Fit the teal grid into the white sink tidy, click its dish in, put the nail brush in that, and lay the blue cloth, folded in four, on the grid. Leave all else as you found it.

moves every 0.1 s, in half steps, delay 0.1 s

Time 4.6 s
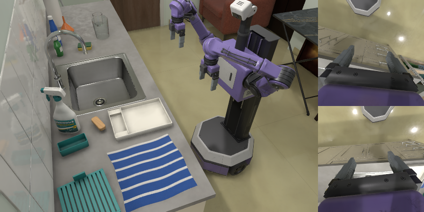C544 R527686581500600500543500410094e550667654 L564704506500600500543500410094e638670474

hold
R500496500 L500496500
R500486500e500486500 L500486500e500486500
R500472500e500472500 L500472500e500472500
R500454500e500456500 L500454500e500456500
R502440500e504444497 L502440500e500446502
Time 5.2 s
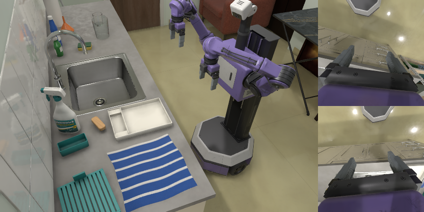C544 R527684581500600500543500410094e550664654 L564702506500600500543500410094e638667474

R500432500e507438495 L500432500e499440504
R500434500e504438497 L500434500e499440504
R500440500e502440498 L500440500e500440502
R500442500e500442500 L500442500e500442500
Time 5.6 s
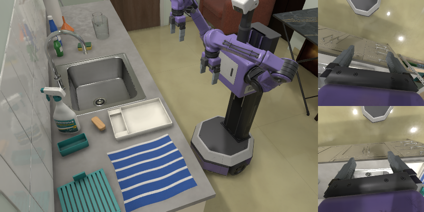C544 R527674581500600500543500410094e551654653 L564692506500600500543500410094e638658475

R500444500e500442502 L500444500e500442500
R500442500e500442502 L500442500e500442500
R500440500e500442500 L500440500e500442500
R500442500e500442500 L500442500e500442500
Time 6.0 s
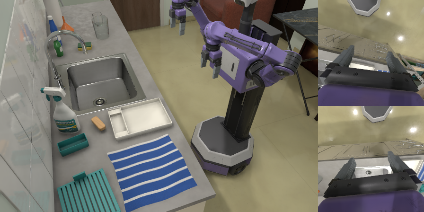C544 R527665581500600500543500410094e551645653 L564683506500600500543500410094e638649475

R500442500e500442500 L500442500e500442500
R500444500e500442502 L500444500e500442500
R500442500e500442502 L500442500e500442500
R500446500e498444504 L500446500e500444498
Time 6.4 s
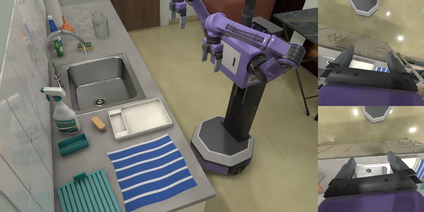C544 R527656581500600500543500410094e551636653 L564674506500600500543500410094e638640475

R500456500e491450507 L500456500e501448494
R500472500 L500472500
hold
R500496500
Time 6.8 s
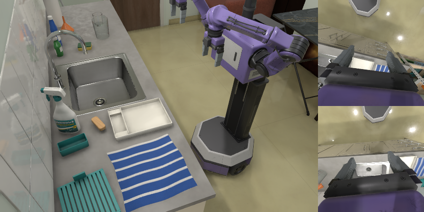C544 R527649581500600500543500410094e550630654 L564667506500600500543500410094e638633474

hold
hold
hold
B500500504
B500500512
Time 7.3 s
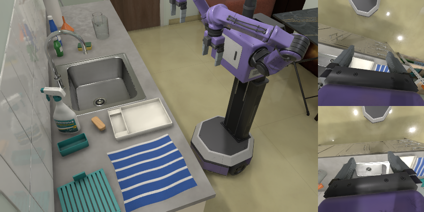C544 R527649581500600500543500410094e550630653 L564667506500600500543500410094e638633474

B500500525
L502500498 B500500538
R502498496 B500500549
B500500559
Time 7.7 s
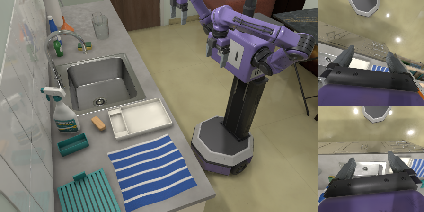C544 R528649571500600500551500414094e544630645 L571667500500600500551500414094e649633475

B499500567
L502500500 B499500574
R502500498 B500500579
L504498501 B500500582
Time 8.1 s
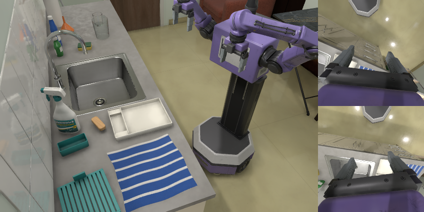C544 R534649550500600500568500426094e534629626 L591667489500600500568500426094e671633480

B500500584
B499500584
B500500582
B500500577
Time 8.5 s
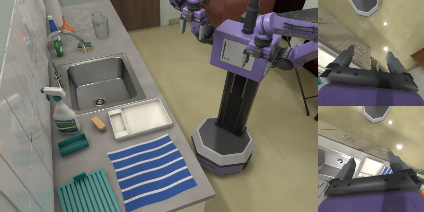C544 R546649527500600500583500444094e528629602 L615667482500600500583500444094e695633493

R500498502 B500500571
L498500500 B499500564
B499500555
B500500544
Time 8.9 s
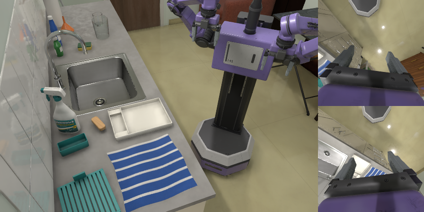C544 R558649512500600500592500461094e527629582 L635667480500600500592500460094e712633506

B500500533
R496500501 L496500499 B500500521
B500500510
R496500503 L496500501 B505500501
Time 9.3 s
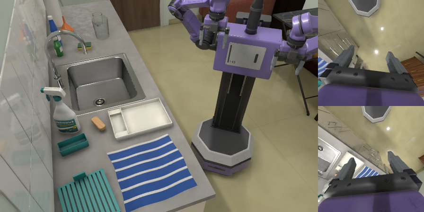C544 R563649507500600500594500467094e527629575 L642667481500600500594500467094e717633511

B513500497
B524500496
B533500495
B543500494
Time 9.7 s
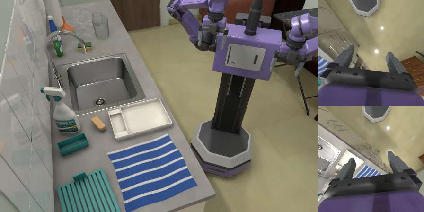C544 R560649501500600499594500466094e524630568 L638667474500600500594500466094e714633503

B551500492
B558500492
B563499491
B568499490
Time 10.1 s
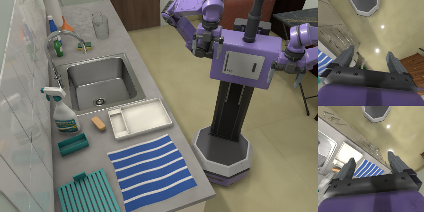C544 R550649481500600500593500464094e516630549 L628667452500600500593500464094e704633480

B572499490
B574499492
B574499491
B573499491
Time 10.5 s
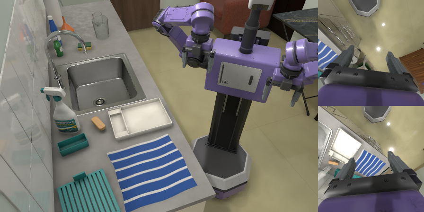C544 R537649455500600500592500462094e505630525 L613667424500600500592500461094e691633450

B571500492
B568500492
B563500492
B556499491
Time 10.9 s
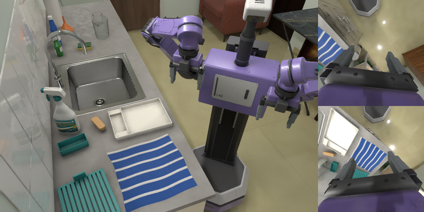C544 R524649431500600500591500460094e494630502 L600667398500600500591500459094e678633423

B548500493
B540500495
B531500497
B521500496
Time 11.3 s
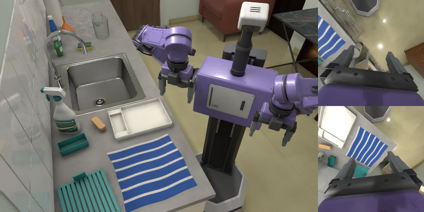C544 R515649417500600500591500458094e487629488 L591667383500600500591500458094e669633406

B511500498
hold
hold
hold
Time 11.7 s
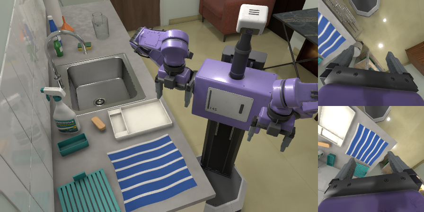C544 R514649415500600500591500458094e486629486 L590667381500600500591500458094e668633403

hold
hold
hold
hold
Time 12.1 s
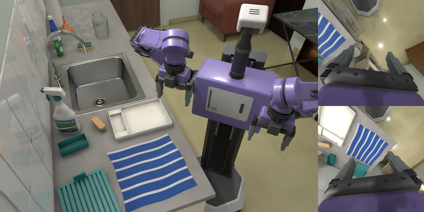C544 R514649415500600500591500458094e486630486 L590667380500600500591500458094e668633403

hold
R484510496500504502460
R463524489498508502460
R434544482498512504460
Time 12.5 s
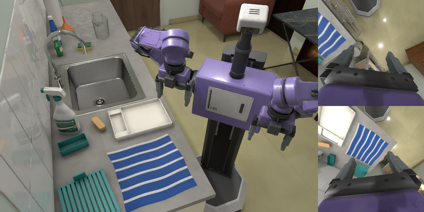C544 R513650415499600500590501456062e485630486 L590667381500600500591500458094e668633403

R408560476496516503478
R393570472495520505500e443556501
R385576471493522505500
R385576469493524505500
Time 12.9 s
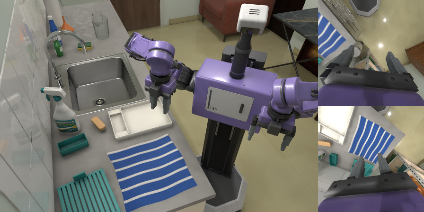C544 R498660410497600497585501448040e477638486 L590667381500600500591500458094e668633403

R383576469493524505500
R383576469495524505500
R383578471495522507500e460558497
R383578471493522507500e462558495
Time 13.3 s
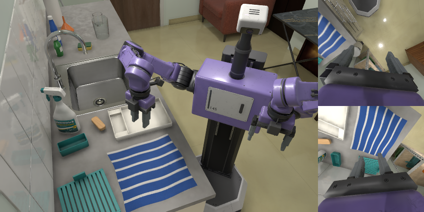C544 R480672405494600495578501437040e470646486 L590667381500600500591500458094e668633403

R383578471493522507500e467558494
R383576469493524507500e473552493
R383576469493524507500e477548487
R383576469493524507500e481544488
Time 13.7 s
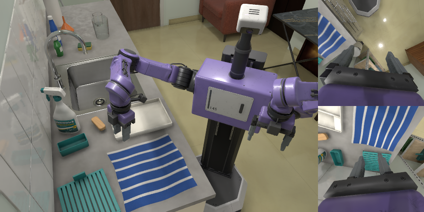C544 R461684400490599493570502428040e465655484 L590667381500600500591500458094e668633403

R383576469493522507500e484544482
R381576469493522507500
R381576469493522507500
R381576469493522507500
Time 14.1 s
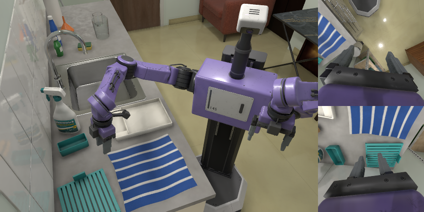C544 R443696395486599491560501420040e463661481 L590667381500600500591500458094e668633403

R385576469493522505500
R393572472493522505500
R404568476495520505500
R432558481495514505500
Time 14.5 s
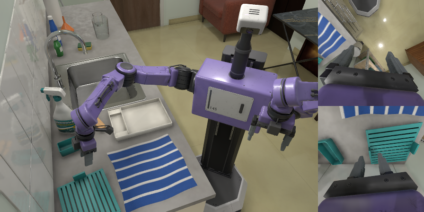C544 R426708391483598490550500414040e463666474 L590667381500600500591500458094e668633403

R457548489e498526482
R483532494
R494520497
hold
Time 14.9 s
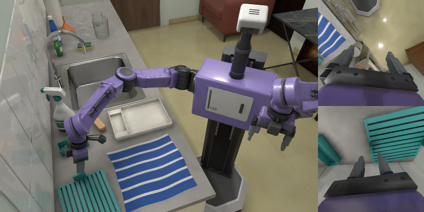C544 R420714389481598490547500412040e463669472 L590667381500600500591500458094e668633403

hold
hold
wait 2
R496516498
R493536495
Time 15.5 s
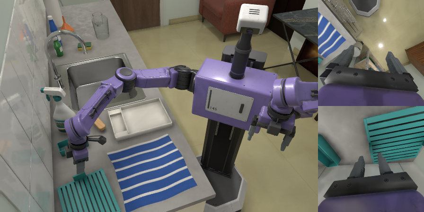C544 R420715389481598489547500412040e463670472 L590667381500600500591500458094e668633403

R489558493
R487566492
R487562492
R491548495
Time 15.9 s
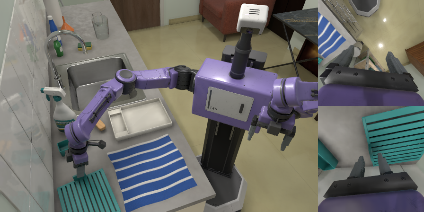C544 R419723388481598490547500412040e463673470 L590667381500600500591500458094e668633403

R494532497
R496516499500500502500
R498508500
hold
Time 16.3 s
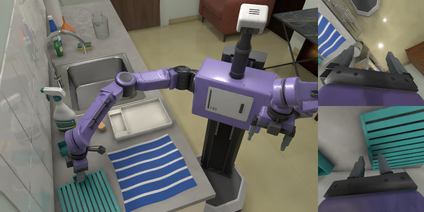C544 R418728387481598490547500412040e463674470 L590667381500600500591500458094e668633403

hold
R500500500500500500460
hold
hold
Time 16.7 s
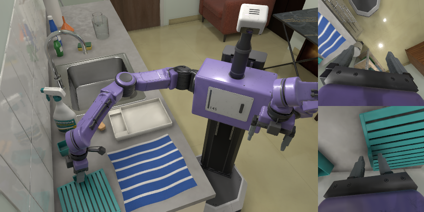C544 R418728387480597490547500412019e463674470 L590667381500600500591500458094e668633403

hold
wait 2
R502478500
R503456504500498500500e499490506
R515436526500486500500e489484539
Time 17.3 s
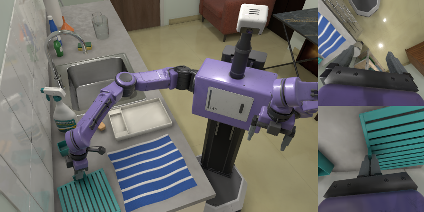C544 R418726388480597490548501412007e463673470 L590667380500600500591500458094e668633403

R528434552498474502500
R541444578496462501500
R549462593496454501500
R552476601498450502500
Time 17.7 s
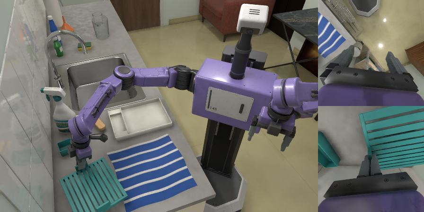C544 R422717397481597486562501421007e459672484 L590667381500600500591500458094e668633403

R554486602498448502500
R556488602498448502500
R556488602498448502500
R556488602498448502500
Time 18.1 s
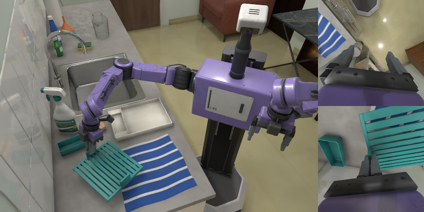C544 R430716413484597480581502442007e458676505 L590667380500600500591500458094e668633403

R555488604498448502500
R556488602498448502500
R556488602498450502500
R556488602498450502500
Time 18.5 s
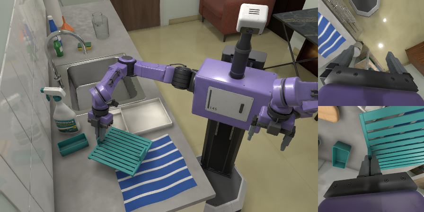C544 R438714429488596475594503467007e461685522 L590667381500600500591500458094e668633403

R555488604498450502500
R555488604498448502500e548556581
R555488604498448502500
R555488604500448502500
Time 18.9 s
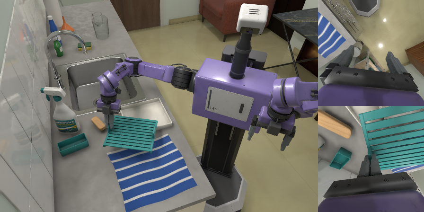C544 R446712445494596471600505494007e468694535 L590667381500600500591500458094e668633403

R557490604500448502500
R556490602500450502500
R552494597500452500500
R541506576500462500500
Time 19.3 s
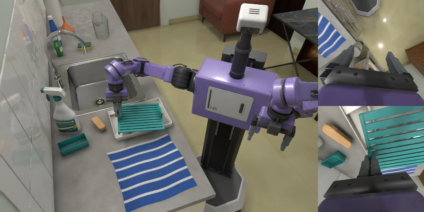C544 R455710461500595470597507521007e478702545 L590667381500600500591500458094e668633403

R528518552500474500500
R517522526
R509518511500494498500
hold
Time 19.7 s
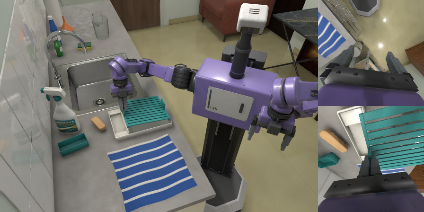C544 R458713468502595470594508532007e483707549 L590667381500600500591500458094e668633403

hold
hold
hold
R502512502501500496500
R501524504501500494500
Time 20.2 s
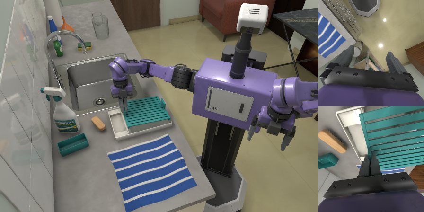C544 R458714468503595470594507532007e484707549 L590667381500600500591500458094e668633403

R503532504
R504530502
R510520503
R514512504499498496500
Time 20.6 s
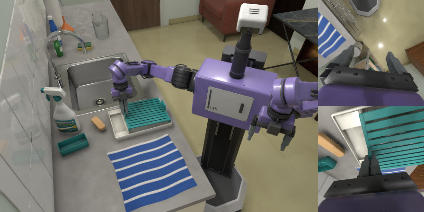C544 R459719468505595470594506532007e486710550 L590667381500600500591500458094e668633403

R511510505499498494500
R506514503501498490500
R500520502502500488500
R499524504504500486500
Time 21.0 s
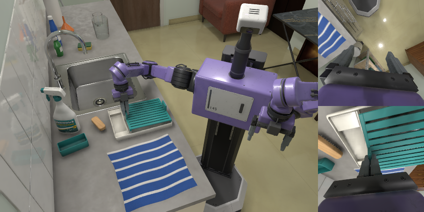C544 R459721468508595470594502533007e487710551 L589667381500600500591500458094e668633403

R497518508502500488500
R497512512
R497508510502500496500
R499508506506500499500
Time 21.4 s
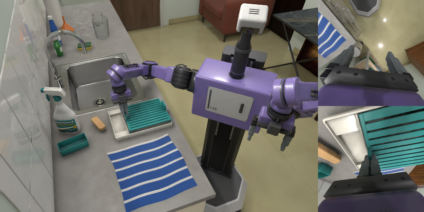C544 R459724470512595470594498533008e488711551 L590667381500600500591500458094e668633403

R502516500512500502500
R502522498518500504500e485492494
R502522496516500504500e485494492
R502516496e489494495
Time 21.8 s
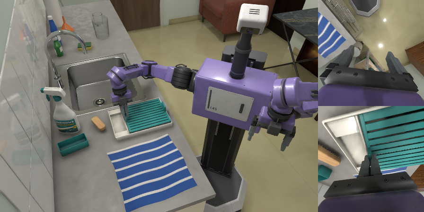C544 R459726469510597477594498533008e486710550 L590667380500600500591500458094e668633403

Re495500495
hold
R500504500498500498500
hold
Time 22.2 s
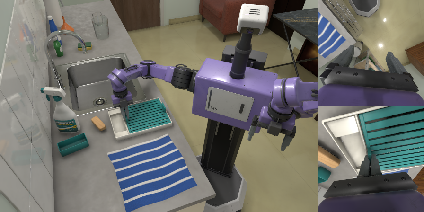C544 R459727469509598480594498533008e485709550 L590667381500600500591500458094e668633403

hold
R500504500498500498516
hold
hold
hold
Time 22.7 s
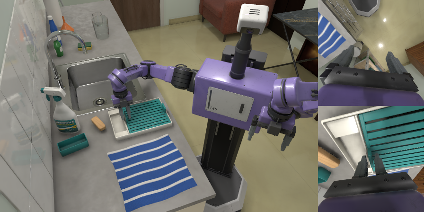C544 R459728469509597479594498533024e485710550 L590667381500600500591500458094e668633403

R502496500500500500500
R502478498
R498456498
R491432491500508500500
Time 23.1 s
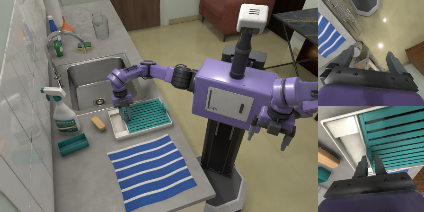C544 R459726469510597479594498533024e484708550 L590667381500600500591500458094e668633403

R482422480500518500500
R470436466500532500500
R461460455500542500540
R454482450500548500540
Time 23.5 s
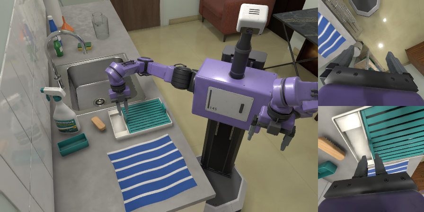C544 R456716466507597478597498523024e478700546 L590667381500600500591500458094e668633403

R448494449500552500540
R446498451500552502520
R445498453500552502500
R443500455500552502500
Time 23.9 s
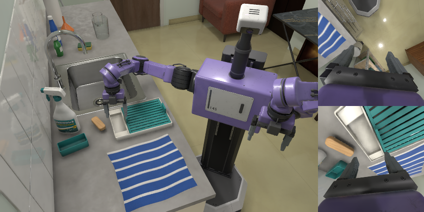C544 R448714458501597478600498496076e472696541 L590667381500600500591500458094e668633403

R443500457500552500500
R441500458500552500500
R441498460500554502500
R440498462500554502500
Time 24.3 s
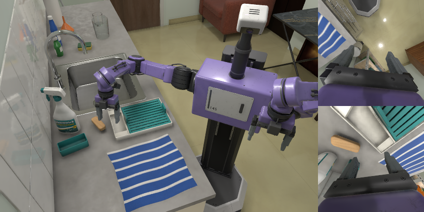C544 R439714451495598479595498468076e468692535 L590667381500600500591500458094e668633403

R438498464500554502500
R438498466500552502500
R436498468502552502500
R435500470502552500500
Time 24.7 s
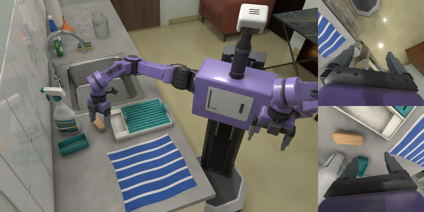C544 R430714445489598481582498442076e464688528 L590667381500600500591500458094e668633403

R435500472500552500500
R433500473500552502500
R435502476500550502500
R446512481500542502500
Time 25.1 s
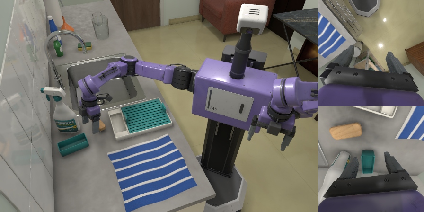C544 R419714440484598486562499422076e461684521 L590667381500600500591500458094e668633403

R461522487500530502500
R479524493
R490518499
R498510500
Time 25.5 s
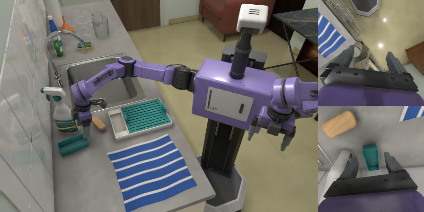C544 R413717438482598489549499413076e460683518 L590667381500600500591500458094e668633403

hold
hold
hold
R496516499
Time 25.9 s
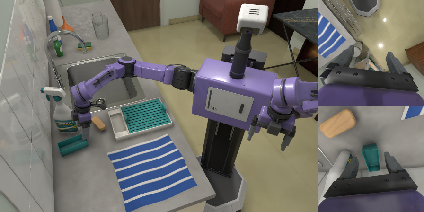C544 R413718438481598489549499413076e460683518 L590667381500600500591500458094e668633403

R494534497
R490552497502500500500
R488560497
R490556497
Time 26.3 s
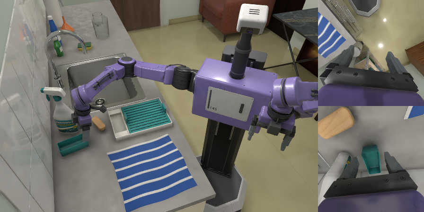C544 R412724438481598489548500413076e460684518 L590667381500600500591500458094e668633403

R492546497
R496530498
R498518500
hold
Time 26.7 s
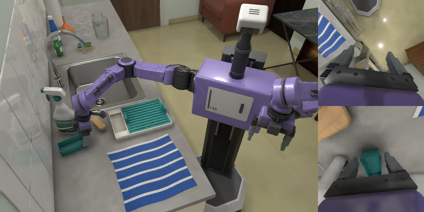C544 R411730437481598489549500413076e460684517 L590667381500600500591500458094e668633403

hold
hold
R500500500500500500460
R500500500500500500460
R500500500500500500460
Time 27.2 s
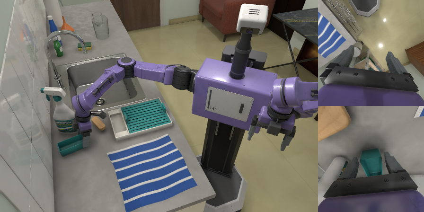C544 R411730437481598489549500413058e460685517 L590667381500600500591500458094e668633403

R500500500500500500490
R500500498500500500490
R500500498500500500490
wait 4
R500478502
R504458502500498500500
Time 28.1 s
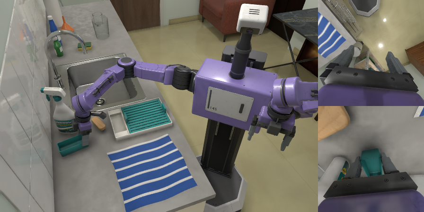C544 R411730437481598490549500413057e460684517 L590667381500600500591500458094e668633403

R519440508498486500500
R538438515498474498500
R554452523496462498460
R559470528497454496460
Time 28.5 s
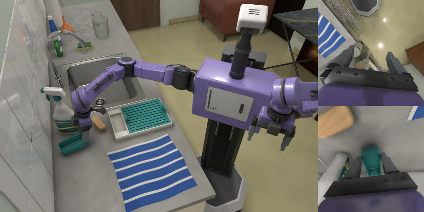C544 R414722438482598487555499417058e461685520 L590667381500600500591500458094e668633403

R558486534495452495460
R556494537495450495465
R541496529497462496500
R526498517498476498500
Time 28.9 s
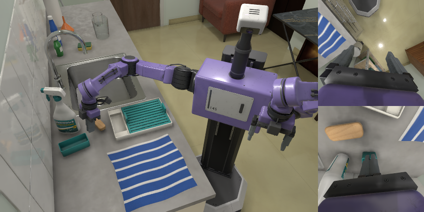C544 R423719444488597481574496433000e464688528 L590667381500600500591500458094e668633403

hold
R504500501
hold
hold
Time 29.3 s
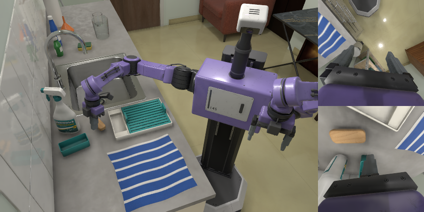C544 R425719445490597480579495439000e464689529 L590667381500600500591500458094e668633403

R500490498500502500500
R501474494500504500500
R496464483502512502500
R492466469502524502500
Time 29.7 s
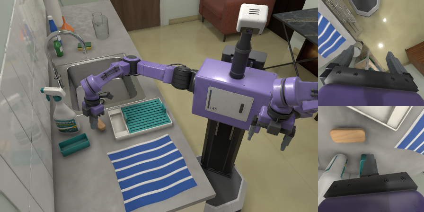C544 R425716444490597480578495437000e464688528 L590667381500600500591500458094e668633403

R485476462504534502500
R474486463504542502540
R463496475506544503540
R453502488505544505540
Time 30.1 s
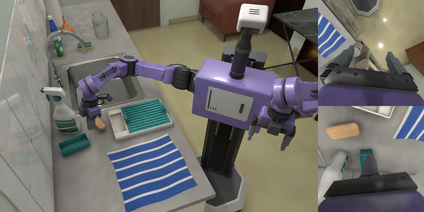C544 R422713439485598485564498423030e461684521 L590667381500600500591500458094e668633403

R456510498503536504540
R465518504502526502536
R479522503
R490518503
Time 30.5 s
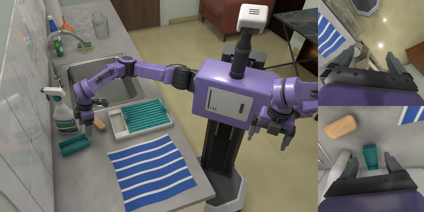C544 R416716439482598489550500414076e460683518 L590667381500600500591500458094e668633403

R496512501500502502500
hold
hold
hold
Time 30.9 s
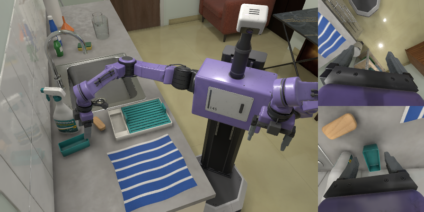C544 R415717439481598489549500413076e460684519 L590667381500600500591500458094e668633403

R500502500
R496516498
R492534497
R489554495
R487564494
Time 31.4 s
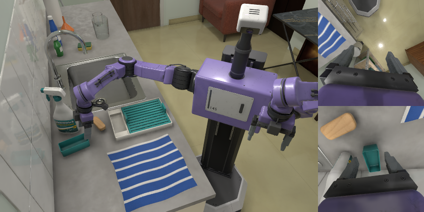C544 R414720438481598489549500413076e460684519 L590667381500600500591500458094e668633403

R489560495
R490546497
R494530497
hold
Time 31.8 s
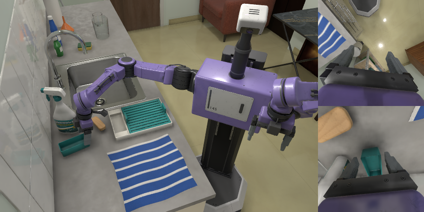C544 R413729438481598489549500413076e460685518 L590667381500600500591500458094e668633403

R498508498
hold
hold
R500500500500500500460
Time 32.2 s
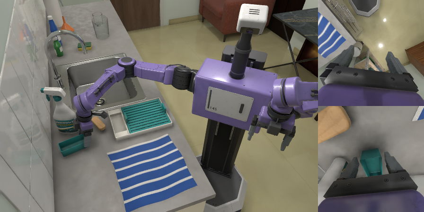C544 R412730437481598489549500413076e460685518 L590667381500600500591500458094e668633403

R500500500500500500460
R502500500500500500460
R502500500500500500490
R502500500500502500490
R500500500500502500490
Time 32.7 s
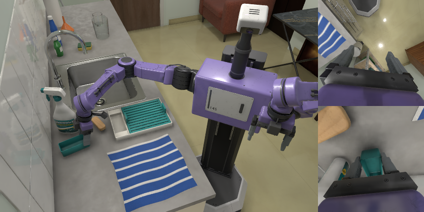C544 R412730437481598489549500413057e460685518 L590667381500600500591500458094e668633403

hold
hold
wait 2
R500478500500498500500
R502458502500496500500
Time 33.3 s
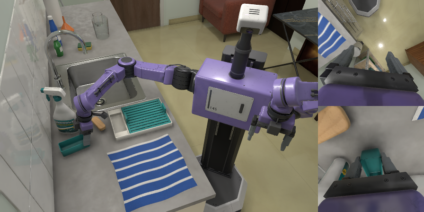C544 R412730437481598489549500413057e460685518 L590667381500600500591500458094e668633403

R510440503498484498500
R517440506498472498500
R527454507496460498500
R531472510495454495500
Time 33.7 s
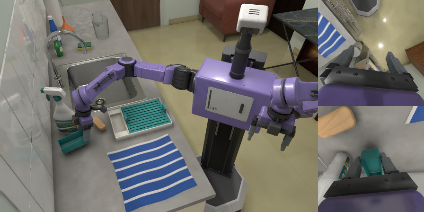C544 R414721438483598486559499419057e460684519 L590667381500600500591500458094e668633403

R532486514495450495500
R532494518495450495500
R536496521495448495500
R537496523495450495500
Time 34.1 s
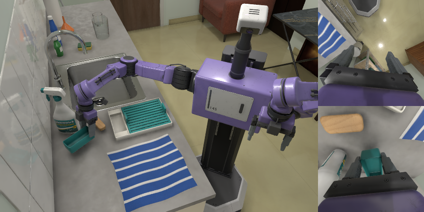C544 R419720440490597480578495438057e462686524 L590667381500600500591500458094e668633403

R539496527495450495500
R539494529495450495500
R540494535495448495500
R539494539495448495500
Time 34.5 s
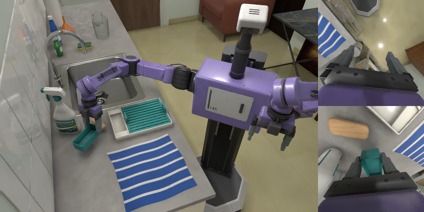C544 R425719445499597475592491462057e464689529 L590667381500600500591500458094e668633403

R541494545495448495500
R544494552495450495500
R547494562495450495500
R548492571495450495500
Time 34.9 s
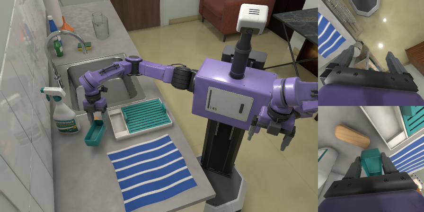C544 R432718453508596473599488489057e468693535 L590667381500600500591500458094e668633403

R550490583497448496500e540522551
R553490593497448496500
R554492602497450496500
R552494599497454496500
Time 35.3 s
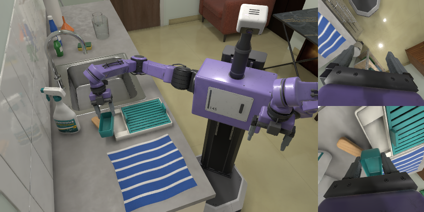C544 R440717466517595474598487517057e475697544 L590667381500600500591500458094e668633403

R540506580497464496500
R527518554498476498500
R513522528
R507518511
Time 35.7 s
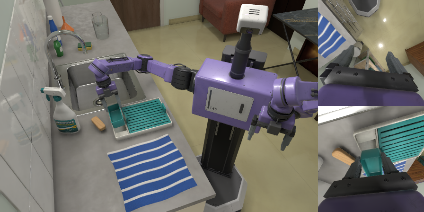C544 R445719477523594476593486533057e481700550 L590667381500600500591500458094e668633403

hold
hold
hold
hold
hold
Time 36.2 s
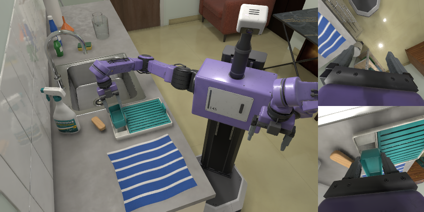C544 R445720477523594476593486533057e482700550 L590667381500600500591500458094e668633403

R500510500500500498500
R500520498498500498500
R500524498
R496522498498500498500
R494514497500500498500
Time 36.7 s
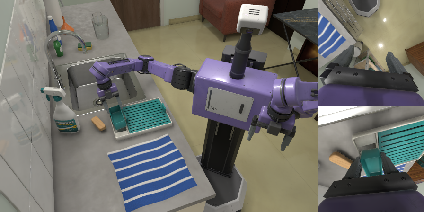C544 R445723477524594476593485533057e482702550 L590667381500600500591500458094e668633403

R490508497
R494506499499500506500
R498508500494502513500
R503512504491502521500
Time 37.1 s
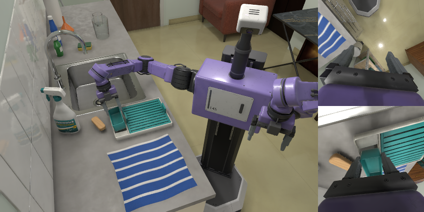C544 R444724477523594476593485533057e482703550 L590667381500600500591500458094e668633403

R503514506487502525500
R503514510490500519500
R500510512
R499506510499500504500
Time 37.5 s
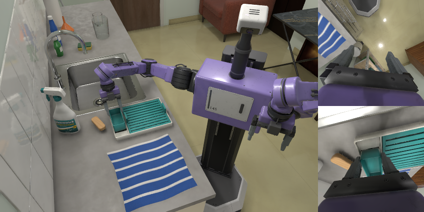C544 R444726478512595470594498533057e488710552 L590667381500600500591500458094e668633403

R499504506506500503500e500504498
R500508502512500503500
R502512498517500506500
R502514498515500506500
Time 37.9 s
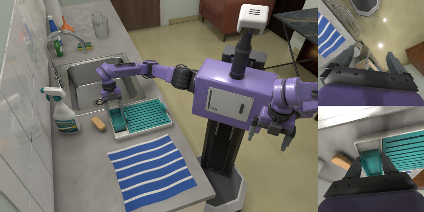C544 R444727478510596473594499533057e487710551 L590667380500600500591500458094e668633403

R502510498512500503500
hold
R500502500504500501500
hold
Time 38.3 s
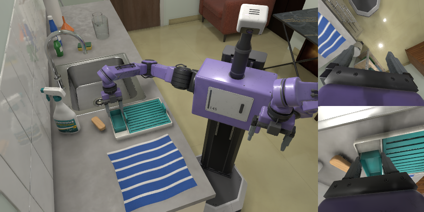C544 R445729478508597478594499533057e487709551 L590667380500600500591500458094e668633403

hold
hold
R500500500500500500511
hold
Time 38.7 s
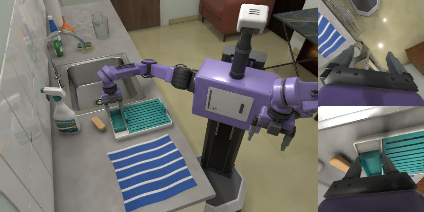C544 R445729478508597479594499533058e486708551 L590667381500600500591500458094e668633403

hold
hold
R500488500
R500466500
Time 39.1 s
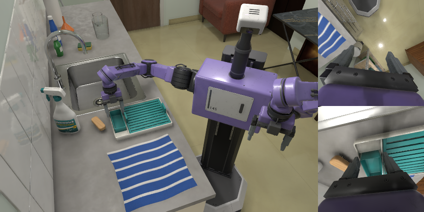C544 R445729478508597479594499533068e486708551 L590667381500600500591500458094e668633403

R500450500
R502446500
R506458487508500503477
R512480465519500506500
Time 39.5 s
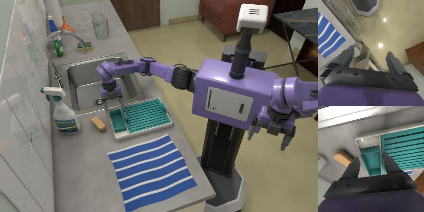C544 R445721478508598479595500533064e484704551 L590667381500600500591500458094e668633403

R519496444529500510500
R523506430535500512500
R522510436531500512500
R515510458521500509500
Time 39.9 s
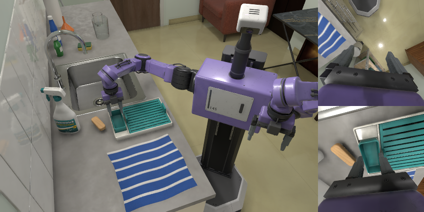C544 R448721468502600496594500533045e475695545 L590667381500600500591500458094e668633403

R506508481
R502504496
hold
hold
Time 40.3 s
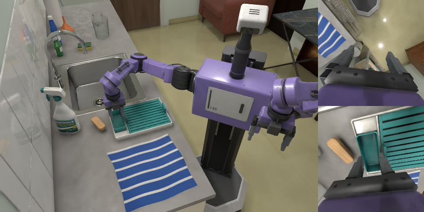C544 R449722466500600500595500533045e473693542 L590667381500600500591500458094e668633403

hold
R502512500
R502522502
R501530504
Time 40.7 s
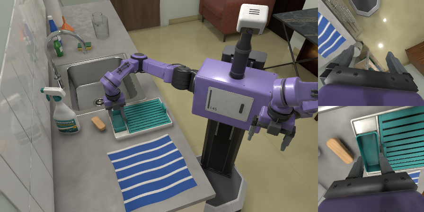C544 R449723466500600500595500533045e473693542 L590667381500600500591500458094e668633403

R499532504
R500532502500498500500
R500536500
R500536500
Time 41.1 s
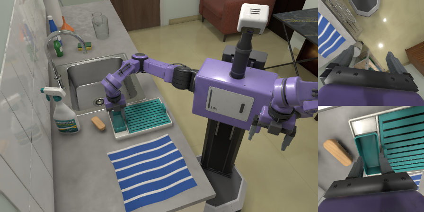C544 R449726466499600499595501533045e474694543 L591667381500600500591500458094e668633403

hold
R494504499500500500500
hold
hold
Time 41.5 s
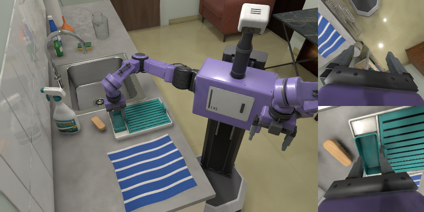C544 R449726466500600500595500533045e474694543 L590667381500600500591500458094e668633403

hold
hold
hold
R496502499
hold
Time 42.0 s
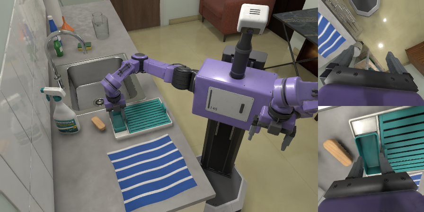C544 R449725466500600500595500533046e474694543 L590667381500600500591500458094e668633403

R498498500
R498494500
R498476500
R494456497500496500500
R479436491500488500500
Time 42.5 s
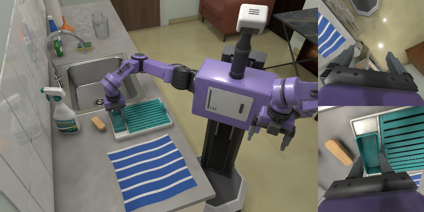C544 R448723466499600500594501533045e473693543 L590667381500600500591500458094e668633403

R460434483500476500500
R437450474500466500500
R421470470500458500513
R415488467500454500500
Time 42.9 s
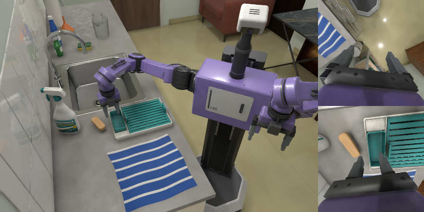C544 R440714463500600500588500547058e468690536 L590667381500600500591500458094e668633403

R419500470500456500500
R439512476500466500500
R462522485500478502500
R481522494
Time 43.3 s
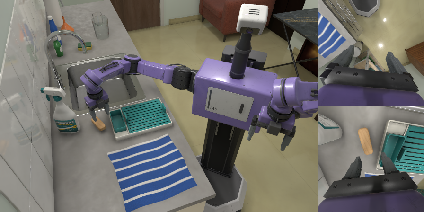C544 R430715459501600500577500564058e465688530 L590667381500600500591500458094e668633403

R492516499500496502500
hold
hold
hold
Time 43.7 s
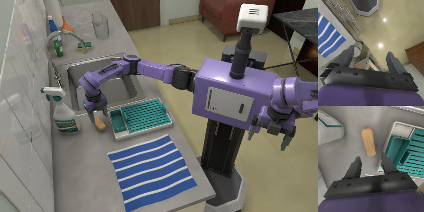C544 R429717459500600500576500565058e465688530 L590667381500600500591500458094e668633403

hold
R500518500
R500536500
R498558500
R498568498500502500500
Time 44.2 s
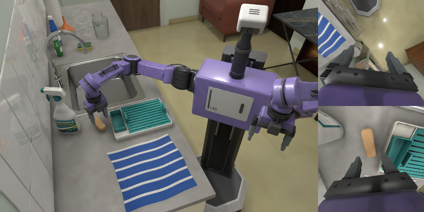C544 R429721459500600500576500565058e465689531 L590667381500600500591500458094e668633403

R498562498
R500550498
R500532500
R502520500
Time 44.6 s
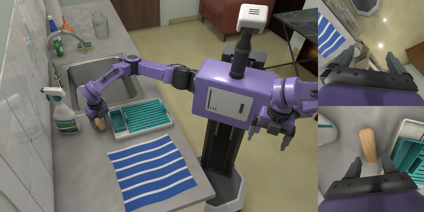C544 R429730458500600500577500564058e466690532 L590667381500600500591500458094e668633403

hold
R500504500
hold
R500500500500500500460
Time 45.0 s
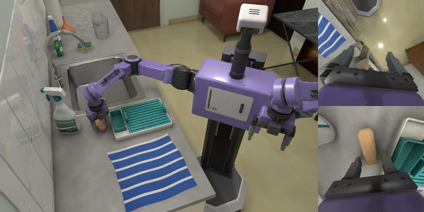C544 R429731458500600500577500564058e466690532 L590667381500600500591500458094e668633403

R500500500500500500460
R500498500500500500460
R500498500500500500490
R500498500500500500490
R500500500500500500490
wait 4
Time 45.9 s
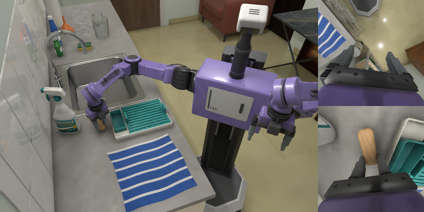C544 R429731458500600500577500564035e466690532 L590667381500600500591500458094e668633403

R502478500
R506456501500502500500
R524428503494510497500
R546416504489520495500
R569418509483532490500
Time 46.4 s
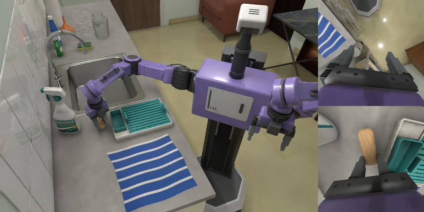C544 R430725458500600498578501562035e466690533 L590667381500600500591500458094e668633403

R583430511479538487500
R589440511480542485500
R587452511480542485500
R571474509483534488500
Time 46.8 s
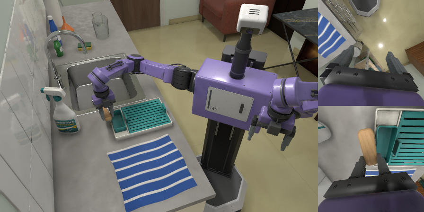C544 R442714460505599487589502546035e470692539 L590667381500600500591500458094e668633403

R554496505487524490500
R530510502493514495500
R514512502
R504508501
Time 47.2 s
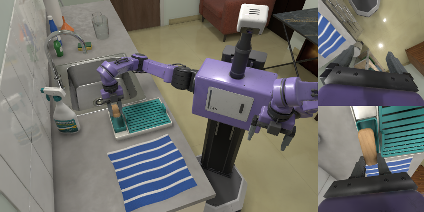C544 R451712461507598480594500533035e474694543 L590667381500600500591500458094e668633403

hold
hold
hold
R500514500502500500500
R500530502506498503500
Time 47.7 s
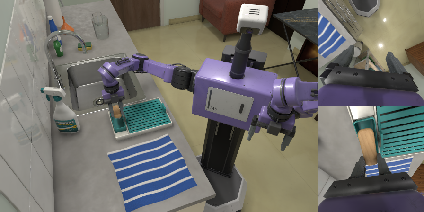C544 R451713461507598479594500533035e474695543 L590667381500600500591500458094e668633403

R500548502
R500556500
R500552500
R500542500
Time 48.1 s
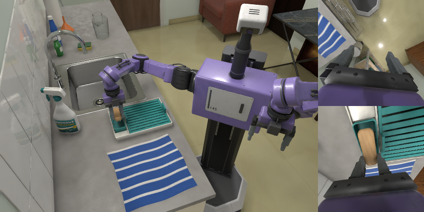C544 R451720461506598482594500533035e475696544 L590667381500600500591500458094e668633403

R500528500
R500516500500500500511
R500508500
hold
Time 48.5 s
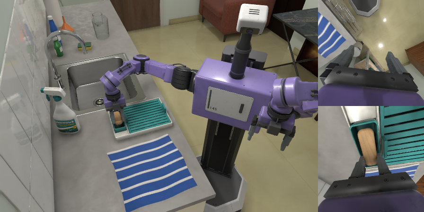C544 R451725461506598482594500534046e476697545 L590667381500600500591500458094e668633403

hold
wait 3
R500498500
R500480500
R500460500
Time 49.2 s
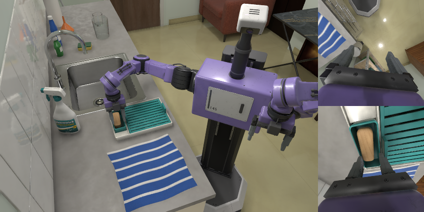C544 R451725461506598482594500534046e476697545 L590667381500600500591500458094e668633403

R500442500
R502436500
R502452500
R500472500
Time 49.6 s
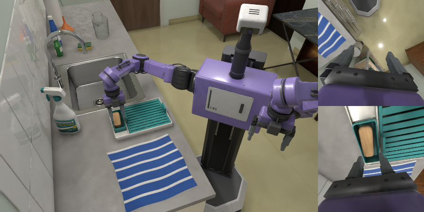C544 R451716461506598482594501534046e474695544 L590667381500600500591500458094e668633403

hold
hold
hold
hold
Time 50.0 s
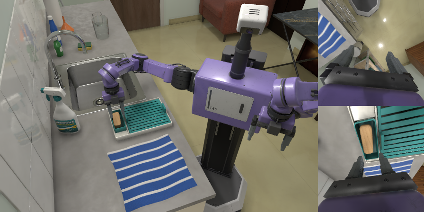C544 R451714461506598482594500534046e474694543 L590667381500600500591500458094e668633403

B500500497
B500500488
B500500473
R500500502 L498500502 B500500458
B500500446
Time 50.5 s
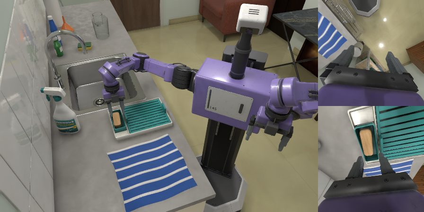C544 R450714468505598482596500529046e478694551 L585667381500600500588500453094e662633398

R499500504 B500500436
R499500504 L498500502 B500500428
B500500422
B500500420
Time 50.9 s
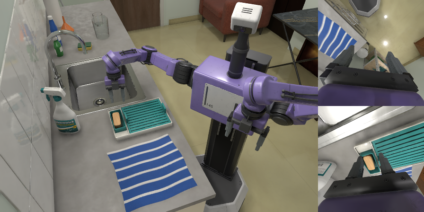C544 R449714495502598481599500511046e493694572 L565667384500600500578500438094e644633387

B500500421
B500500424
B500500429
B500500437
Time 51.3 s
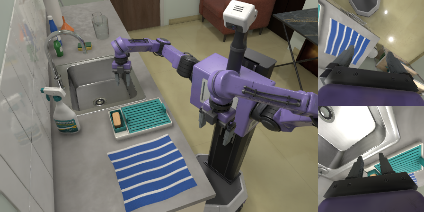C544 R454714526498598481599500489046e514694592 L543667393500600500563500422094e621633378

B500500448
R500500498 B500500461
B500500475
R501500496 L502500496
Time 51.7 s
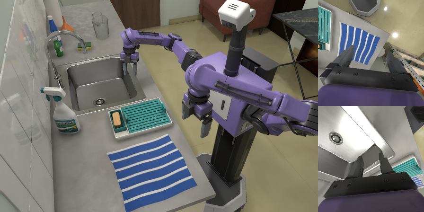C544 R461714545495598481597500475046e527694600 L531667401500600500552500414094e608633375

R499498496
hold
hold
R500500500
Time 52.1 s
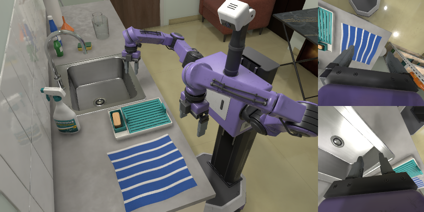C544 R461714546495598482597500475046e527694600 L530667401500600500551500414094e608633375

hold
hold
hold
R503500480502496500486 L493516491500488500460e492512487
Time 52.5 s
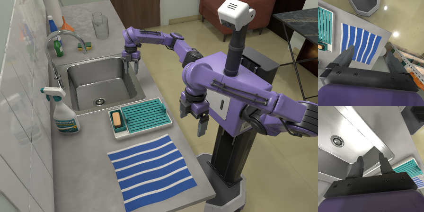C544 R461714546495598482597500475046e527694600 L530667401500600500551500414094e608633375

R506502456502492500500 L482534482500474500460e483524476
R510504421504488501500 L473552472500460500460e477532471
R514506393506484501500 L466562463500452500478
R516508373506480501500 L465568461500450500500
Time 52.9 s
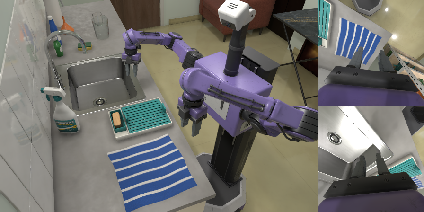C544 R462715536495598483598501480032e521692599 L527673398500600500565500424032e605637372

R517508365506478499500 L465570461500448500500
R519510363506476499500 L464570463500446500500
R519508361506476501500 L464570463500446500500
R520510359506476501500 L463570461500446500500
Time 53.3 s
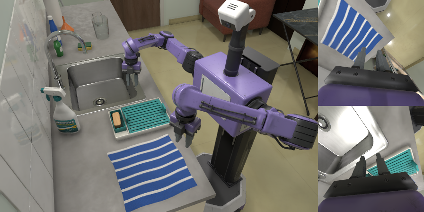C544 R465716516498599487600501492032e507686592 L522684392501600500584500445032e601641369

R518508359506476501500 L463570461500446502500e479520487
R518508359506476501500 L465570461500446502500e479518489
R518508361506476501500 L464570463500446502500
R519508361504478501500 L464570463500448500500
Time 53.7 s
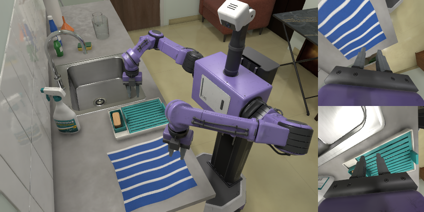C544 R468717494499600491600502505032e492679578 L516695386500600500596500472032e598644367

R518508361504478501500 L464570463500448500500
R518508359504478501500e431470372 L465570461500448500500
R518508359506476501500e439478363 L465570461500446502500
R518508359506476501500e449484359 L465570461500446502500
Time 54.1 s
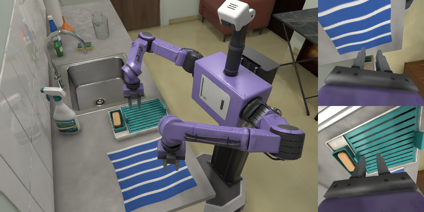C544 R471719472500600494599501517032e481673559 L510706380501600500600499500032e593648365

R518508359506476501500e462484356 L464570463500446502500
R518508359504476501500e474486356 L464570463500448500500
R518508361504478501500e484492353 L466568465500452500500
R517510367504478501500e495496360 L475564475500462500500
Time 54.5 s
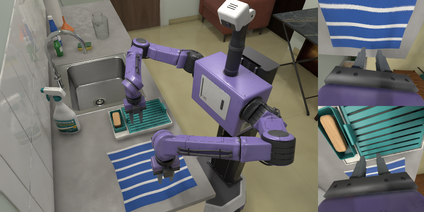C544 R474720451500600498596501529032e476670536 L505717374501600501596499528032e587653364

R515512381504480501500e502506371 L484554484498476502500
R511518411 L493538491
R507524444500492500500 L497522496
R501524474500496500500 L498510500500498500500
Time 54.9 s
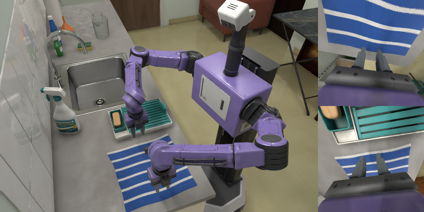C544 R477723435500600500593500538032e476671519 L503724371500600500592500538032e585656363

R499518492
R498510498
hold
hold
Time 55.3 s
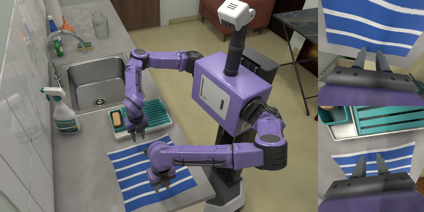C544 R476725434500600500592499538032e476673517 L502725371500600500592500539032e585656363

hold
hold
R501512492 L501512492500502502500
R504524484498500502500 L502524486
R504538484 L502538484
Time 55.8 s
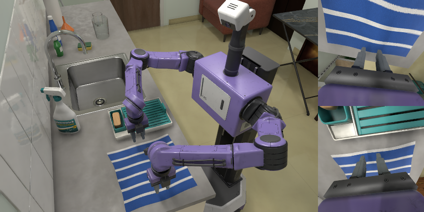C544 R477726433500600500592500538032e476673517 L503726371500600500592500538032e585657363

R503546488 L501546490500502500500
R501548496500502500500e497530496 L501548496
R500546500 L500546500
R500540500 L500538502
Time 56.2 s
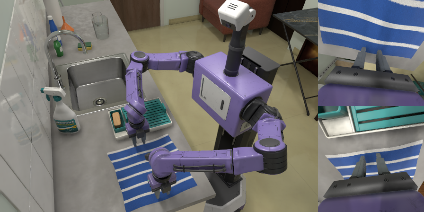C544 R477733431500600500592500538032e476677516 L503733369500600500593500538032e584660362

R500532500 L500532500
R500522500 L500522500
R500514500500500500489 L500514500500500500489
hold
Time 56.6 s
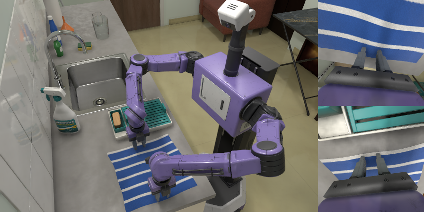C544 R477737431500600500593500538030e476679515 L503737369500600500593500538031e584661361

R498510500500500500490 L498510500500500500490
hold
R498510500500500500494 L498510498500500500494
R498510500500500500494 L498510498502500500494
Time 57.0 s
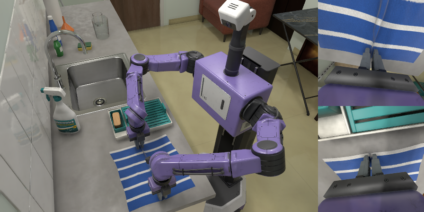C544 R477737431499600499593501538003e476679515 L503737370500600499593501538003e584661361

hold
hold
hold
hold
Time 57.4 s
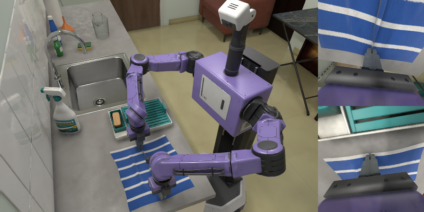C544 R477737431499600499593501538003e476679515 L503737370499600500593501538003e584661361

R492488497 L494486497
R486462496 L489460495
R479424493e506462497 L481422492
R477390493e509450489 L477388491
R477368491e514442486 L477370493
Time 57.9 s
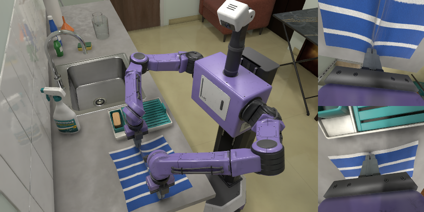C544 R475728430500600500593500538003e476675515 L500728368499600500593500538003e583658363

R475362491e519436480 L475364491
R473362489e523434477 L473364491
R475368491e527432475 L473368491
R488388497e525442481 L486388496
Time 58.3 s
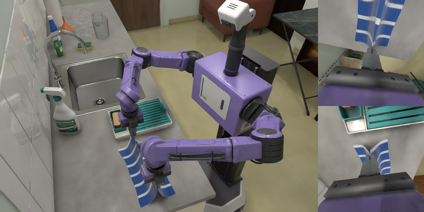C544 R471707429500600499593501538003e480665512 L496707367499600500593500538003e581650368

R506420503e517460492 L506418503
R532472514 L532472514
R554522521 L556522521
R569558527 L569558525
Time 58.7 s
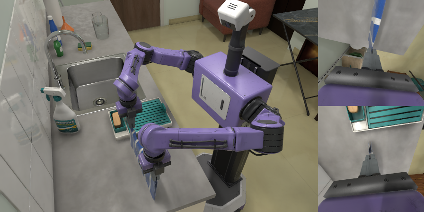C544 R474699430499600499593501538003e481660513 L499699368499600500593501538003e584647369

R577572530 L577572528
R579576532e483526536 L579576530
R581578532e484530530 L581578532
R581578532e485532524 L581578532
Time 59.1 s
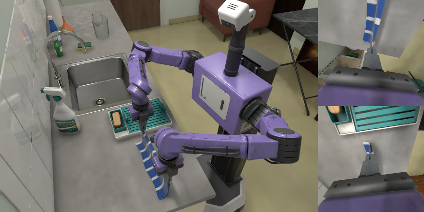C544 R486710435499600499593501538003e478663519 L511710373499600500593501538003e595651363

R579578532 L579578532
R579578532 L579576532
R579578532 L579576532
R579576532e493528505 L579574532
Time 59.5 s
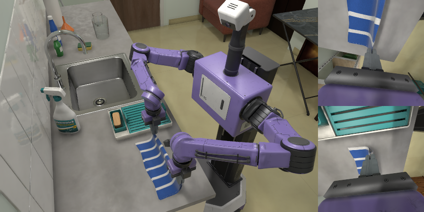C544 R498723440499600499593501538003e477667521 L523722378499600500593501538003e605656359

R577570530e494528499 L577572530
R569560529e494528499 L571560529
R561546524 L563548526
R556536523 L554534523
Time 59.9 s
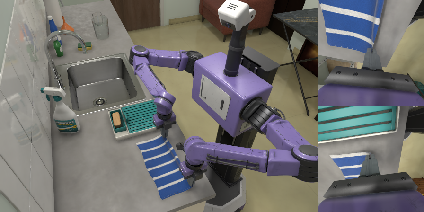C544 R509733444499600499593501538003e476671522 L535733382499600500593501538003e614662356

R548526520500498498517 L546526518498500498517
R534518514 L533516512
L519510506
hold
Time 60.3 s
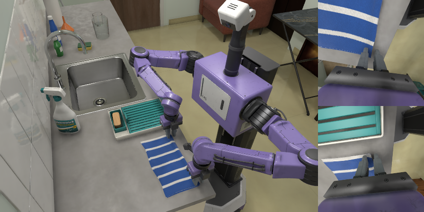C544 R515736447500600499592500538020e476672521 L541736385500600500593500538020e618665356

hold
hold
R500476500 L500478500
R500450500 L500452500
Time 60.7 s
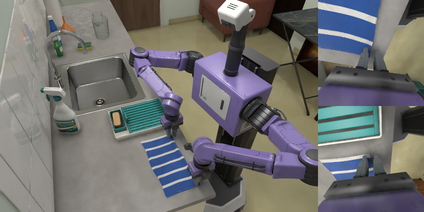C544 R515736447500600500592500538020e476672521 L541736385500600500593500538020e618665356

R500414500e511452507 L500416500
R502392500500504502500e515442510 L498392502500498500500
R503396490498514502500 L487396506500488500500
R506420481494526503500 L472418513502474500500
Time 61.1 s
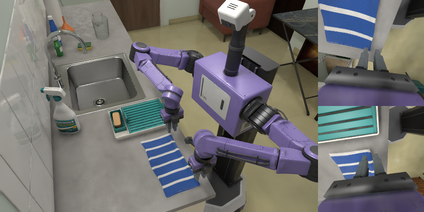C544 R515722447499600499593501537020e478664522 L541722385500600499592501539020e620661357

R508454471489538505500 L458452517502462500500
R506480465487544504516 L447480518500454500516
R507496463487548506500 L443498519500450500500
R507502463485550506500e513478477 L443504521500448500500
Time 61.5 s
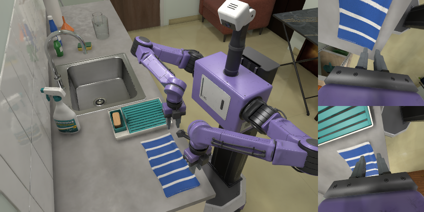C544 R517716442496600494599505516036e481657520 L533716387500600500581500558036e612655359

R509504463485550506500e516480472 L443506521500448500500
R509504461485552506500e515480474 L443506521500448502500
R509506461485550504500 L441508519500448502500
R507506461485550504500 L441508519500448502500
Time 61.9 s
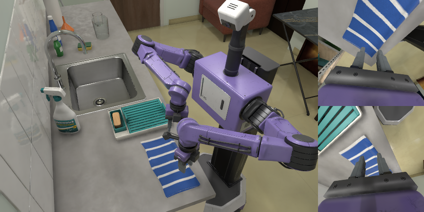C544 R518717436490599488599508487036e483653516 L524717390500600500562500579036e602652361

R507506463485550506500 L441508519502448500500
R507506463485550506500e526470467 L443506521500448500500
R509504463485552506500e529470465 L443506521500450502500
R509504463485550506500e531472464 L443506521500450502500
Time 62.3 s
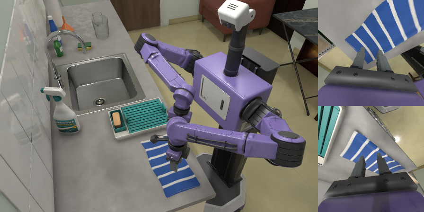C544 R519718430483597484591509460036e488649511 L515718393500600500537500593036e592651363

R508504465485550506500e535470462 L443506521500448502500
R506504465485550506500e539470461 L443506521500448502500
R506504465485550506500e541470459 L443506521500448500500
R508504465485550506500e543472459 L441508519500448500500
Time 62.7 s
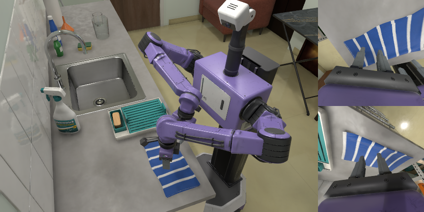C544 R520718424476595482577508436036e493644504 L506719396500600500510500600036e583651367

R506504465485550506500 L441508519500448500500
R508506465485550506500 L441508519500448502500
R506506465485552506500 L443508521500450502500
R508508467485550506500e552482456 L445510521500452502500
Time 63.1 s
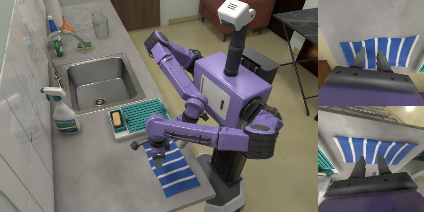C544 R521719419467593483556504417036e502640498 L497720399500600500482500598036e575652371

R507518473487542504500 L456520517500460502500
R505526478490530503500 L468528512500470502500
R502526488 L481526506
R501520494 L492518503
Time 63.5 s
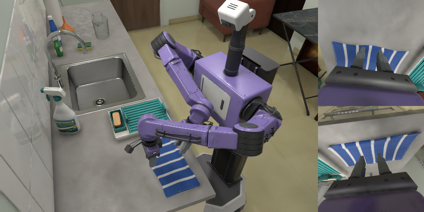C544 R522723415462591484539500408036e507639492 L491724401500600500464500593036e569654373

hold
hold
R502500500500500500500
R500500500
hold
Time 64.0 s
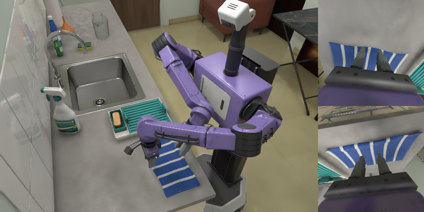C544 R522724415462591484538500407036e508639491 L491725402499600500463500593036e568654373

hold
R494528499 L500528498502498498500
R490552497 L500554498502496498500
R490566497502498500500e493528475 L501570496
R492560497e493526477 L498562498
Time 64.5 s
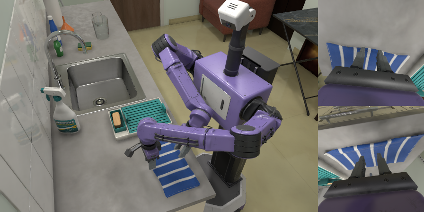C544 R521730414462591484538500408036e507641489 L491731401500600500462500592036e567657373

R498546500e494522481 L500548498
R500536502e498516488 L500534502
R502524502e499512492 L502522502
R500516500500500500490 L500514502500500500488
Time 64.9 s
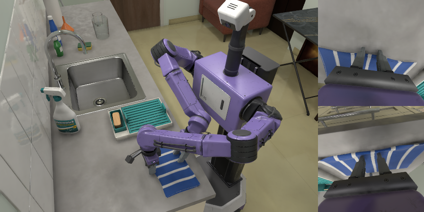C544 R521735414462591484539500408036e507644487 L491737401500600500461500592036e566660372

R500514500500500500490
R500514500500502500490 L500510500500500498490
R498514500500500500490 L500510498500500498490
R498514500500500498490 L500510498500500500490
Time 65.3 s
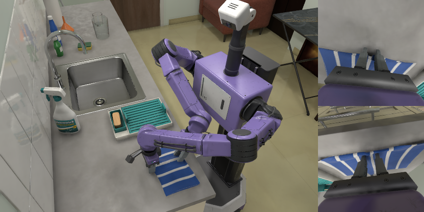C544 R521735414461591484538500408017e507644487 L491737401500600500461500592020e566660372

R498514500502500498492 L498510498500500500490
R498514500502500498492 L498510498500500500493
R498514500502500498495 L498510498500500500495
hold
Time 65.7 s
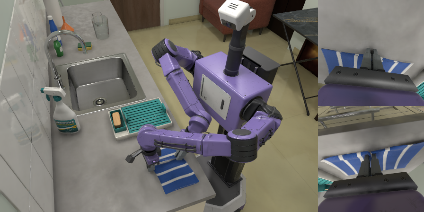C544 R521735414461591484538500408006e507644487 L491737401500600500461500592007e566660372

hold
R498488500 L498486498
R500458500e498484518 L498456498
R498418498e500470532 L498416498
R502382500e503458543 L498380500
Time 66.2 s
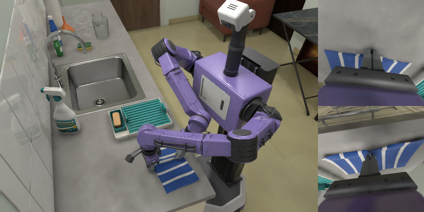C544 R521731414462591485538501408003e507642489 L490732401500600500461500592007e567658373

R504362502e508452545 L502362502500500500500
R504356502e512454546 L500356500
R502356502e515458542 L500358500
R499360506500498500500e515462544 L498360502500498500500
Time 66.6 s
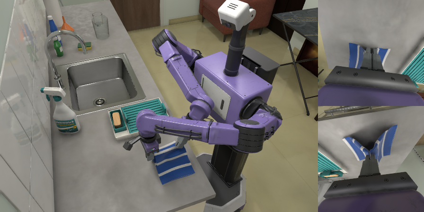C544 R521709414462591484538500408003e508635496 L491711401500600500461500592007e570649376

R496368528500488500500e498464562 L500368514500488500500
R493384556500474500500e479472586 L504382529500474500500
R488414583500462500500e454486609 L506412545500462498500
R483448603500454500500e436506623 L509444556500454498500
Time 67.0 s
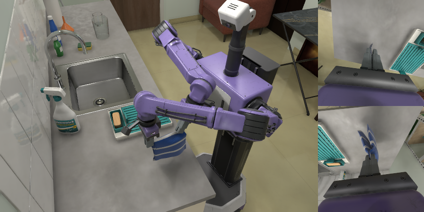C544 R520690420464591480548500412003e506630508 L491692404500600501452499588007e572641381

R478476610502450500500e429526630 L510474562500450498500
R478492612502448500500e427542632 L512490564500448500500
R476500612502448500500e433556633 L516498565498446500500
R476502612502448500500e441568636 L520500567498446500500
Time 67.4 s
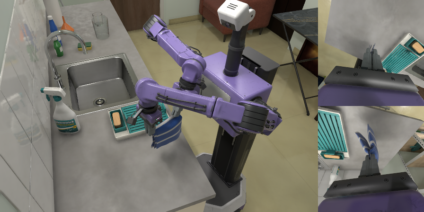C544 R517687437470591471570500429003e495635528 L493688414500600501430500572007e571639384

R474502612502448498500e451578635 L521500571500446500500
R474502610502448500500e463584634 L521500573500446500500
R472502607502448500500e477590632 L523500575500446500500
R473502605502448500500e492592628 L525502576500446500500
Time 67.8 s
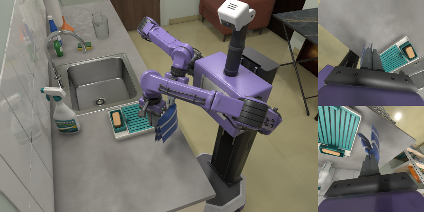C544 R512687454479591463587500451003e488648550 L496688425500600501413500549006e571637387

R471502603502448500500e507594624 L528502578500446498500
R469500603502448500500 L528500580500446500500
R469502601502446500500 L528500584500446500500
R469500599502446500500 L527500586500446500500
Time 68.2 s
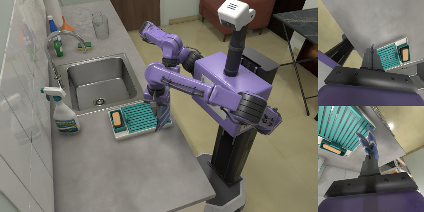C544 R507687470490591459597500478003e489663569 L500688437500600500402500522006e570635391

R470502597504446501500 L529502588500446498500
R468500595504448501500 L531502591500446498500
R468500593502448500500 L530502595500446500500
R468504591502448500500 L530504595500446500500
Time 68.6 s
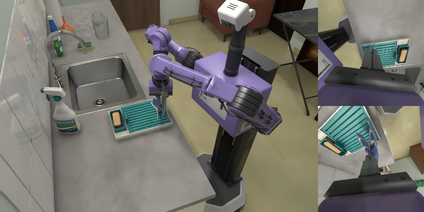C544 R502687485502591459600500506003e497674583 L504688451500600501400500494006e568633397

R470522581502452500500 L525522590500450500500
R467542568502458502500 L517542577500458500500
R459564539501472504500 L492566547499472504500
R448576512499484508500 L466578516499484508500
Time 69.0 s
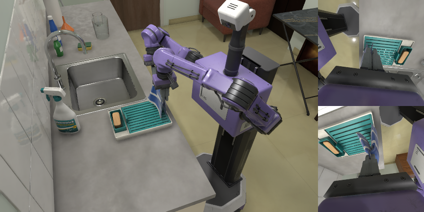C544 R497692497511591460596501530003e505682590 L507693464500600500404500470006e565633403

R437582490498494512500 L445586491497492512500
R430584479498498514500 L434586478497498512500
R426584477498500516500 L429586475496500514500
R426582477496500516500 L427586475496500514500
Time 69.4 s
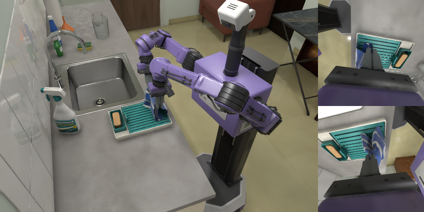C544 R487705494508591459594507533003e506685591 L498705462494600498406494468006e559638404

R426582477496500516500 L427586475494500515500
R426582477496502518500 L427586475494500515500
R426580477496502518500 L429584475494500515500
R428574477496502520500 L429578475494500517500e470534514
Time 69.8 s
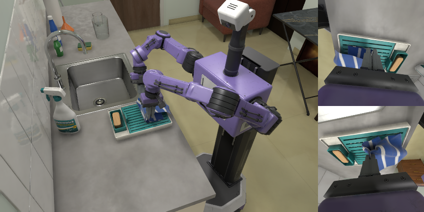C544 R476718491501590457593515532003e505686591 L486718459486599496406486468006e553644405

R434562478493500521500 L436566478494500519500
R442548481493500523500 L442552479493500523500
R448536483493500525500 L448538481493500525500
R454526484493502525500 L456530482493500525500
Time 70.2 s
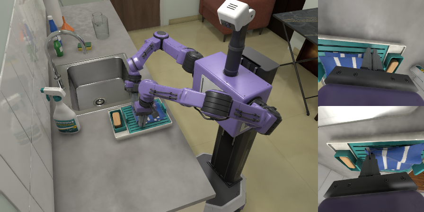C544 R466726487491588454591526532003e504686590 L477727455476597492408475469006e550647407

R467518488494502519500 L468520486494500519500
hold
hold
hold
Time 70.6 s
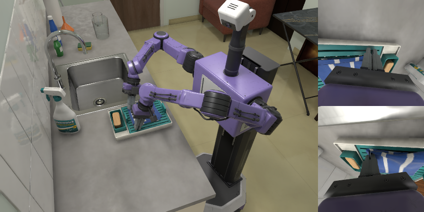C544 R462728486484586451589534531003e504686590 L473730454468594490411466470006e549648408

hold
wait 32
R496504499502500500517 L500504498500498500514
hold
hold
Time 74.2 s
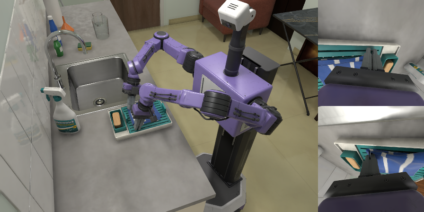C544 R462728486483586451589535531016e504686590 L473730454468594490411466469020e550648408

R500506498500500500500 L500502500
R500498498 L500496500
R500482498 L498480500
R500462498 L498462500
R502440498 L500444500
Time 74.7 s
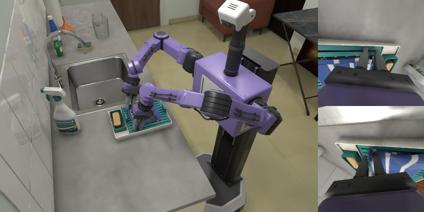C544 R462727486484586451589534531020e504686590 L473728454468594489411466469020e550647408

R507428509500500500520 L510434499500500500520
R519424527 L525428495
R532424550 L545426494
R545426574e563520540 L568426490
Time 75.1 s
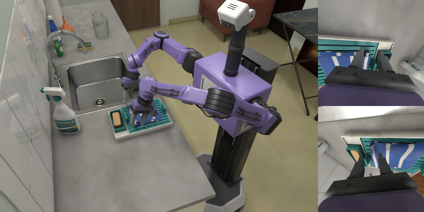C544 R463716488483586451589535531040e506686591 L475718453468594489411466469040e554642406

R555428590e579526544 L588424489
R560430598 L598424488
R559436594 L596430488
R549446579 L580442488
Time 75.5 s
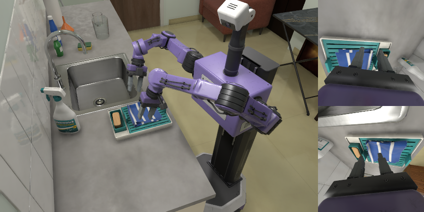C544 R471705502483586451589535530040e519691598 L487707452467594489411466469040e565634400

R535460557 L560460491
R520478535 L533476494
hold
L504498499
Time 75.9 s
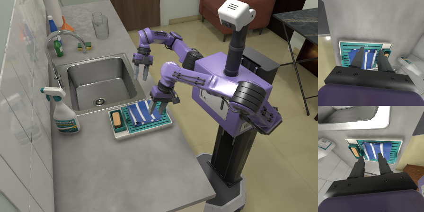C544 R476699511483586451589535531040e525693600 L497700451467594489411466469040e571631397

hold
hold
hold
hold
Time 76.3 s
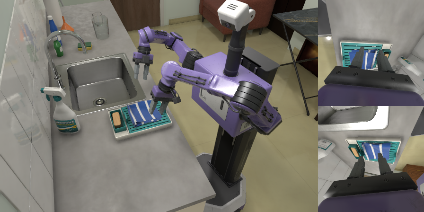C544 R476699512484586451589534531040e525693600 L497700451468594489411466469040e571631397

hold
hold
hold
hold
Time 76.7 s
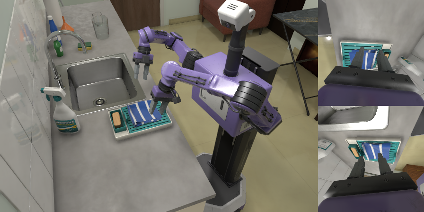C544 R476699512484586451589534531040e525693600 L497700451468594489411466469040e571631397

hold
hold
hold
hold
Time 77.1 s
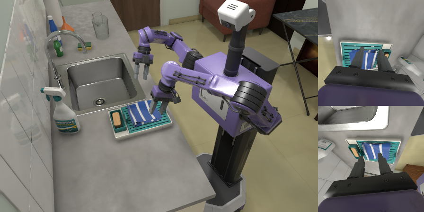C544 R476699512484586451589534531040e525693600 L497700451468594489411466469040e571631397

done
